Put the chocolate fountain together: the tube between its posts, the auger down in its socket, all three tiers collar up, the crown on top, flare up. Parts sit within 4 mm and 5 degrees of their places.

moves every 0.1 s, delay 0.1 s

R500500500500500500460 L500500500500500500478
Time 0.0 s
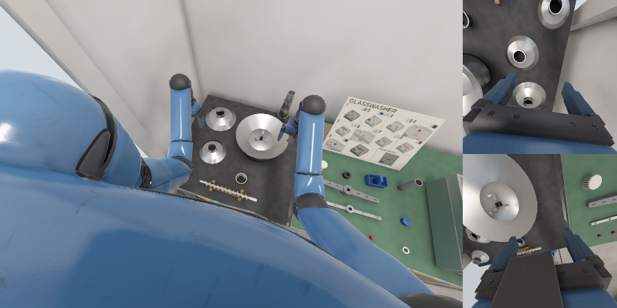C564 R564675346500600500591500458094e557640270 L452683380500600500409500542094e454647303

R499502498500502500460 L505500502500502500500
R498504495499505500460 L513501505499506500500
R496508491499510501460 L523503508498510501500
R494512488499514501470 L532503512498514502500
R493514485498517501500 L536502513497517502500
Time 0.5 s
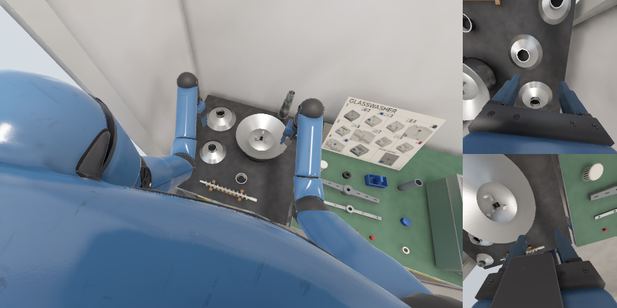C564 R563678343499600499585500448053e557641268 L460684383499600498415500553072e456645306

R493514484498518502500 L536501512497518502500
R492514483498518502500 L534499511497518503500
R491513482498518502500 L532498510497518504500
R490512481498518502500 L530497509497518504500
R490512481498518502500 L528496508497518504500
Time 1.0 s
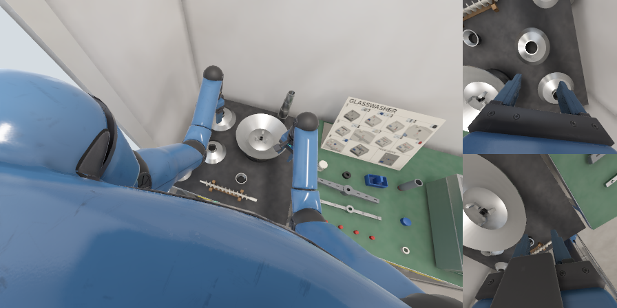C564 R557686333495600496560500420044e555646258 L480684390490599493441500581072e467638317

R490511480499517503500 L527495508497518504500
R489511479499517503500 L526495507498518504500
R489510478499518503500 L526494506498518505500
R488508477499518503500 L525494506498518505500
R489506476499518503500 L524493506499518505500
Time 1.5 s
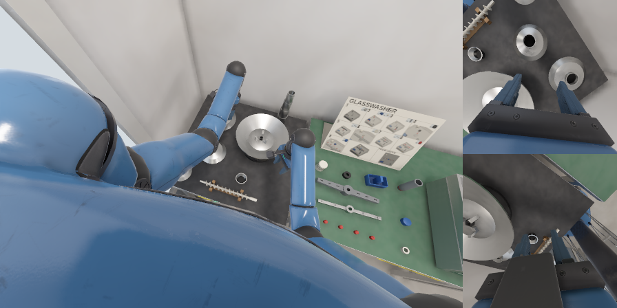C564 R551692321488599497529500404044e554651245 L495682394478597493473500596072e478631324

R488503475499517504500 L523492506499518506500
R488501474499517504500 L522491505499518506500
R488499473499518504500 L521491505500517506500
R488497471500518504500 L521491505501517506500
R487495470500517504500 L521491505501518506500
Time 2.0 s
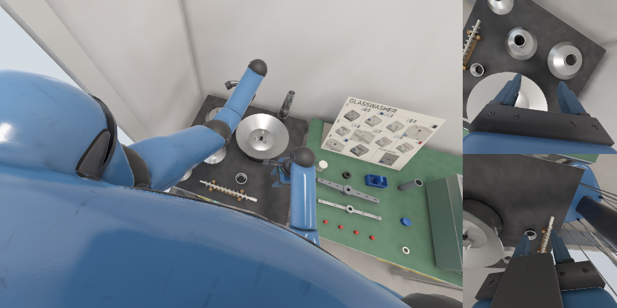C564 R544692307480598501494500400044e553654228 L507677397466594502507500600072e488624326

R487493471500517504500 L520490505501518506500
R488492473501516504500 L520490505502517506500
R491493477501513503500 L520490505502517506500
R494494484500509502500 L520490505502518506500
R496496491 L520491505503518506500
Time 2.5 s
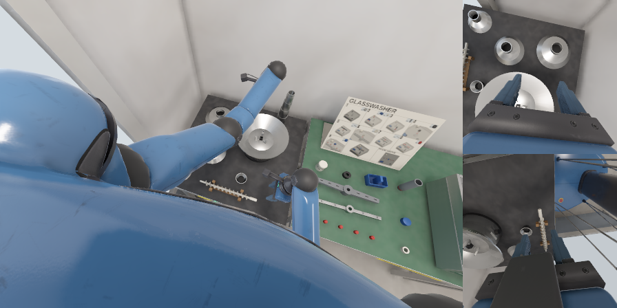C564 R539689293476597508468500405044e553653211 L519672400458589518540500592072e496621325

R498499497500501501500 L520491506503517505500
L520491506503517505500
L520491506504518505500
L520491505505518505500
L520490505505518505500
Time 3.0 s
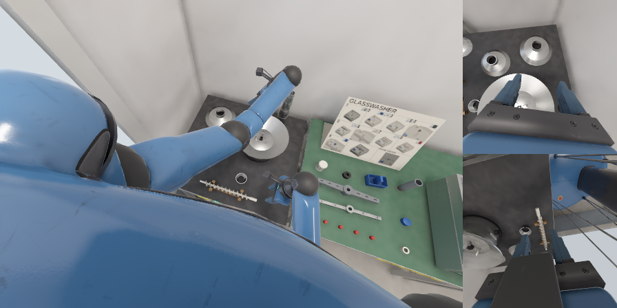C564 R538688292475596509467500406044e553653210 L530667403459583539569500573072e501621320

L521490505505518504500
L520490505505517503500
L520491505506517503500
L520491505506518503500
L520490505506518503500
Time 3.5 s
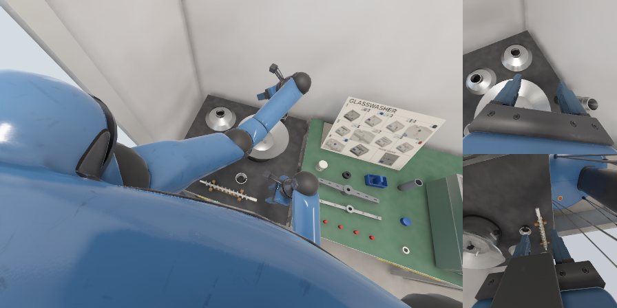C564 R538688293475596509467500406044e553653210 L542661406470575559589500545072e503624315

L520490505506517503500
L520491505506517502500
L521491504506518501500
L521491504506518501500
L520490504507518501500
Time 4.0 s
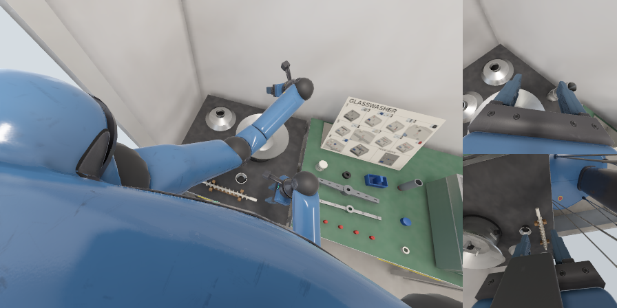C564 R538688293475596509467500406044e553653210 L553656408490567574599500513072e501628311

L520490503507518500500
L520491503506518499500
L520490503506518499500
L520491503507518499500
L520491502507517498500
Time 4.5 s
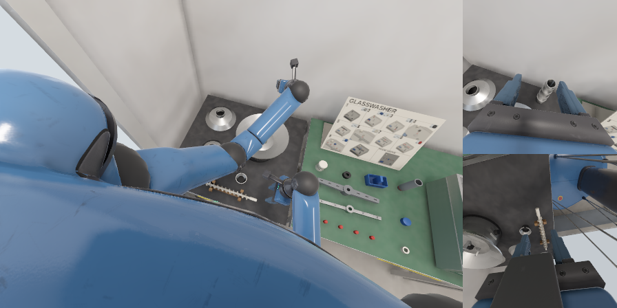C564 R538688293475596509467500406044e553653210 L563651410515558580598500481072e498632309

L518491502505516498500
L515493501504513498500
L510495501503509498500
L505497500502505499500
L502498500
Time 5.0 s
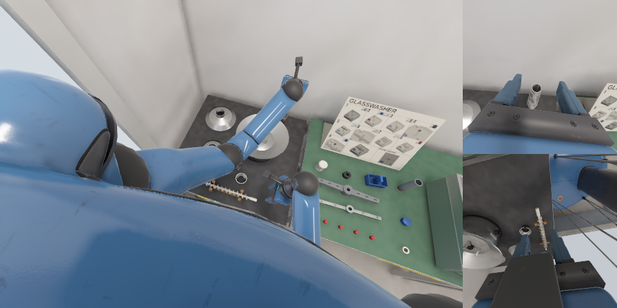C564 R538688293475596509467500406044e553653210 L571648411536550579591500459072e496633308

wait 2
R500500500
R500503500e500504501 L500503500e500504500
R500510500e500510501 L500509500e500510500
R500516500e500517501 L500516500e500517500
R500521500e500520500 L500521500e500521500
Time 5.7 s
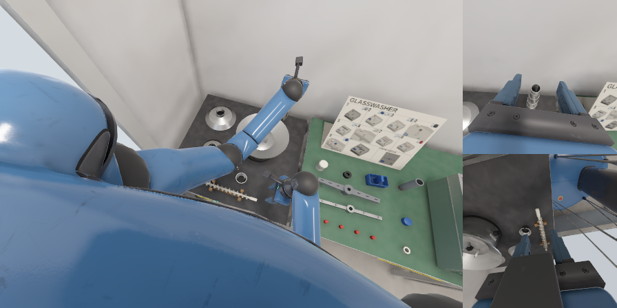C564 R539689293475597509467500406044e553654210 L572648411536550579591500458072e495635309

R500525500e500521499 L500526500e499522499
R500525500e500520499 L500525500e499521499
R500521500e500520500 L500521500e500520500
R500519500e500520500 L500519500e500520500
R500519500e500520500 L500519500e500520500
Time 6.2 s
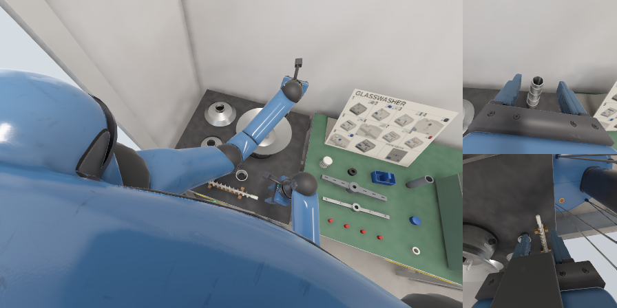C564 R538690293475597509467500406044e553653210 L572649411536550579591500458072e495634308

R500519500e500520500 L500520500e500520500
R500519500e500520500 L500519500e500520500
R500520500e500520500 L500520499e499521500
R500520500e500520500 L500520499e499521500
R500519499e500520500 L500519500e500520500
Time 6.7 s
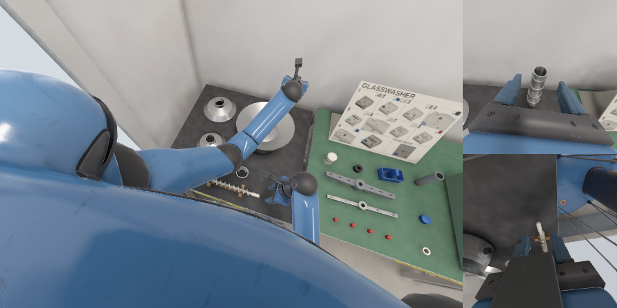C564 R539690293475596509467500406044e553653210 L572649411536550579591500458072e495634308

R500519499e500520500 L500519500e500520500
R500519500e500520501 L500518500e500520500
R500515500e500520502 L500515500e500520500
R500508500e500515502 L500508500e500514501
hold
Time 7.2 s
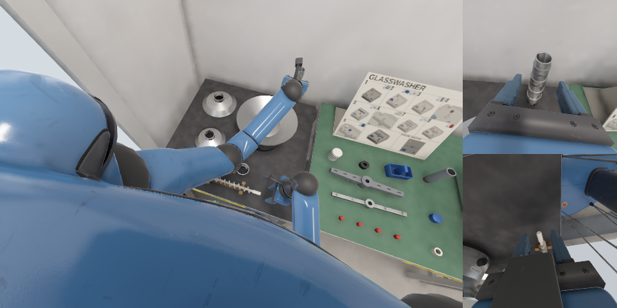C564 R539689292475597509467500406044e553654210 L572648411536550579591500458072e495634308

hold
hold
hold
L500501500
L501502503
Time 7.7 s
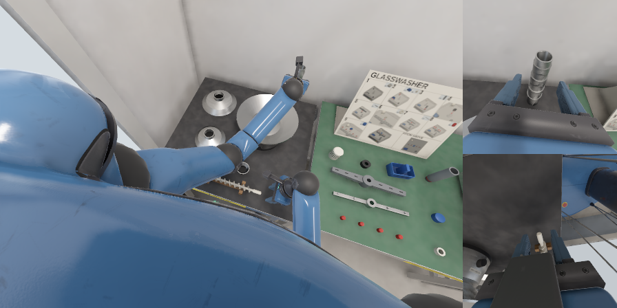C564 R539688293475596509467500406044e553653210 L572647411536550579591500458072e496633309

L504504511
L509507520
L513511528500501500500
L513511530
L510509525
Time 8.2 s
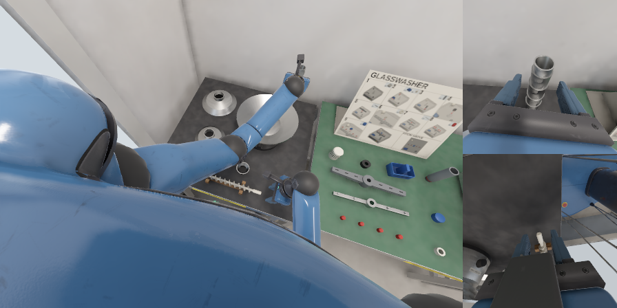C564 R539688293475597509467500406044e553653211 L576651419537550578591500458072e500627315

L508506518
L506504513
L504502508
L501501504
hold
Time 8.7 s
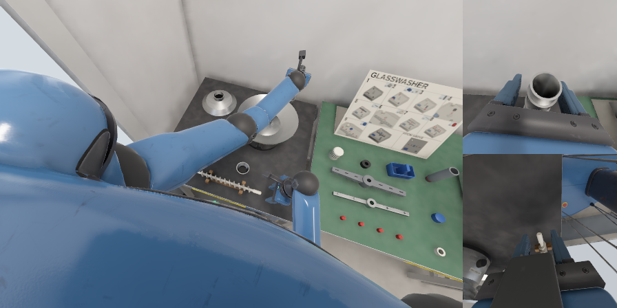C564 R539688293475597509467500406044e553653210 L580654429537550578590500457072e505614324

hold
L500500499500500500460
L500500499500500500460
L500500500500500500460
L500500500500500500460
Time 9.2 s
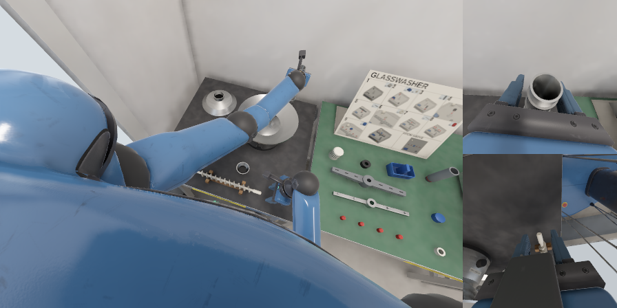C564 R539688293475596509467500406044e553653210 L580654429537550578590500457048e506613324

L500499500500500500460
L500500500500500500490
L500500500500500500490
L499500500500500500490
hold
hold
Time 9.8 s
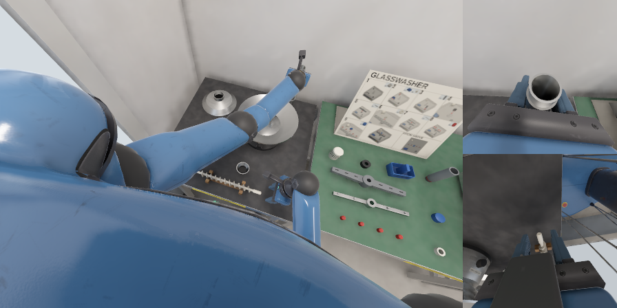C564 R539688293475596509467500406044e553653210 L580654429537550578590500457044e506613324

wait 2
L499490499
L498477498501499500500
L495460495504497498500
R499500499 L489451490506495497500
L483448484508492497500
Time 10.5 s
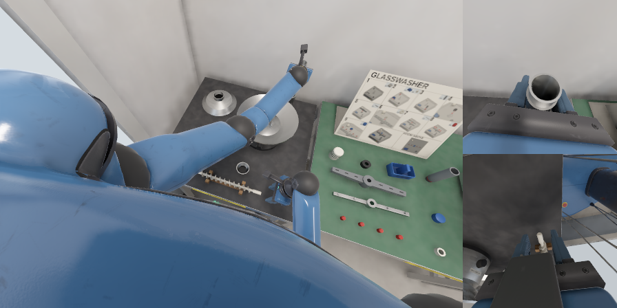C564 R539688292475596508467500406044e553653210 L578645428536548580591500459044e504617321

L479449480510491496500
L477452477508492497500
L476455475505493498500
L475460471503495499500
L472466466500495500500
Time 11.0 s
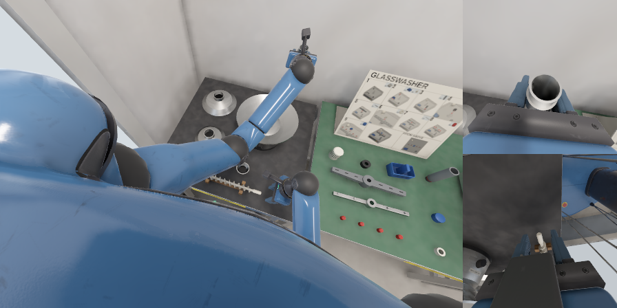C564 R538688292475596509467500406044e553653210 L566617415525536590596500473044e499630310

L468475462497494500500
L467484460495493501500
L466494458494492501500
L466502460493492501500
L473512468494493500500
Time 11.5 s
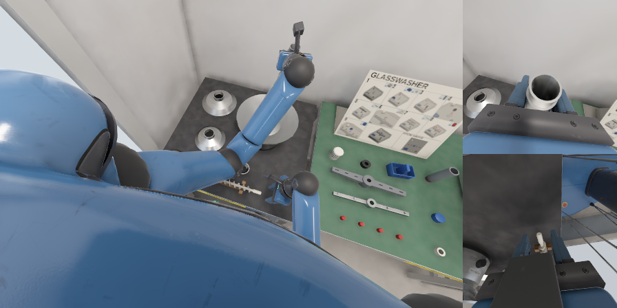C564 R538688293475596509467500406044e553653210 L549609396515544589599500483044e496636304

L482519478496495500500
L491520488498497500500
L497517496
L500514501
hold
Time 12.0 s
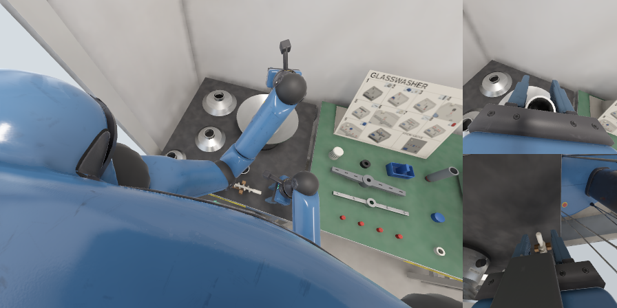C564 R539688293475596509467500406044e553653211 L541617385508550586600499491044e490642297

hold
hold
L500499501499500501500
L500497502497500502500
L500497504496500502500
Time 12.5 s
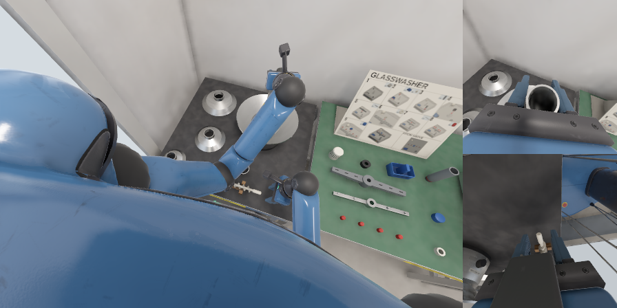C564 R538688293475597509467500406044e553653211 L541617385508551586600500491043e491641298

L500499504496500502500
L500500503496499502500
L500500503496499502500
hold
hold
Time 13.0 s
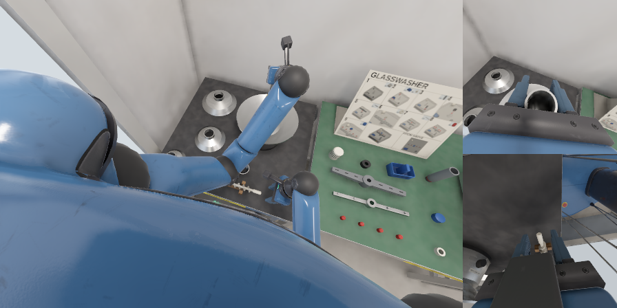C564 R538688293475597509467500406044e553653210 L541617387506557582600502492043e494638301

hold
L499500500500500500510
L499500500500500500509
L500500500
hold
L500501499
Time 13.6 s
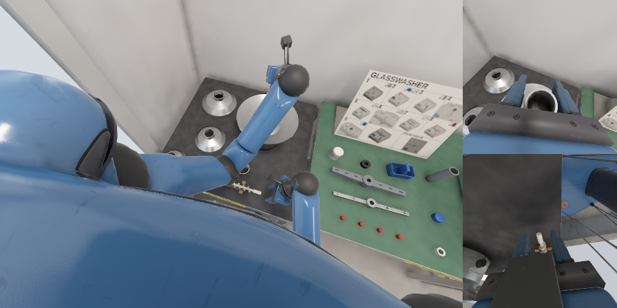C564 R538688293475596509467500406044e553653210 L541617387506557582600502492053e493638301

L500504497
L499506496
L499507496
L500506497
hold
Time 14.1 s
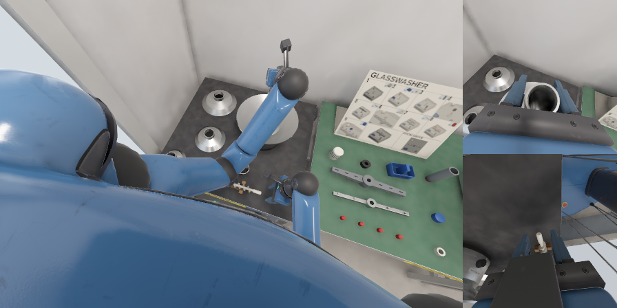C564 R538688293475596509467500406044e553653210 L540619385506557582600502491052e492640299

L500501500
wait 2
L500500500500500500460
L500500500500500500460
L500500500500500500460
hold
L499501500499500501490
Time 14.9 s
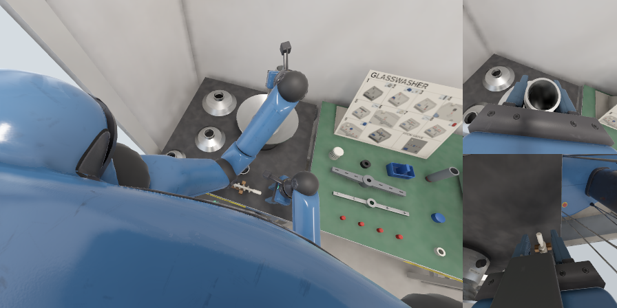C564 R538688293475596509467500406044e553653210 L541620385506557582600502491043e492640299

L499501501499500501490
L499501500499500501490
hold
L500501500
hold
hold
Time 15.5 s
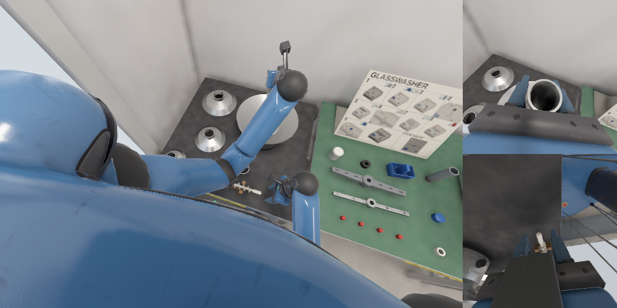C564 R538688293475596509467500406044e553653210 L541620385506557582600502491044e492640299

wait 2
L499499500
L500497501498500500500
L500496501497500500500
L501496501498500499500
L500498500499500499500
hold
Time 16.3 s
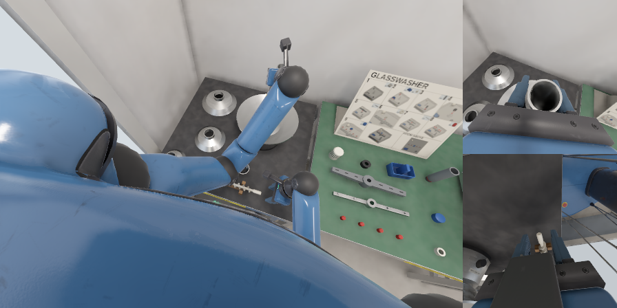C564 R538688292475597509467500406044e553653210 L541619385507560580600501491044e493639300

hold
hold
L500500499
L501502499
L501503499
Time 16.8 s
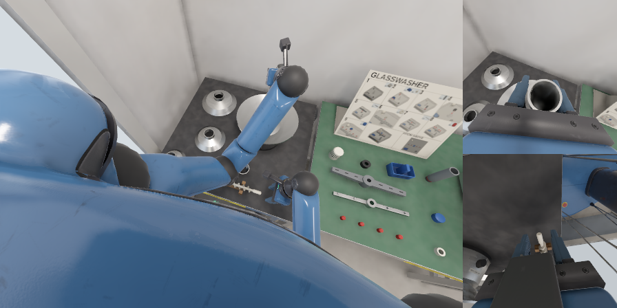C564 R538688293475597509467500406044e553653210 L541619385507560580600501491044e493639300

L500504498
L500504499
L500504499
L500503499
L500504499
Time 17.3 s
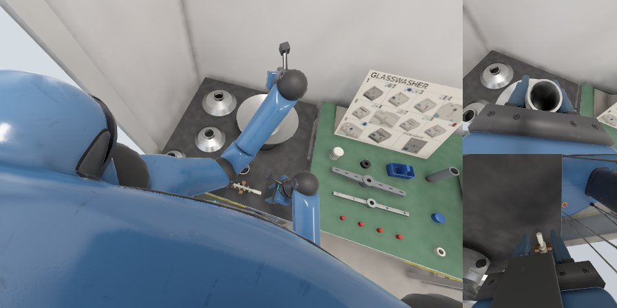C564 R538688293475597509467500406044e553653210 L541622385507560580600501491044e492640299

L500504500499500500500
L499504500
L499505499
L499505499
L500503499
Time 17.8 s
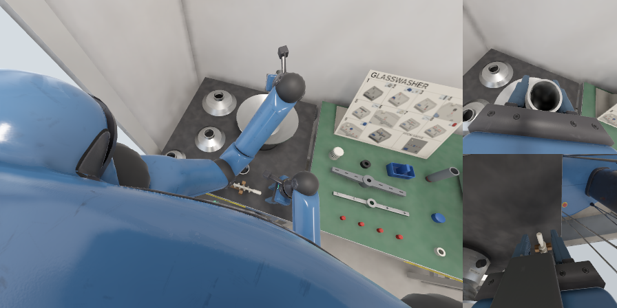C564 R538688293475597509467500406044e553653210 L541625385507560580600500491044e490641298

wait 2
L500499500
hold
L499499500500500499522
hold
L500499499
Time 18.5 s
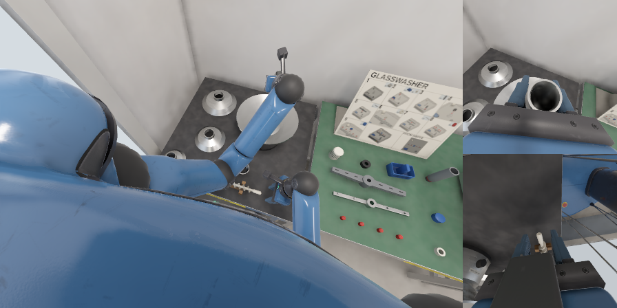C564 R538688293475597509467500406044e553653210 L541626385507560580600500491049e490641298

hold
hold
hold
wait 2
R493499502 L499499490
R486499505 L498498478
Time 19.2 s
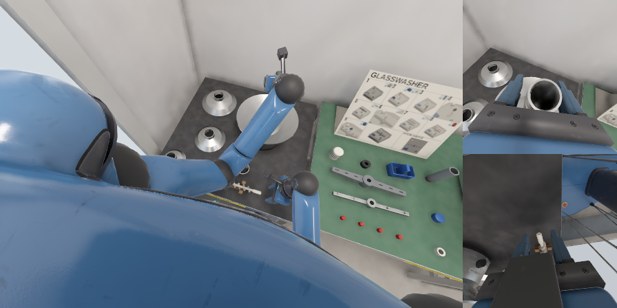C564 R538688293475597509467500406044e553653211 L541626385507560580600500491066e490642297

R481500509 L496496465
R477500510 L492496456
R480500509 L480501459
R487500506 L466508469500500501522
R494500503 L456513485
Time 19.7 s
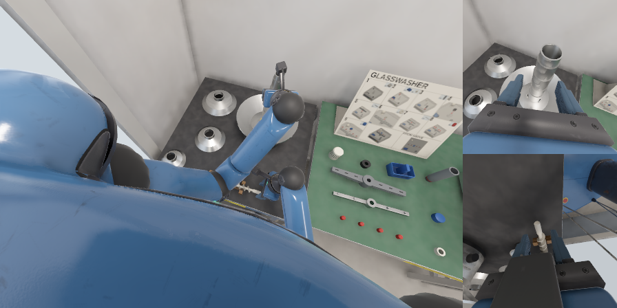C564 R528689297475597509467500406044e553654217 L534625365507560580600500491066e481648286

R498500501 L451516499501499500500
L450518509501498500500
L452518516502496500500
L454517521503495500500
L456517525503495500500
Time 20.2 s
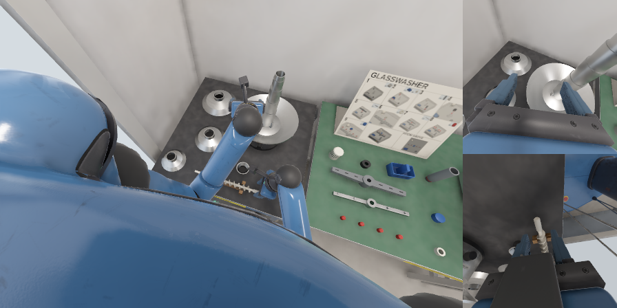C564 R527689298475597509467500406044e554654217 L508635368504558581600500495088e463653276

L458517529503495500500
L459516531504494500500
L459516532504495501500
L460517531503496501500
L462516529503496500500
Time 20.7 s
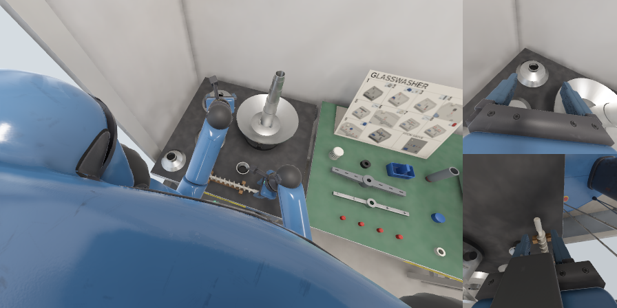C564 R527689298475596509467500406044e554654217 L484644385497553585600500504088e457654272

L465514527503497500500
L474510521502498501500
L484506513
L493503506500499500500
L498500502
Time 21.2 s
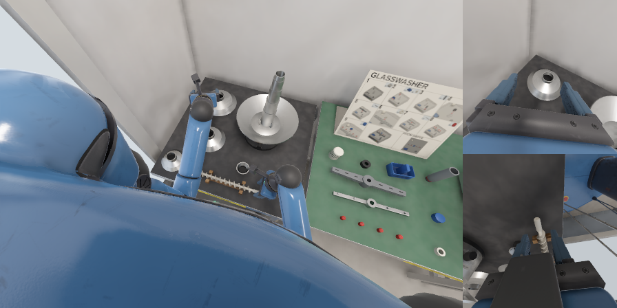C564 R527689298475597509467500406044e554654217 L470650396493550586600500508088e457654274

hold
hold
R500509500
R500519500
R500524500
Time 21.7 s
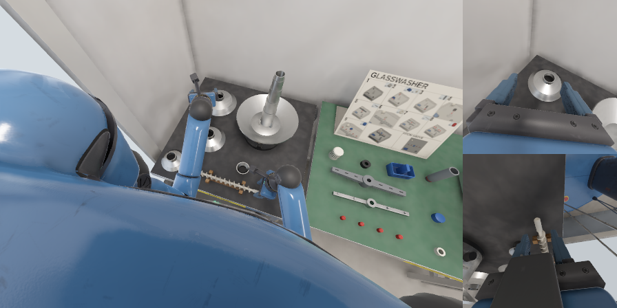C564 R527690298475596509467500406044e554654216 L470650396493550586600500508088e457654275

R500524501
R500520501
R500514500 L500500500
R500506499500500499500
R500501500
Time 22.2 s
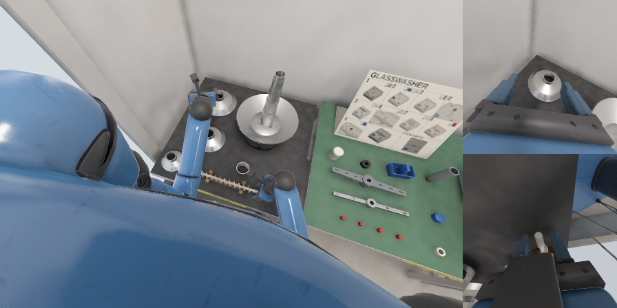C564 R527702298475597508467500406044e554654214 L470650396493550586600500508088e457654275

hold
hold
R500500500500500500460
R500500500500500500460
R500500500500500500460
R500499500500500500463
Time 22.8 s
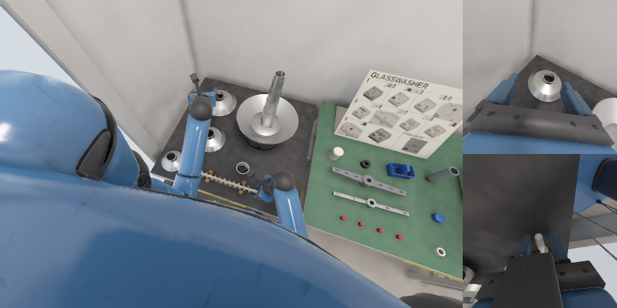C564 R527702298476597508467500406023e554654215 L470650396493550586600500508088e457654275

hold
hold
hold
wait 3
R500489500
R498479501500498500500
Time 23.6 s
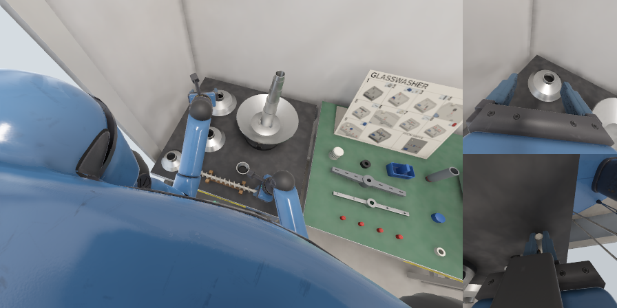C564 R527700298476597508467500406014e554654215 L470650396493550586600500508088e457654275

R493479506500492500500
R487483511499486499500
R484488513499482498500
R484493513500481498500
R484497513500482498500
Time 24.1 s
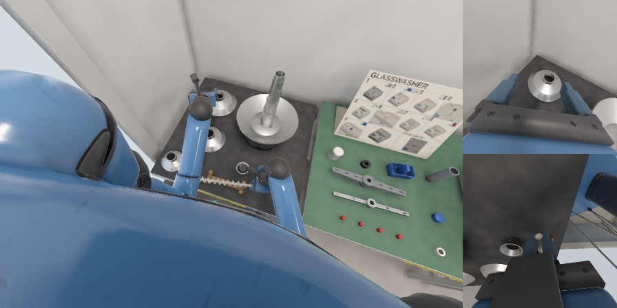C564 R521692303478597502490500401014e552654224 L470650396493551586600500508088e457654275

R484498513500482498500
R484498514500482498500
R485499514500482498500
R485500514501482498500
R485501514501481498500
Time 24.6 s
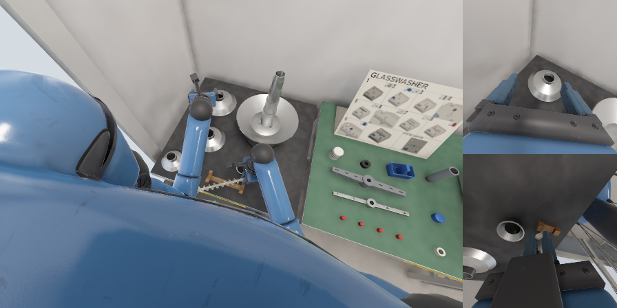C564 R512692311484599495529500404014e546652240 L470650396493551586600500508088e457654275

R485501514501481498500
R485500514502482498500
R487499514502482498500
R489497515502482497500
R492494516503483497500
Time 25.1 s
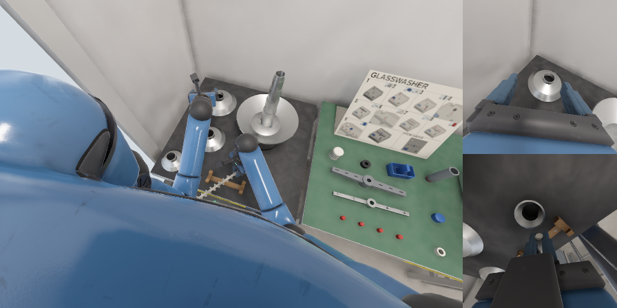C564 R504692320491599493561500421014e540648251 L470650396493550586600500508088e457654275

R494491516504483496500
R498487517505483495500
R503483519507483495500
R508479519508484495500
R513474519509486494500
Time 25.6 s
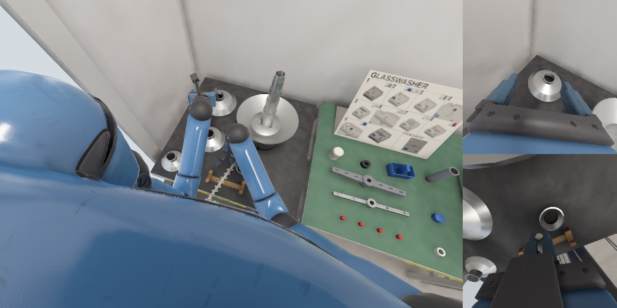C564 R504685329501600502582500442014e537645257 L470650396493550586600500508088e457654275

R519468519511487494500
R523464520512488494500
R527461519513490493500
R531458519514492494500
R533457517514494495500
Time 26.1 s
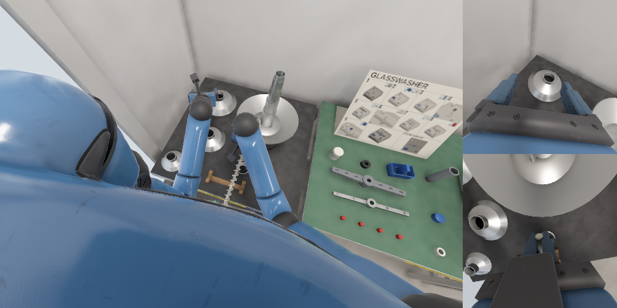C564 R518663341510595528593501465014e538645258 L470650396493550586600500508088e457654275

R534457515514495495500
R535457514514496495500
R535458514513498495500
R535458513513499495500
R536458512513499496500
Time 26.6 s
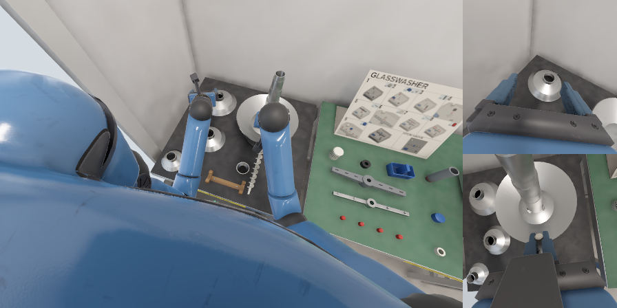C564 R537640349516583553596500471014e543645260 L470650396493550586600500508088e457654275

R536457511513500496500
R536457511513500496500
R536456510513500496500
R535456510513501496500
R534455511513501496500
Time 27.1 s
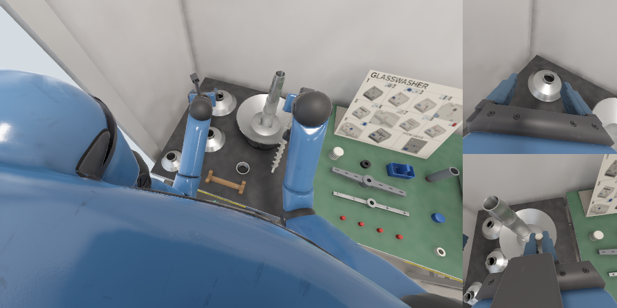C564 R558615354521566572596500471014e549642266 L470650396493550586600500508088e457654275

R533455511513500496500
R532454510513500496500
R531452511513500496500
R529450511513501496500
R526450511513501497500
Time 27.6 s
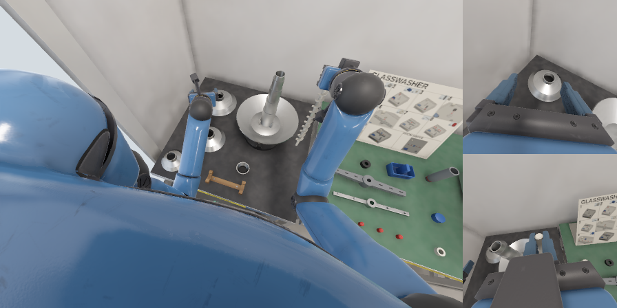C564 R575589361526545586596500471014e557635277 L470650396493550586600500508088e457654275

R522449511513500497500
R518447512512500496500
R511446512511500496500
R504445512510500497500
R492447513508500498500
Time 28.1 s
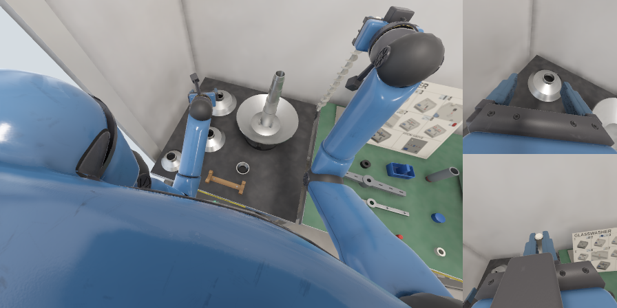C564 R584559367528524593596500471014e563622290 L470650396493550586600500508088e457654275

R481451513506501498500
R469458511503501499500
R459465509500500500500
R454471509498500501500
R453474509498500501500
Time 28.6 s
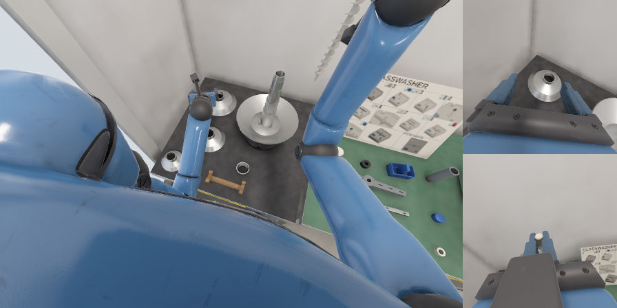C564 R566538374529520594596500470014e549604303 L470650396493550586600500508088e457654275

R453478508498500501500
R454482508498500500500
R460489507498500500500
R469497505498500501500
R481505503
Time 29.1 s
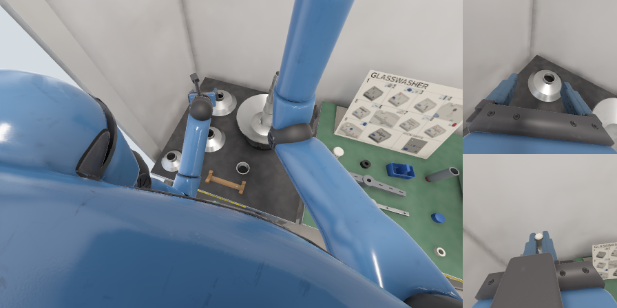C564 R543530378529525592595500470014e531593305 L470650396493550586600500508088e457654275

R492509501
R498507501
R500502500
hold
hold
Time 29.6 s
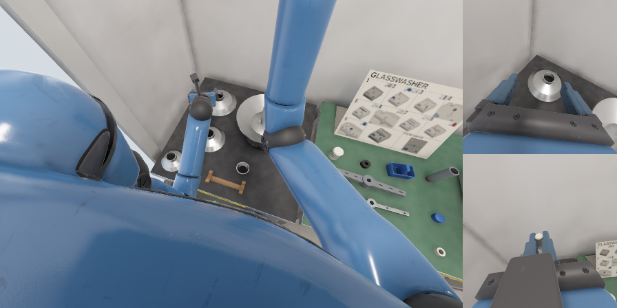C564 R541533379529525592595500470014e529595303 L470650396493550586600500508088e457654275

R500507499
R500514499
R500518499
R500519499
R500519500
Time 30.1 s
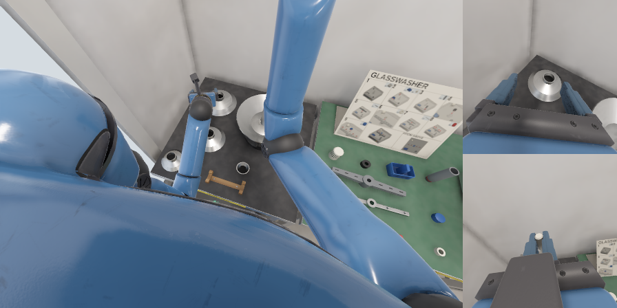C564 R541540378529525593595500470014e530602301 L470650396493551586600500508088e457654275

R500520500
R500523500
R500527499
R500536499
R500544500
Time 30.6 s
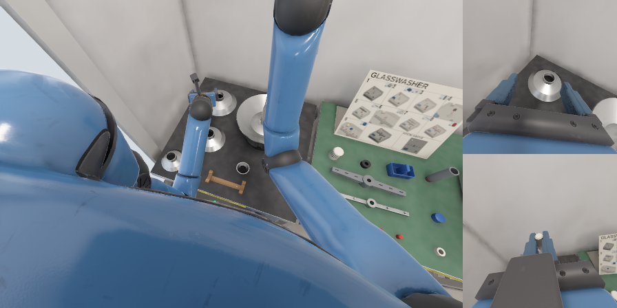C564 R541556378529525593595500470014e532615294 L470650396493551586600500508088e457654275

R500549500
R500550500
R500550499
R500549499
R500548500
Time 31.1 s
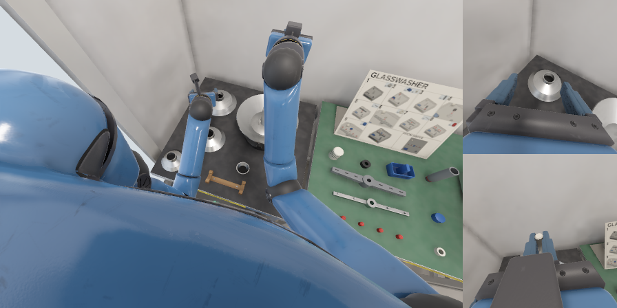C564 R541583378529525593595500470014e537633278 L470650396493551586600500508088e457654275

R500544500
R500533500
R499521500
R499510500
hold
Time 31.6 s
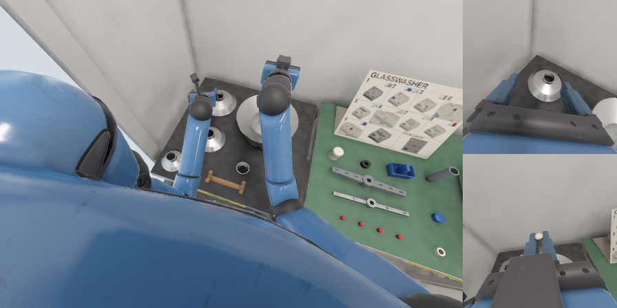C564 R541599379529525592595500470014e539640268 L470650396493550586600500508088e457654275

R500500500
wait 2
R500501499
R500503499
R500504500
R500504500
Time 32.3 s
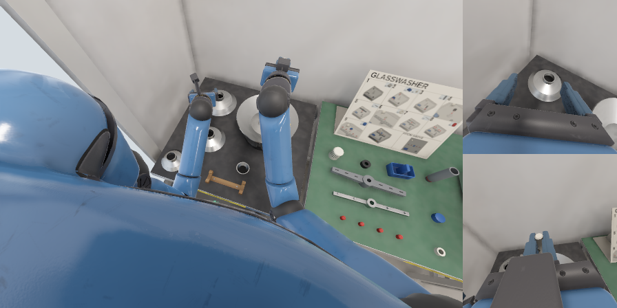C564 R541601378529525592595500470014e540641267 L470650396493550586600500508088e457654275

R500505500
R500505500
R500505500
R500504500
R499504500
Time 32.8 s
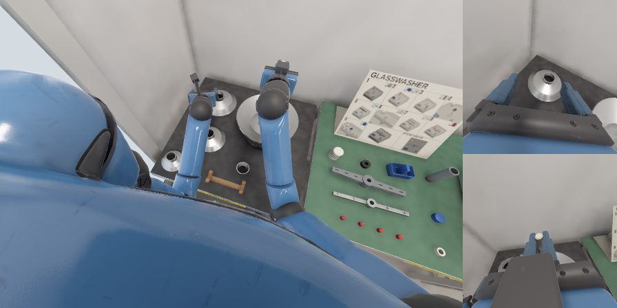C564 R541603378529525592595500470014e540641266 L470650396493550586600500508088e457654275

R499504499
hold
R500500500
hold
hold
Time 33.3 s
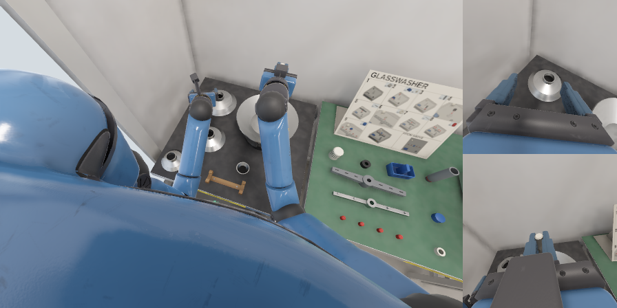C564 R541605378529525592595500470014e540642265 L470650396493550586600500508088e457654275

R500500500500500500522
hold
hold
hold
hold
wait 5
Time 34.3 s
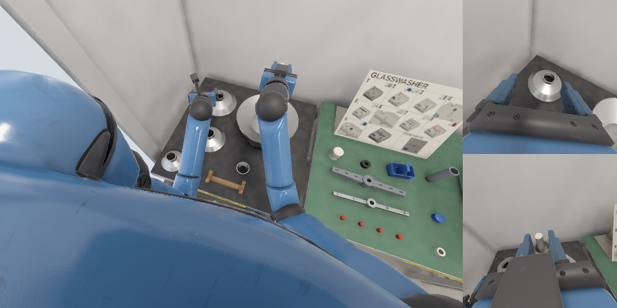C564 R541605379529525592595500470036e540642265 L470650396493550586600500508088e457654275

hold
hold
hold
R497499490 L502507506
R495497480 L505515514
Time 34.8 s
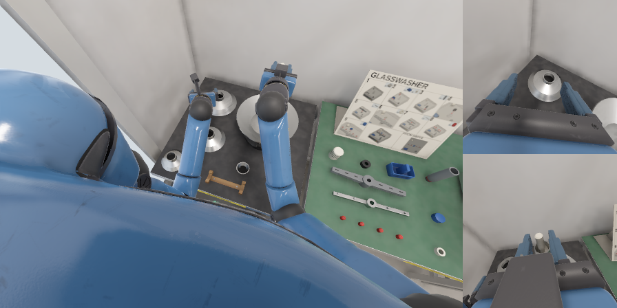C564 R541605378529525592595500470036e540642264 L470650396493550586600500508088e457654275

R498496470500498500500 L509524523
R505496464500495500500 L512531530
R522498473500492500500 L514535533
R540500487500488500500 L516536533
R548501494500486500500 L517535531
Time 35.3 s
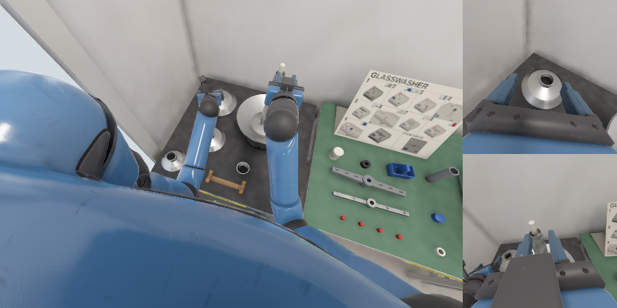C564 R544603364522525594597500477036e545647255 L475665410493551586600500508088e460652284

R548501495500486500500 L516532528
R546501494500486500500 L512524520
R545501492501485500500 L508514512
R542501491501485500500 L504506505
R537501492500486500500
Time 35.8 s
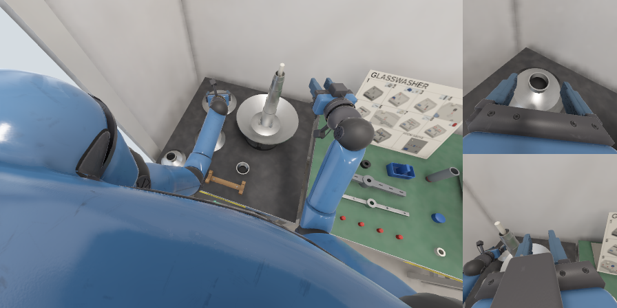C564 R572605359493525597600500508036e563649250 L482680423493550586600500508088e464649296

R528500494500489500500 L500500500
R517500497500493501500
R507500499
hold
hold
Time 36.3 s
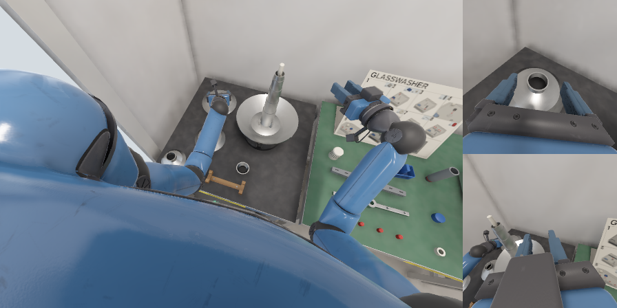C564 R583605357479524595598500522036e569647252 L482680423493551586600500508088e464649296

hold
L500504504
R501500500 L499511509
L498516514
L498519516501500500500
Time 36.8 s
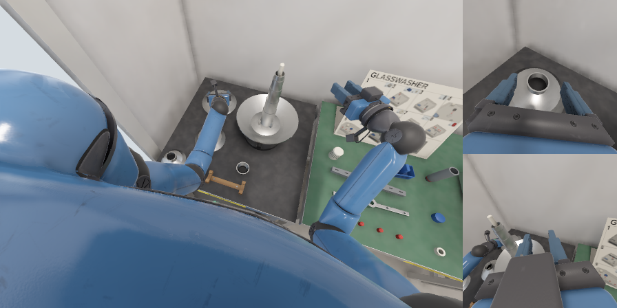C564 R583605357479524595598500522036e569647252 L482682425493550586600500508088e464648298

L499517514
L499513510
L499509508
L499506506
L499504503
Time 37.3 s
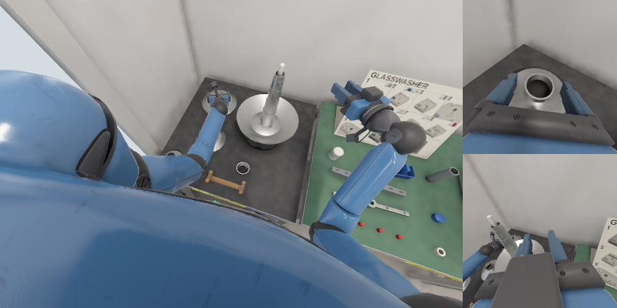C564 R583605357479524595598500522036e569647252 L481691433493550587600500508088e466644307

hold
hold
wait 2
L500499500500500500460
L500500500500500500460
L500500500500500500460
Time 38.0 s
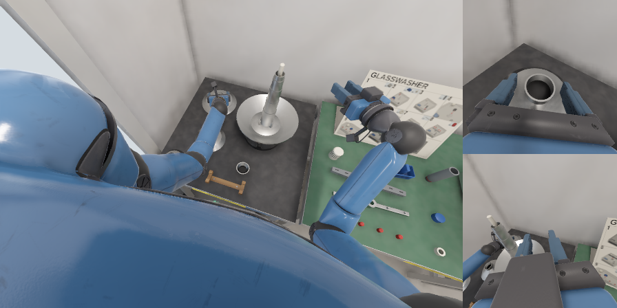C564 R583605357479524595598500522036e569647252 L481692433493550586600500508088e466644307

hold
L500499499500500500460
L500499499500500500460
L500500500500500500490
L500500500500500500490
L500500500500500500490
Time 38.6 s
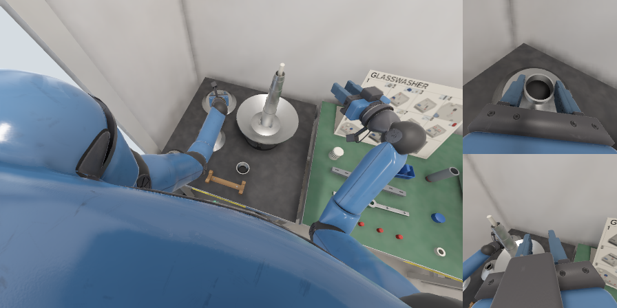C564 R583605357479524595598500522036e569647252 L481692433493550586600500508059e466644307

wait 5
R500498500 L500498500
R500494500e500494499 L500493500e500494500
R500487500e499487499 L500486500e500486501
R499481499e499481499 L500480500e500480501
R499477498e500479501 L500475499e500480499
R500474499e502478503 L500472499e500480498
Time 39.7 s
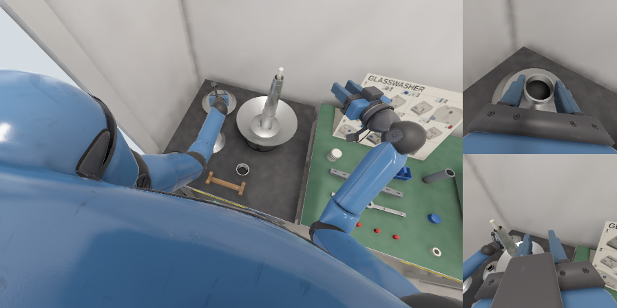C564 R583605357479524595598500522036e569646252 L481692433493550586600500508059e466643307

R501475500e502478503 L500474499e500480499
R500478500e500479500 L500477500e500480500
R500479499e500480499 L500479500e500479500
R500479499e500480499 L500479500e500479500
R500478499e500480500 L500478500e500480500
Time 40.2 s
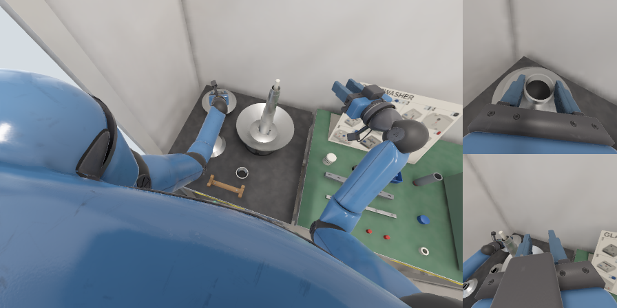C564 R583603357479524595598500522036e569647253 L481690433493550586600500508059e466644306

R500479499e500480500 L500478499e500480500
R500480500e499480499 L500479499e500480500
R500480500e500480499 L500479499e500479500
R500480499e500480499 L500479500e500479500
R500480499e500480499 L500479500e500479501
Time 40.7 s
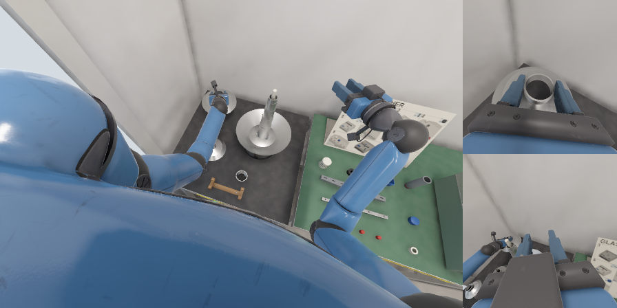C564 R583603357479524595598500522036e569646253 L481690433493550586600500508059e466643306

R500482499e499481498 L500482500e500479501
R500488500e498484496 L500487499e501482501
R500495500 L500494499
hold
hold
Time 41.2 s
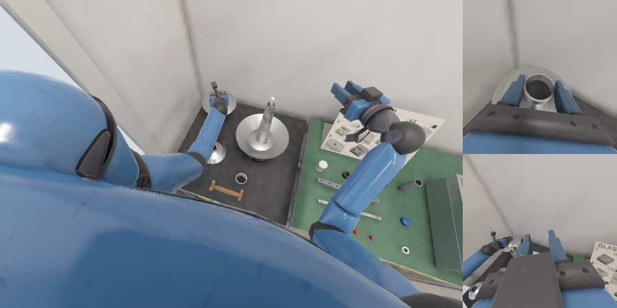C564 R583605357479524595598500522036e569647252 L482692433493550586600500508059e466644307

hold
hold
L503489496
L508477492
L513465489
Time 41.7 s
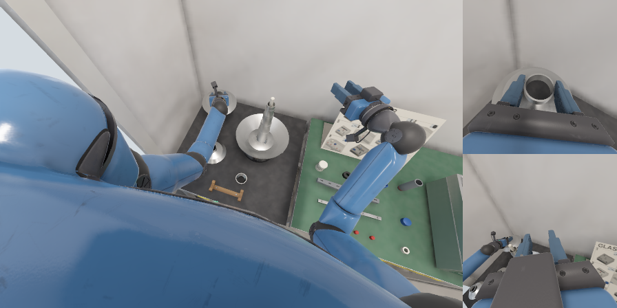C564 R583605357479524595598500522036e569647252 L482690432493550586600500508059e466645306

L517457486
L518452485
L519451484
L519450484
L519450484501500500500
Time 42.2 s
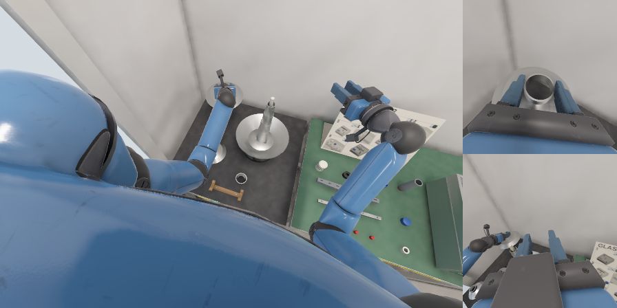C564 R583605357479524595598500522036e569647252 L492665424493550586600500508059e468647299

L520450484
L520450484
L520450484
L520450484
L522452482
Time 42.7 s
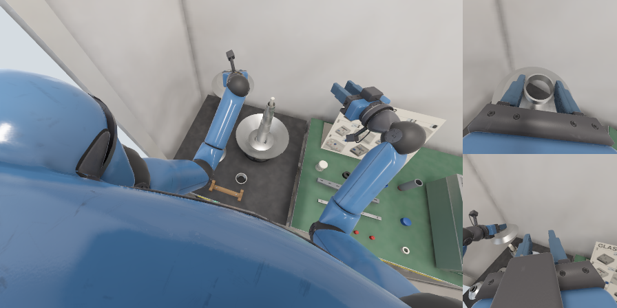C564 R583605357479524595598500522036e569647252 L503638415493550587600500508059e474645302

L524454479
L527458475
L530463472
L533472467
L536481464
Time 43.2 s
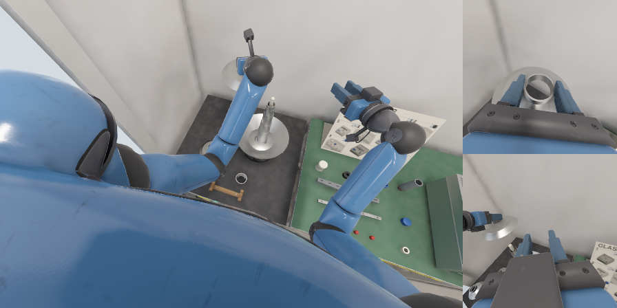C564 R583605357479524595598500522036e569647252 L516617403493550587600500508059e484641304

L537491461
L536501461
L532512464
R499499499 L528520470
L517521482
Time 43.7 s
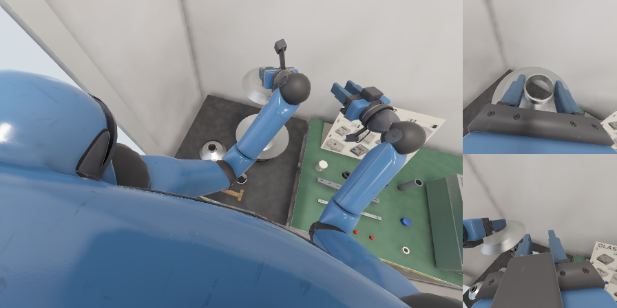C564 R583605357479524595598500522036e569647252 L536616381493549587600500508059e493641294

L507517493
L501510498
hold
hold
hold
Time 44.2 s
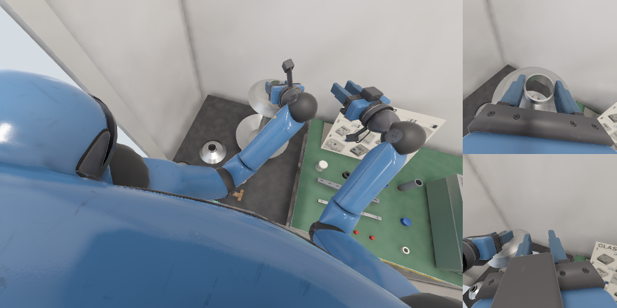C564 R583605357479524595598500522036e569647252 L540623377493549587600500508059e491643291

hold
hold
hold
L500498499
hold
hold
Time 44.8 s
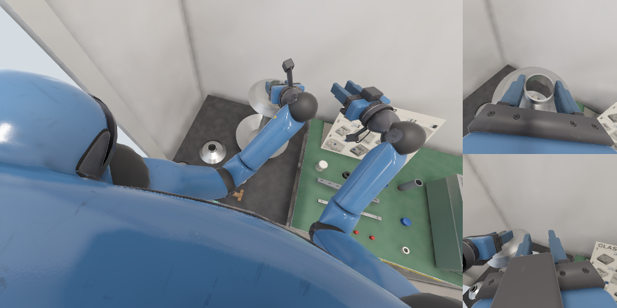C564 R583605357479524595598500522036e569647252 L540622377493549587600500508059e492643291

hold
L500508500
L500518500
L499529500
L499539500
L500544499
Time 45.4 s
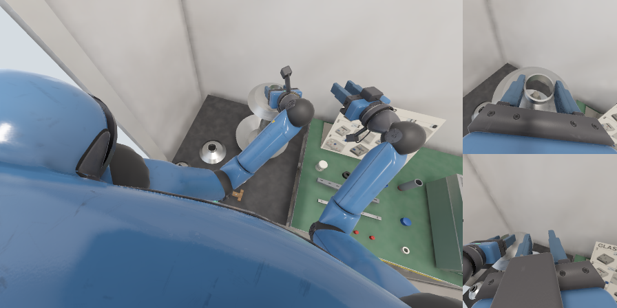C564 R583605357479524595598500522036e569647252 L540633377493549587600500508059e486646288

L500546499
L500547499
L500547499
L500543499
L499537499
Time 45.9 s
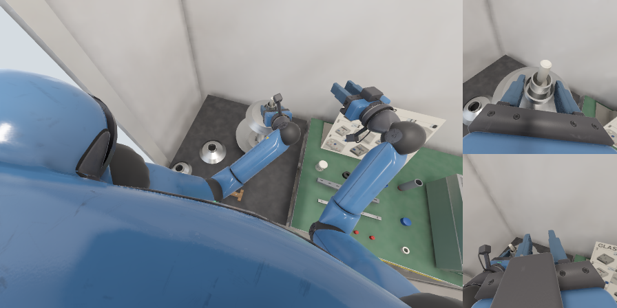C564 R583605357479524595598500522036e569647252 L540657377493549587600500509059e480649284

L499528499
L500517499
L500507499
hold
hold
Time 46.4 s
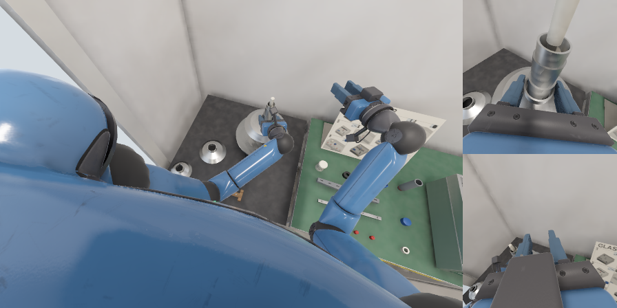C564 R583605357479524595598500522036e569647252 L540670377493549587600500508059e478650282

hold
L500500500
L500502501
L500503501
L500503500
L500503499
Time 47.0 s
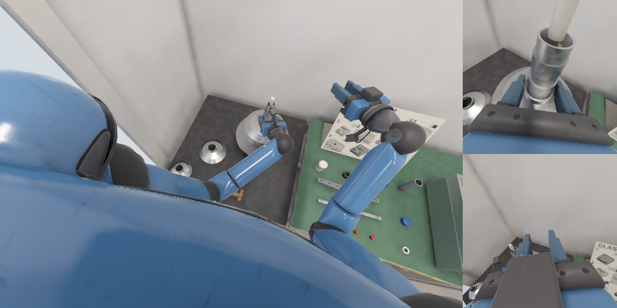C564 R583605357479524595598500522036e569647252 L540672378493549587600500508059e478650282

L500503499
L500503499
L499503499
L499502500
L500501500
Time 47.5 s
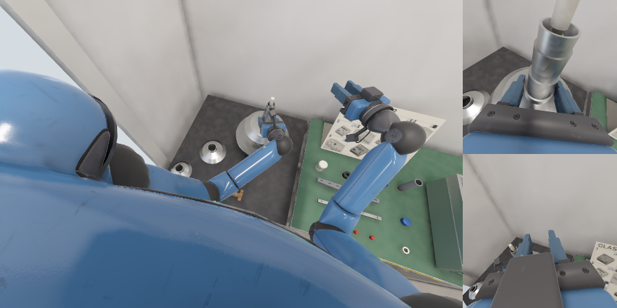C564 R583605357479524595598500522036e569647252 L540674377493549587600500508059e477650282

hold
hold
hold
L500506499
L500515499
L500520500
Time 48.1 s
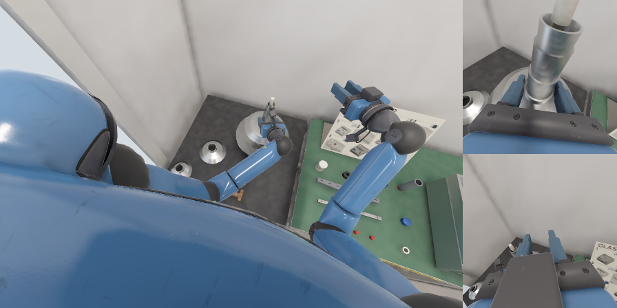C564 R583605357479524595598500522036e569647252 L540676377493549587600500508059e477650282

L499520500
L499516499
L500511499
L500508499
L500507500
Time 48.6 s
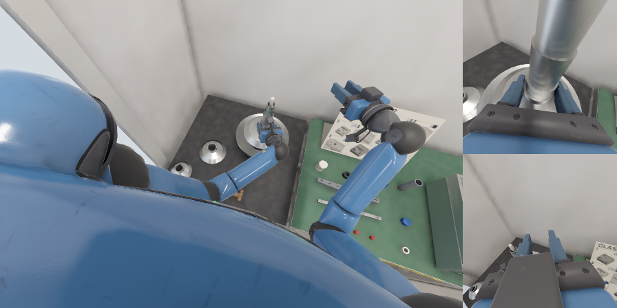C564 R583605357479524595598500522036e569647252 L540685377493549587600500508059e478650282

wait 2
L500499499
hold
L500500500500500501521
hold
L499500499500500500500
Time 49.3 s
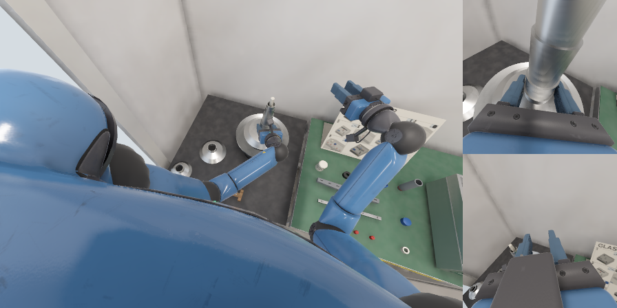C564 R583605357479524595598500522036e569647252 L540687378493549587600500508059e478650283

hold
L500500500
hold
hold
hold
L501498491
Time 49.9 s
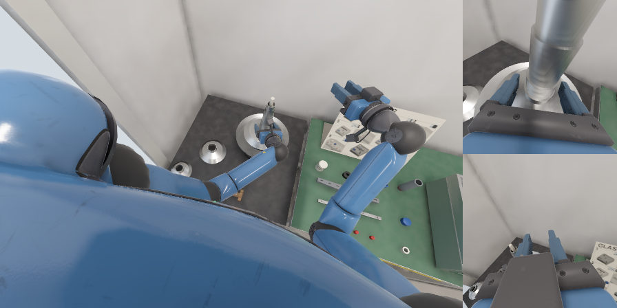C564 R583605357479524595598500522036e569647252 L540687377493549587600500508080e478650282

L500497480
L495496469
L487494464500499500500
L472492470500498500500
L458492480501497500503
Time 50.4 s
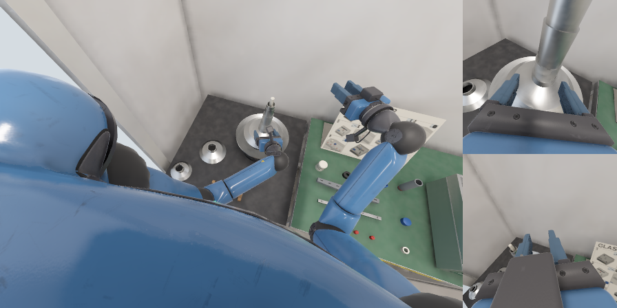C564 R583605357479524595598500522036e569647252 L536685364492550587600500509080e468653274

L451494489501497500500
L449497494501497500500
L449504496500497500500
L450511497500496501500
L453517498500496501500
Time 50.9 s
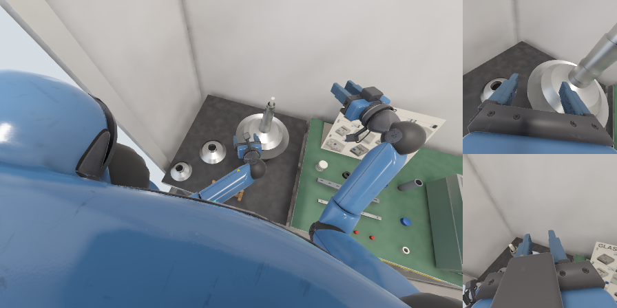C564 R583605357479524595598500522036e569647252 L509684358488549586599500514083e448653262

L455522498500496500500
L458528499500496500500
L461532501500496500500
L465536504500496500500
L469539505500497500500
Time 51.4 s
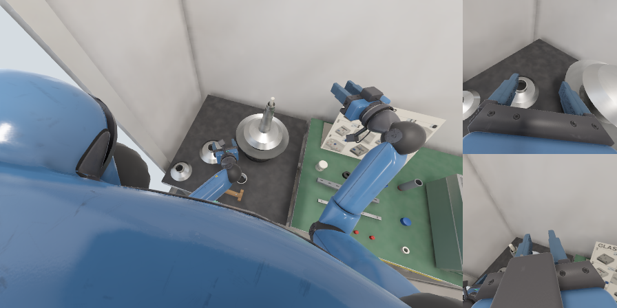C564 R583605357479524595598500522036e569647252 L485699359481549585598500522083e442652253

L475538506499497500500
L481536507
L488527506500499500500
L493517504500499500500
L497508502
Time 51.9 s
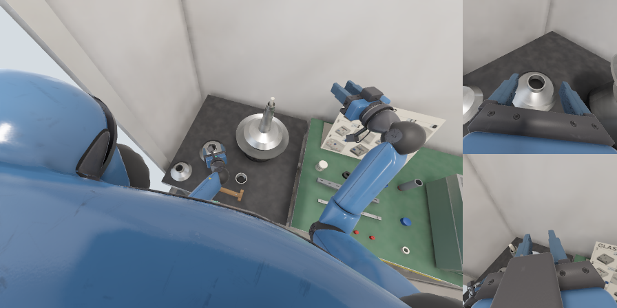C564 R583605357479524595598500522036e569647252 L474718362478550584597500525083e446652254

hold
hold
L499505504
L497511509
L496516513
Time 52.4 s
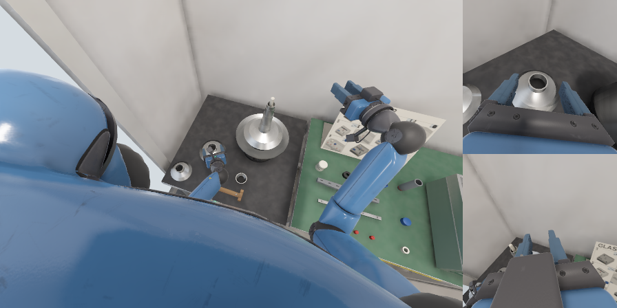C564 R583605357479524595598500522036e569647252 L473721364478550584597500526083e448653257

L496520515
L497517514
L497513510
L497510507
L498507505
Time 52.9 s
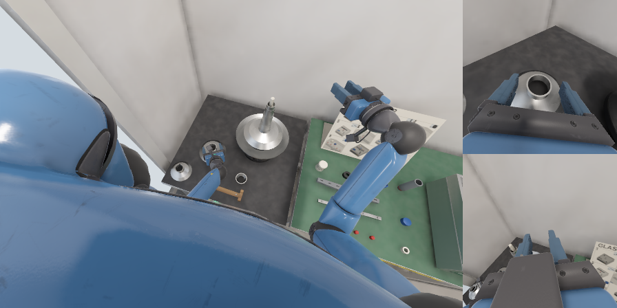C564 R583605357479524595598500522036e569647252 L471730371478550584597500526083e454654264

L499503503
hold
L500500500
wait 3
L500500500500500500460
L500500500500500500460
L500499500500500500460
hold
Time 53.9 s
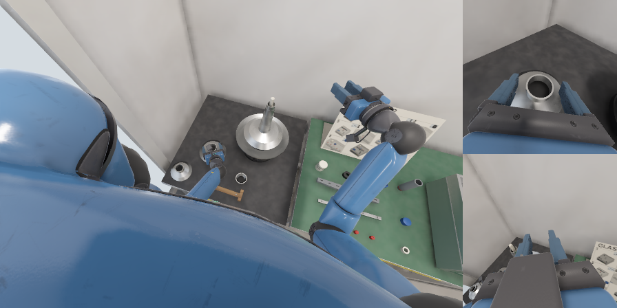C564 R583605357479524595598500522036e569647252 L471731372478550584597500526083e454654266

hold
L500500499500500500460
L500500500500500500460
L500500500500500500490
L500500500500500500490
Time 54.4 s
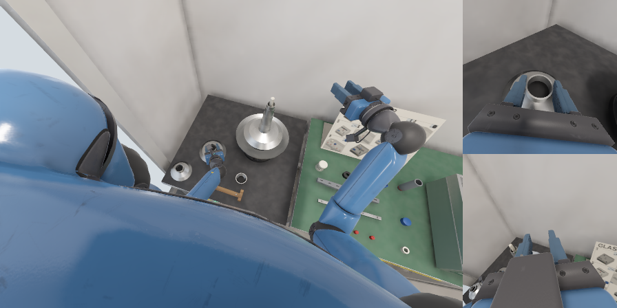C564 R583605357479524595598500522036e569647252 L471731372478550584597500526052e454654266

L500500500500500500490
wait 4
L500491500
L501479500
L503466500
L506456498
L509450498
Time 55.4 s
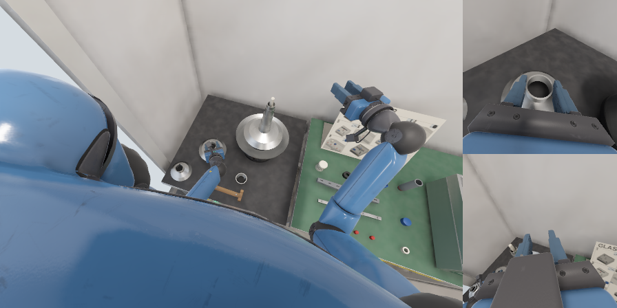C564 R583605357479524595598500522036e569647252 L472720371478551583597500526052e451653259

L510449498501499501500
L511450499
L512450499
L512450499501500500500
L513450499
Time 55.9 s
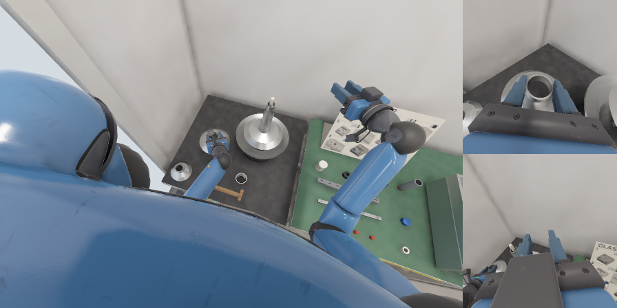C564 R583605357479524595598500522036e569647252 L477695370477550583596501526052e447653255

L514450499
L515449499
L516451499
L517451499
L518451499501500500500
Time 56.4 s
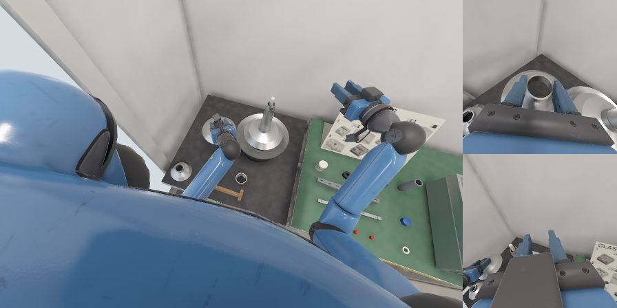C564 R583605357479524595598500522036e569647252 L486665369477550584597501526052e450654262

L519451500
L520451500
L521452500
L523453501500501500500
L525454501
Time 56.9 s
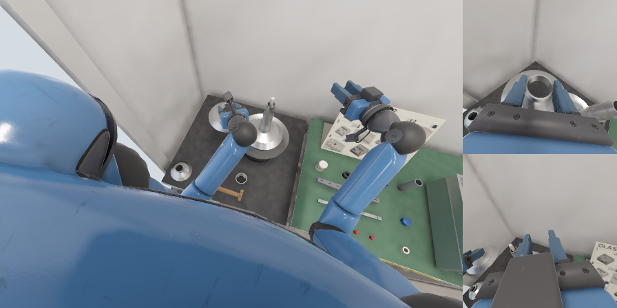C564 R583605357479524595598500522036e569647252 L496641369477550584597500526052e460654272

L529457502
L534461504
L539469507
L544477509
L547487511
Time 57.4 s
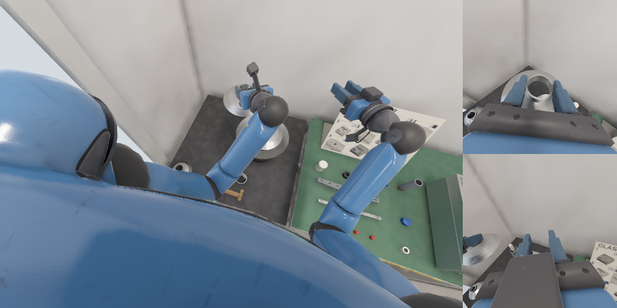C564 R583605357479524595598500522036e569647252 L516617371478550584597501525052e487645290

L547497512
L542509511500500499500
L534518509
L521520506
L508517502
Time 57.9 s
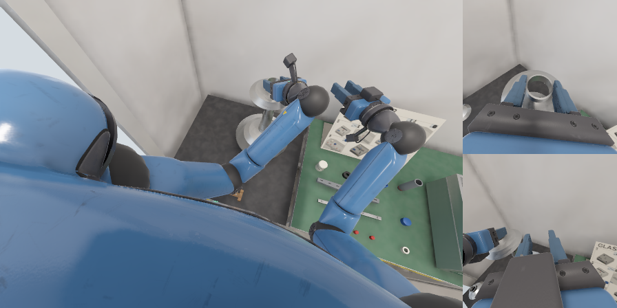C564 R583605357479524595598500522036e569647252 L537619376477550584597500526052e497639294

L501510500
L499503499500500500500
hold
hold
L500510500
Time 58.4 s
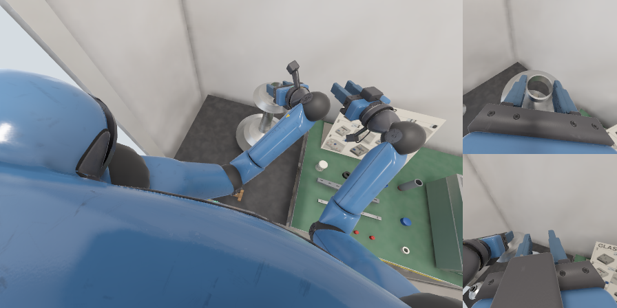C564 R583605357479524595598500522036e569647252 L540624377478550584597500526052e497640293

L500522500
L499535500
L499544500
L499547500
L500545499
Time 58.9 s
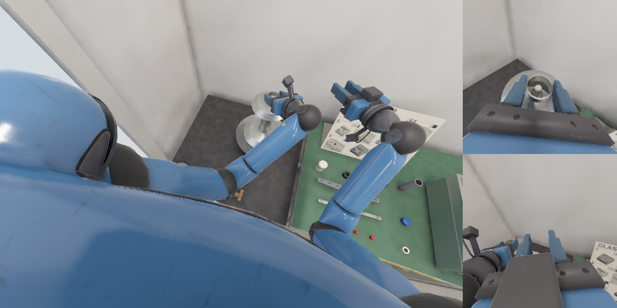C564 R583605357479524595598500522036e569647252 L540642377477550584597500526052e490644289

L500534499
L500521499
L500509499
hold
hold
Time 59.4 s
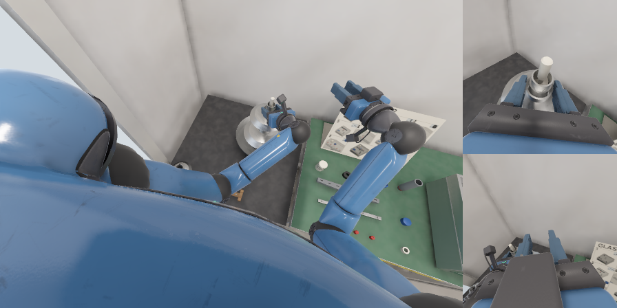C564 R583605357479524595598500522036e569647252 L539655377477550584597500526052e487646287

L500499500
hold
L500501500
L500503500
L500504500
L499505500
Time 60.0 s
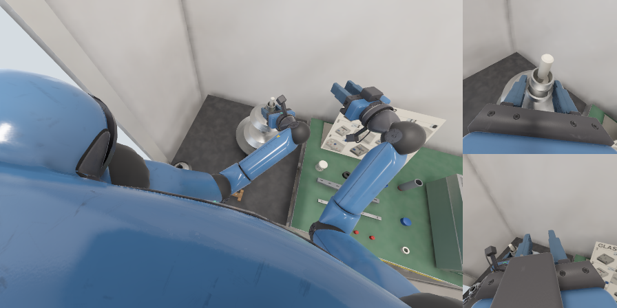C564 R583605357479524595598500522036e569647252 L540657377478550584597500526052e487646287

L499505499
L500505499
hold
hold
hold
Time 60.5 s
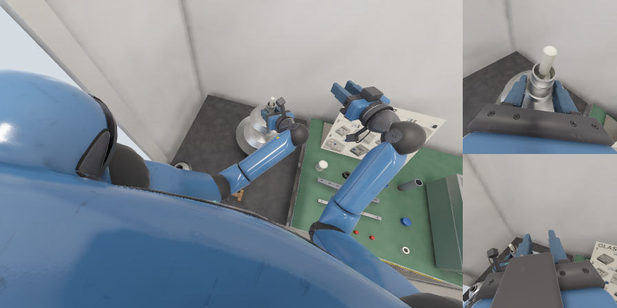C564 R583605357479524595598500522036e569647252 L540659377478550584597500526052e486646287

L499507500
L499515500
L500520500
L500520499
L500516499
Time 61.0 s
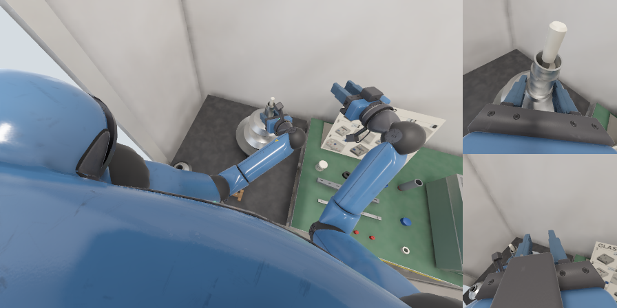C564 R583605357479524595598500522036e569647252 L539666377477550584597500526052e486646286

L500511500
L500509500
L500507499
L500504499
hold
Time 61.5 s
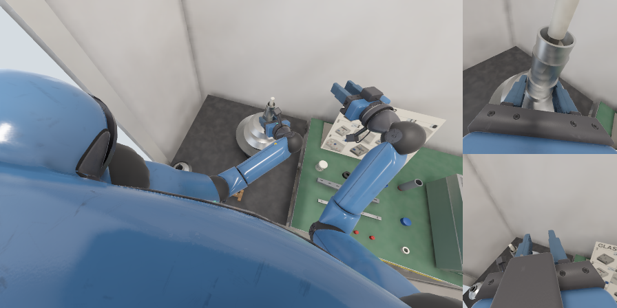C564 R583605357479524595598500522036e569647252 L539672377478550584597500526052e485647286

hold
L500500500500500500522
hold
hold
hold
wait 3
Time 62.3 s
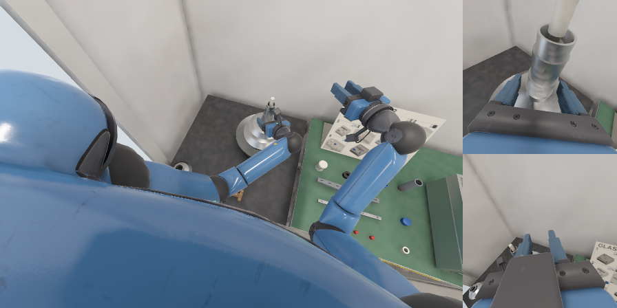C564 R583605357479524595598500522036e569647252 L540672377478550584597500526074e485647286

hold
L502498490
L504497479
L500496468500499500500
L490495461
L474494465501498500500
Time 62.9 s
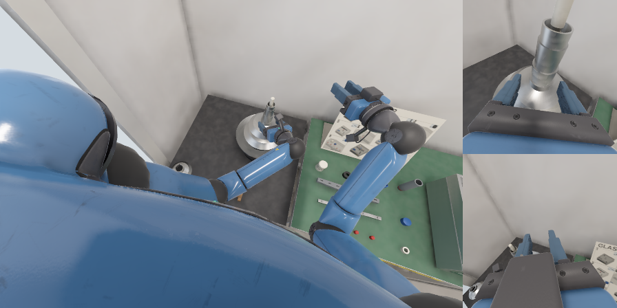C564 R583605357479524595598500522036e569647252 L540671367477550583596500526074e481649280

L459494473501496500503
L451498480501495500500
L448503485501494501500
L448510488500493501500
L450515488500492500500
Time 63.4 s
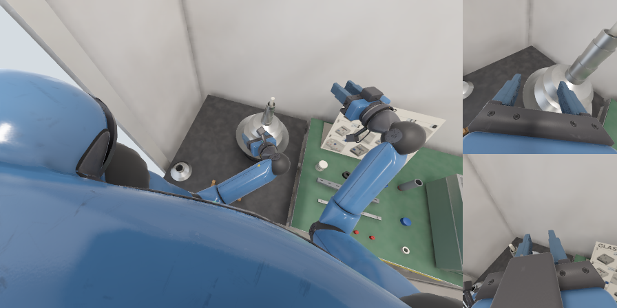C564 R583605357479524595598500522036e569647252 L519670355471549582594500533077e465653272

L452520488500491500500
L453523489500491500500
L454526489500491500500
L455528489499490500500
L456529490499490500500
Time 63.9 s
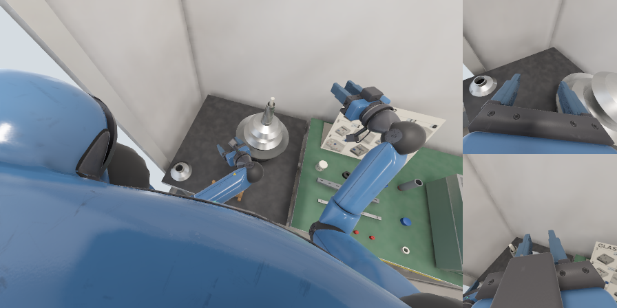C564 R583605357479524595598500522036e569647252 L489683348458550576587500549077e445653261

L457529490500490500500
L457530489500490500500
L457530489500490500500
L457529489499490500500
L457529489499490500500
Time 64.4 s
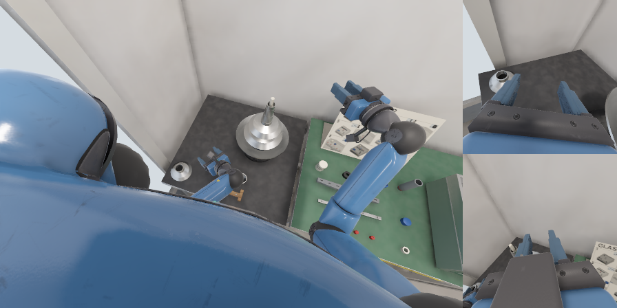C564 R583605357479524595598500522036e569647252 L465700342444550566576500565077e438651252

L457530489500490500500
L458529490500490501500
L460527490500490501500
L464524491500491500500
L473518493500493500500
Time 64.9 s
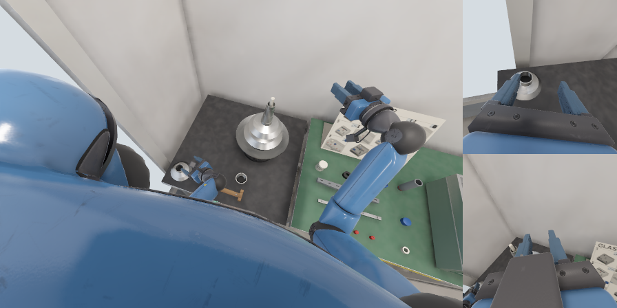C564 R583605357479524595598500522036e569647252 L441716336432550554562500578077e441650246

L483512495500495500500
L492505498
hold
hold
hold
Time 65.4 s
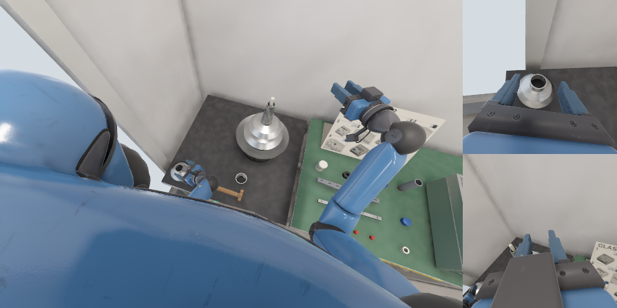C564 R583605357479524595598500522036e569647252 L435721335429550550557500582077e443650245

L495508504
L489516508
L486521510
L485522511
L488517508
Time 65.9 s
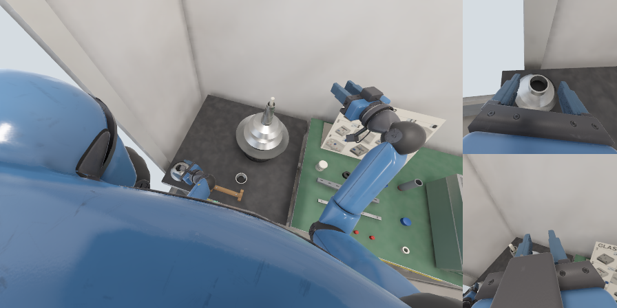C564 R583605357479524595598500522036e569647252 L429729339429550550557500582077e449652250

L493511505
L497505502
L499501501
hold
hold
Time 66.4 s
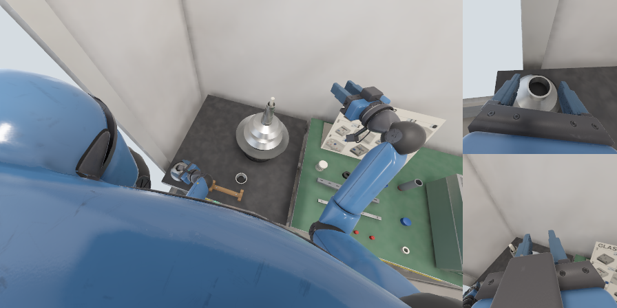C564 R583605357479524595598500522036e569647252 L427732341429550550557500582077e451652252

L500500499500500500460
L500500499500500500460
L500500500500500500460
hold
L500500500500500500460
L500499500500500500460
L500499500500500500490
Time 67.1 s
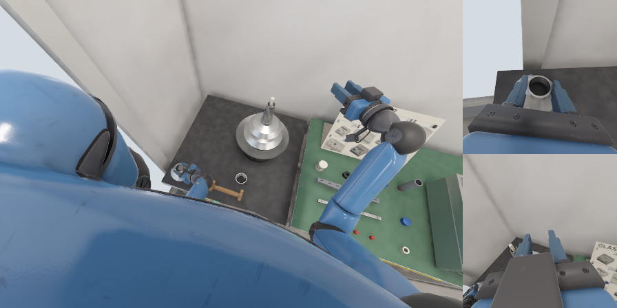C564 R583605357479524595598500522036e569647252 L427732340429550550557500582046e450652252

L500500500500500500490
L500500500500500500490
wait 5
L501490500
L504478501500502500500
L511468505501504500500
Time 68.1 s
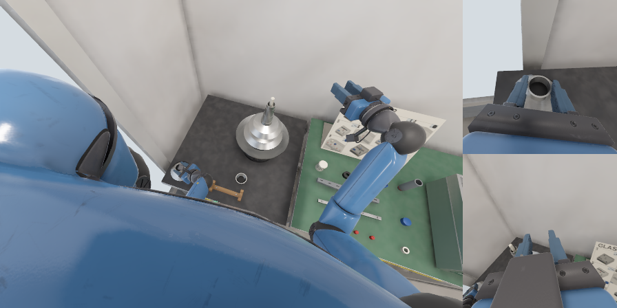C564 R583605357479524595598500522036e569647252 L427731340429550550557500582046e450652251

L518460508501507501500
L523456511500509501500
L527457513500511501500
L530458514501512501500
L531458515501512501500
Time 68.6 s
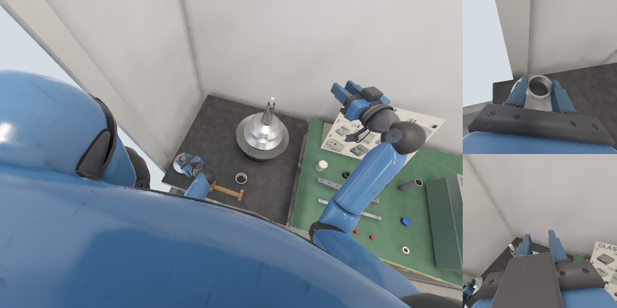C564 R583605357479524595598500522036e569647252 L438710345437550559569500573046e444650243

L532459514501512500500
L533460514501512500500
L532460514501511500500
L532459515501511500500
L532459514501510501500
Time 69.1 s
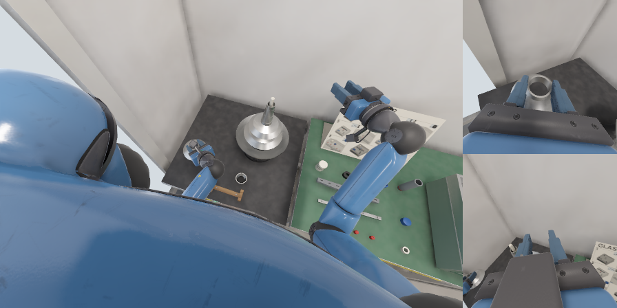C564 R583605357479524595598500522036e569647252 L456687353452549573583500555046e440650244

L532460513501508501500
L532459513501507500500
L532459512501507500500
L532459512500506500500
L531459512500505500500
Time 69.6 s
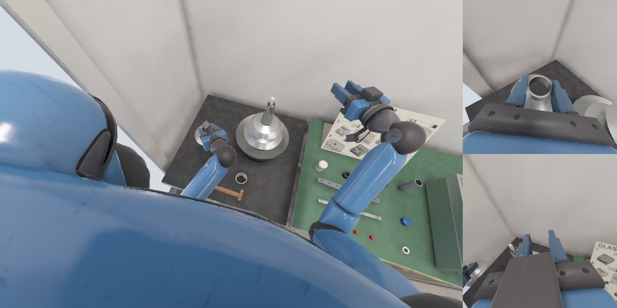C564 R583605357479524595598500522036e569647252 L476662361465548581592500540046e446653257

L532459511501504500500
L533460511501504500500
L534461512501505500500
L536463512500506500500
L538465511500507500500
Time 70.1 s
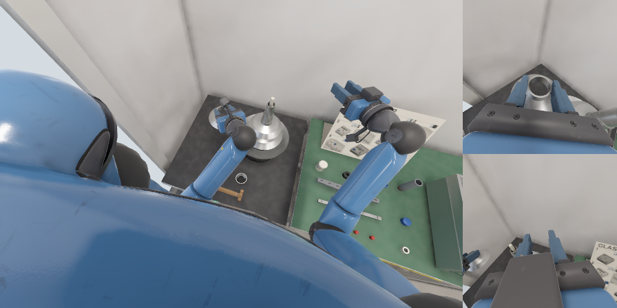C564 R583605357479524595598500522036e569647252 L494639367472547584595500532046e462653274

L541467511500508500500
L544471511500510500500
L547474511499512500500
L549479511499514499500
L550485510499515499500
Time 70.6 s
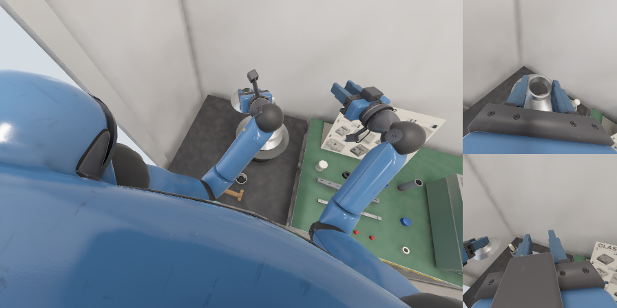C564 R583605357479524595598500522036e569647252 L519623373488548587599500514046e481648287

L548495509499515500500
L542505507499513500500
L526512504499509499500
L511515501
L502510500
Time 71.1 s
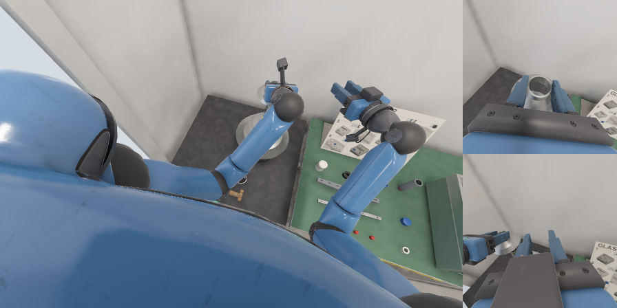C564 R583605357479524595598500522036e569647252 L540624377507550586600500492046e485646290

hold
L499501499
hold
hold
hold
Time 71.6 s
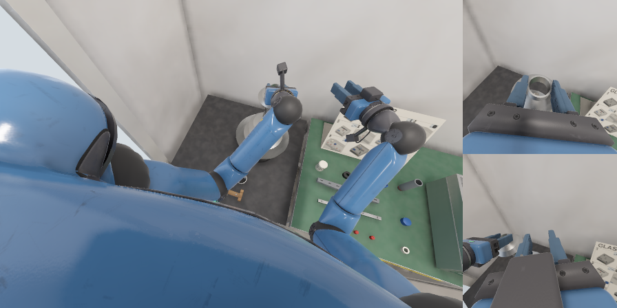C564 R583605357479524595598500522036e569647252 L540626377508550586600500492046e485646289

L499509500
L499521500
L500531500500501501500
L500536499
L500531499
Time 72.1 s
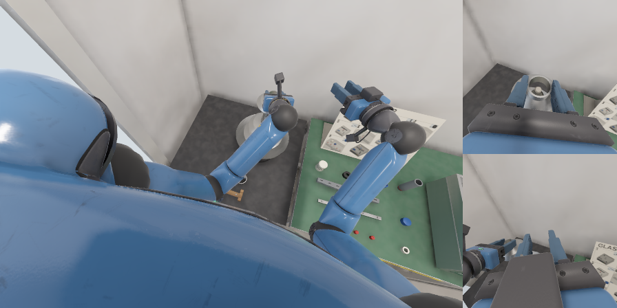C564 R583605357479524595598500522036e569647252 L540639377507550586600501491046e480649285

L500521499
L500510499
hold
L500499500
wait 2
L500501500
L501503500
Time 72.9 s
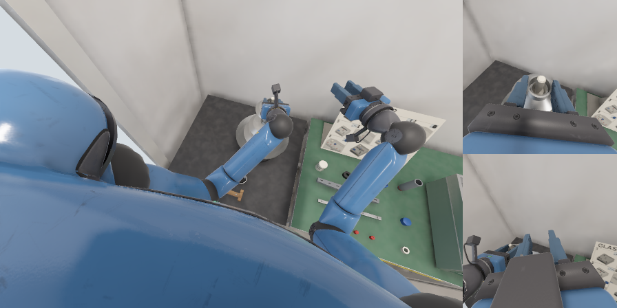C564 R583605357479524595598500522036e569647252 L540645377508550586600501491046e477650284

L500504500
L500504499
L500505499
L500505500
hold
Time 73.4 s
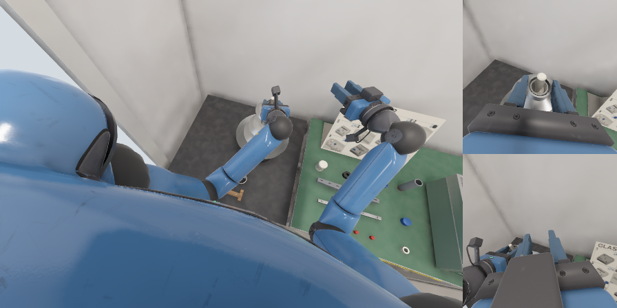C564 R583605357479524595598500522036e569647252 L540648377508550586600501491046e477650283

hold
hold
L500507500
L500515500
L499516499
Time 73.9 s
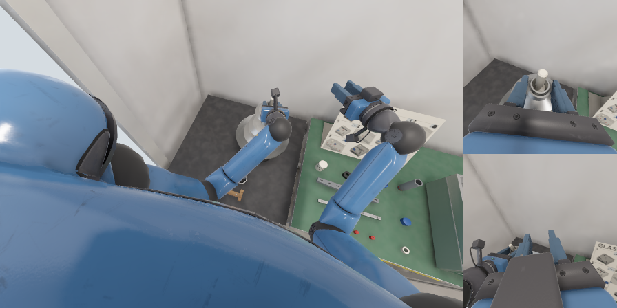C564 R583605357479524595598500522036e569647252 L540651378508550586600501491046e476650283

L499514499
L500511500
L500508500
L500504499
hold
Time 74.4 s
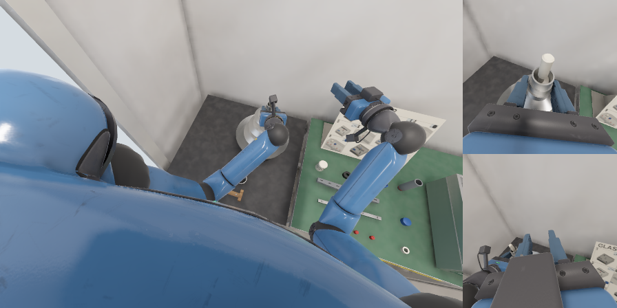C564 R583605357479524595598500522036e569647252 L540657377508550586600501491046e474651281

L500500500
hold
hold
hold
L500499500500500500522
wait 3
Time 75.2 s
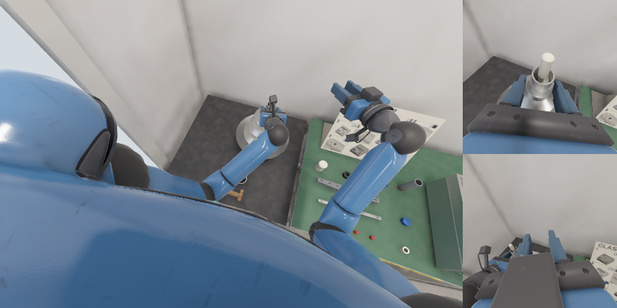C564 R583605357479524595598500522036e569647252 L540657378508550586600501491068e474651281

hold
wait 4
L499499490
L498499479
L496501468
L493506460498501500500
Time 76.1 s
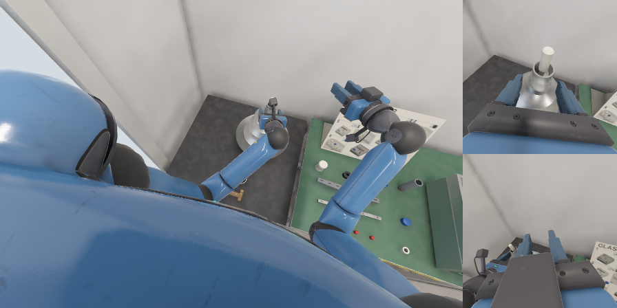C564 R583605357479524595598500522036e569647252 L539657371508550586600500491068e470652277

L490517459495503500500
L488528462494504500520
L486536466493505501500
L484540471492505501500
L484542473493504501500
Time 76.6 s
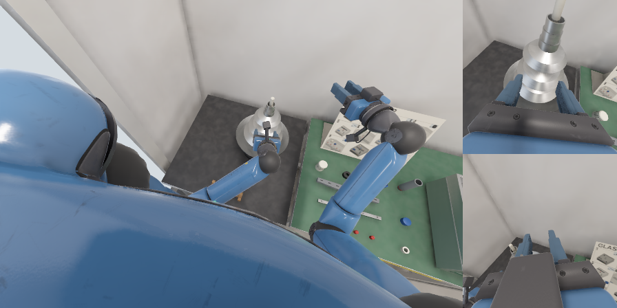C564 R583605357479524595598500522036e569647252 L533671350513559580599500484069e455654267

L483542474494503501500
L483541475495503501500
L483541476496502501500
L482542477497502501500
L481542477497502501500
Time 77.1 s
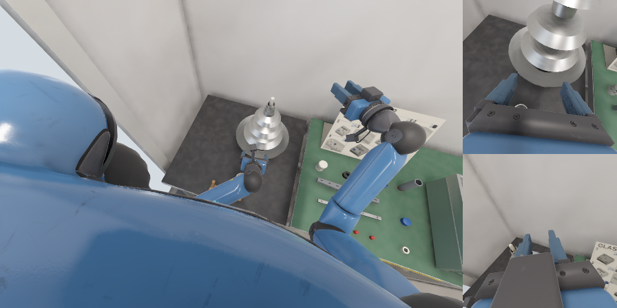C564 R583605357479524595598500522036e569647252 L524694336516566573598500479088e440652261

L481542477496502501500
L482541477496502500500
L483538478496502500500
L485534481496502501500
L489526486497501501500
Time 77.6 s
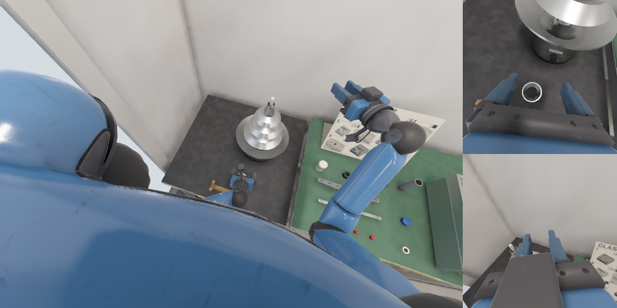C564 R583605357479524595598500522036e569647252 L514715325517571568597500475088e432650259

L492517490
L496508495499501500500
hold
hold
hold
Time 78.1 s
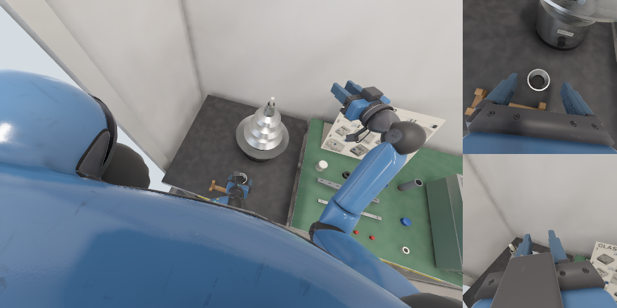C564 R583605357479524595598500522036e569647252 L511723320518573566597500474088e430650259

L501506504
L502513507
L503519511
L504523513
L503521511
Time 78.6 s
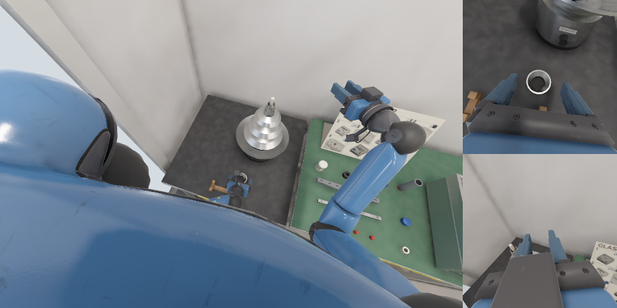C564 R583605357479524595598500522036e569647252 L512730324518573566597500474088e436651259

L502516508
L502512506
L501509504
L500504502
hold
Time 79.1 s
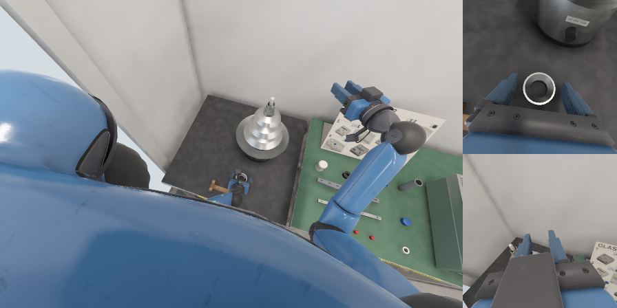C564 R583605357479524595598500522036e569647252 L513737328518573566597500474088e441652261

hold
L500500500500500500460
L500500500500500500460
L500500500500499500460
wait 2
L500499500500501500460
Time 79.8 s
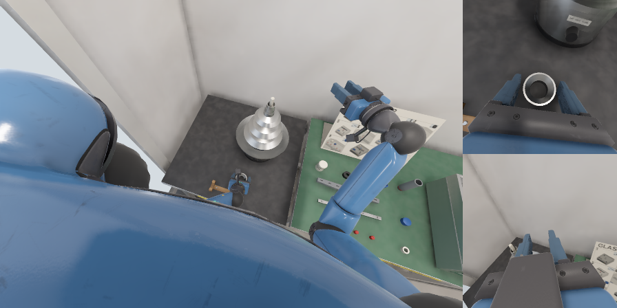C564 R583605357479524595598500522036e569647252 L513738328517573566597500475059e441653261

L500499500500501500460
L500500500500500500490
L500500500500500500490
L500500500500500500490
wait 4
L500489500
L500478500
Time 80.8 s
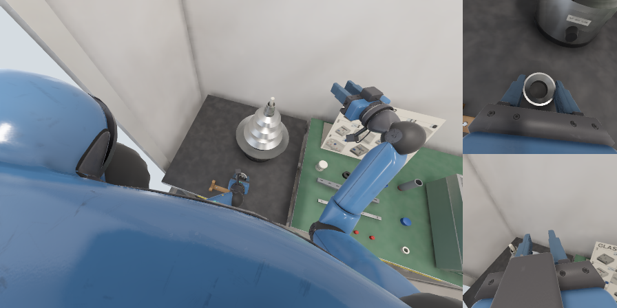C564 R583605357479524595598500522036e569647252 L513737328518573566597500474058e440652260

L502466503
L504456506
L505451507
L507449509
L508449511
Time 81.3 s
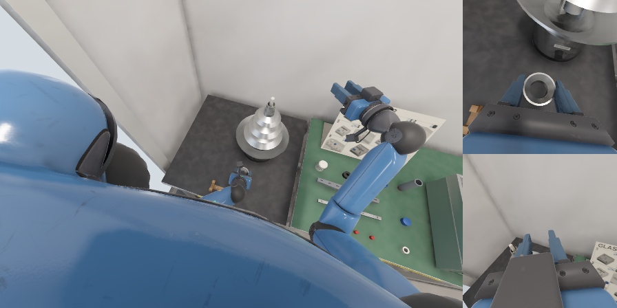C564 R583605357479524595598500522036e569647252 L514718330518573566596500474058e436651257

L508450512
L509450512
L510450513
L511450514
L511451514
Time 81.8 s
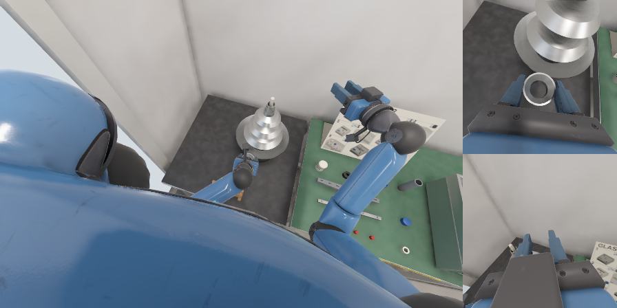C564 R583605357479524595598500522036e569647252 L520687338518573566596500474058e442653259

L512452515
L513452516
L513452518
L514453520
L514455522
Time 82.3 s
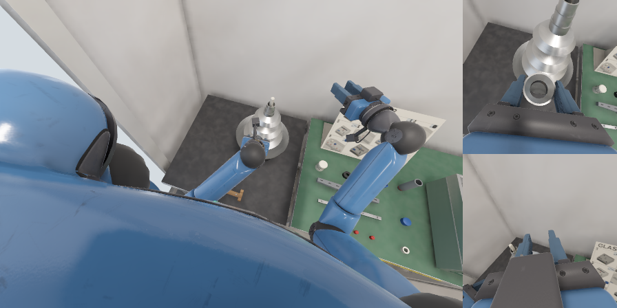C564 R583605357479524595598500522036e569647252 L527660347518573566597500474058e459654270

L514456525
L514458528
L513460531
L514463534
L514468536
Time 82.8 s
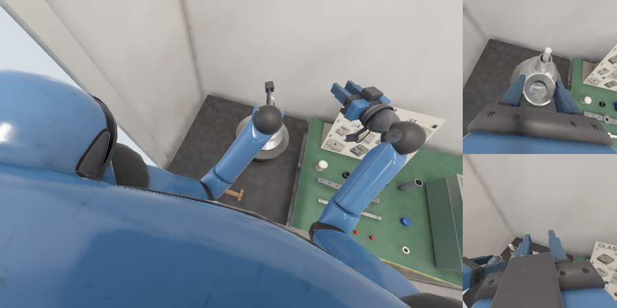C564 R583605357479524595598500522036e569647252 L534636362518573566597500474058e481647289

L514480538
L513494535
L508512521
L502524507
L499524499
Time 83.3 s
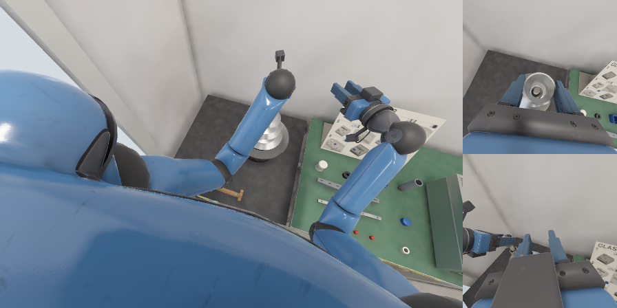C564 R583605357479524595598500522036e569647251 L541633378518573566597500474058e486643297

L499516498
L500508498
hold
hold
hold
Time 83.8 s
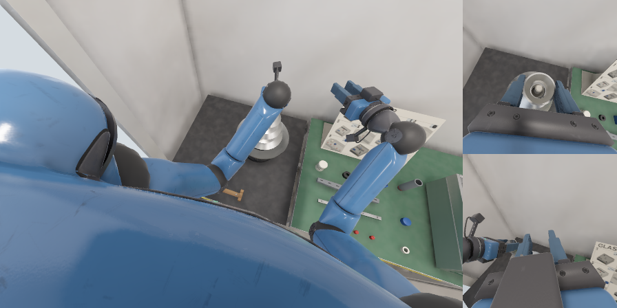C564 R583605357479524595598500522036e569647252 L541639378518573566597500474058e484645295

L500500500
L500501500
L500503500
L500505500
L500505500
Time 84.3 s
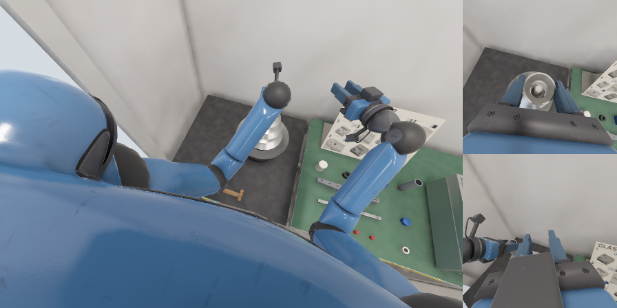C564 R583605357479524595598500522036e569647252 L541640378518573566597500474058e484645295

L500504500
L499504499
L499505500
L500505500
L500504500
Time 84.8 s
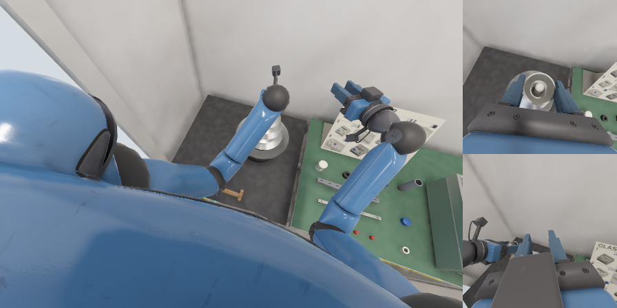C564 R583605357479524595598500522036e569647252 L541644378518573566597500474058e482646294

L500504500
L500504500
L500504499
L500503499
L500501500
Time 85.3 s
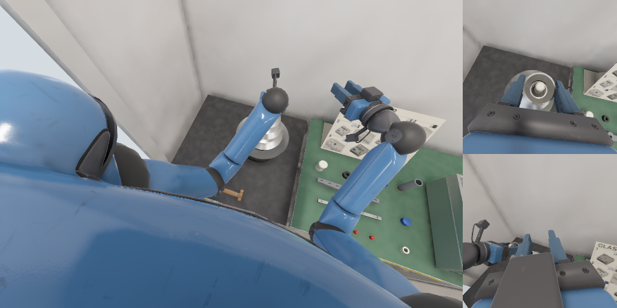C564 R583605357479524595598500522036e569647252 L541646378518573566597500474058e482646293

hold
hold
hold
L500500500500500500521
hold
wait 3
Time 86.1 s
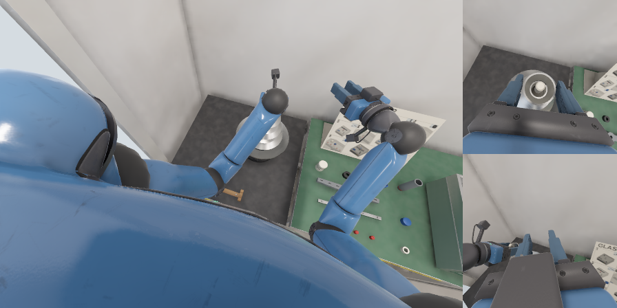C564 R583605357479524595598500522036e569647252 L541646378518573566597500474079e482646293

hold
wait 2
L498499492
L495498484
L493497474
L491496466
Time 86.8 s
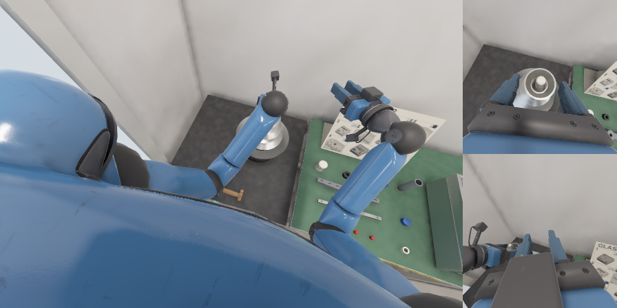C564 R583605357479524595598500522036e569647252 L540646375518573566597500474079e480647291

L489495461
L489495460
L490496462
L491497467
L493498477
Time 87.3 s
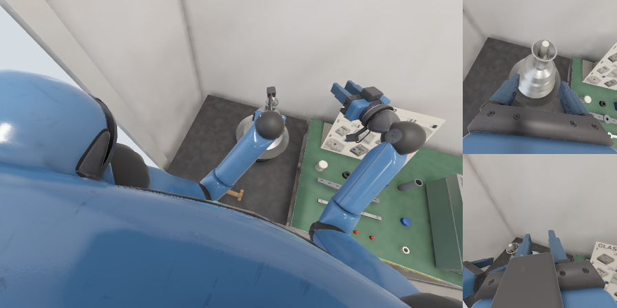C564 R583605357479524595598500522036e569647252 L534643353518573566597500474079e472652278

L496499485
hold
L500500498
L500500500
hold
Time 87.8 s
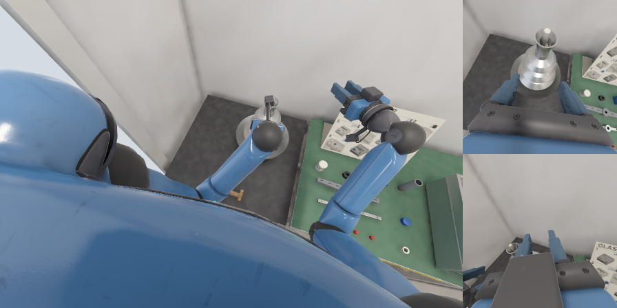C564 R583605357479524595598500522036e569647252 L532643347518573566597500474079e470652277

hold
hold
hold
hold
hold
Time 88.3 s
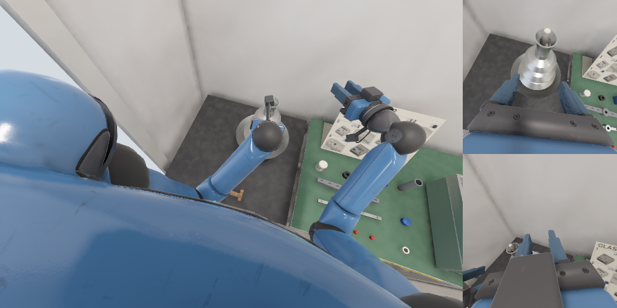C564 R583605357479524595598500522036e569647252 L532643347518573566597500474079e470652277

hold
hold
hold
hold
hold
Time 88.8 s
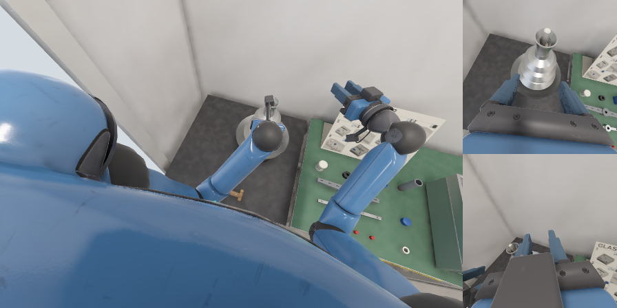C564 R583605357479524595598500522036e569647252 L532643347518573566597500474079e470652277

done
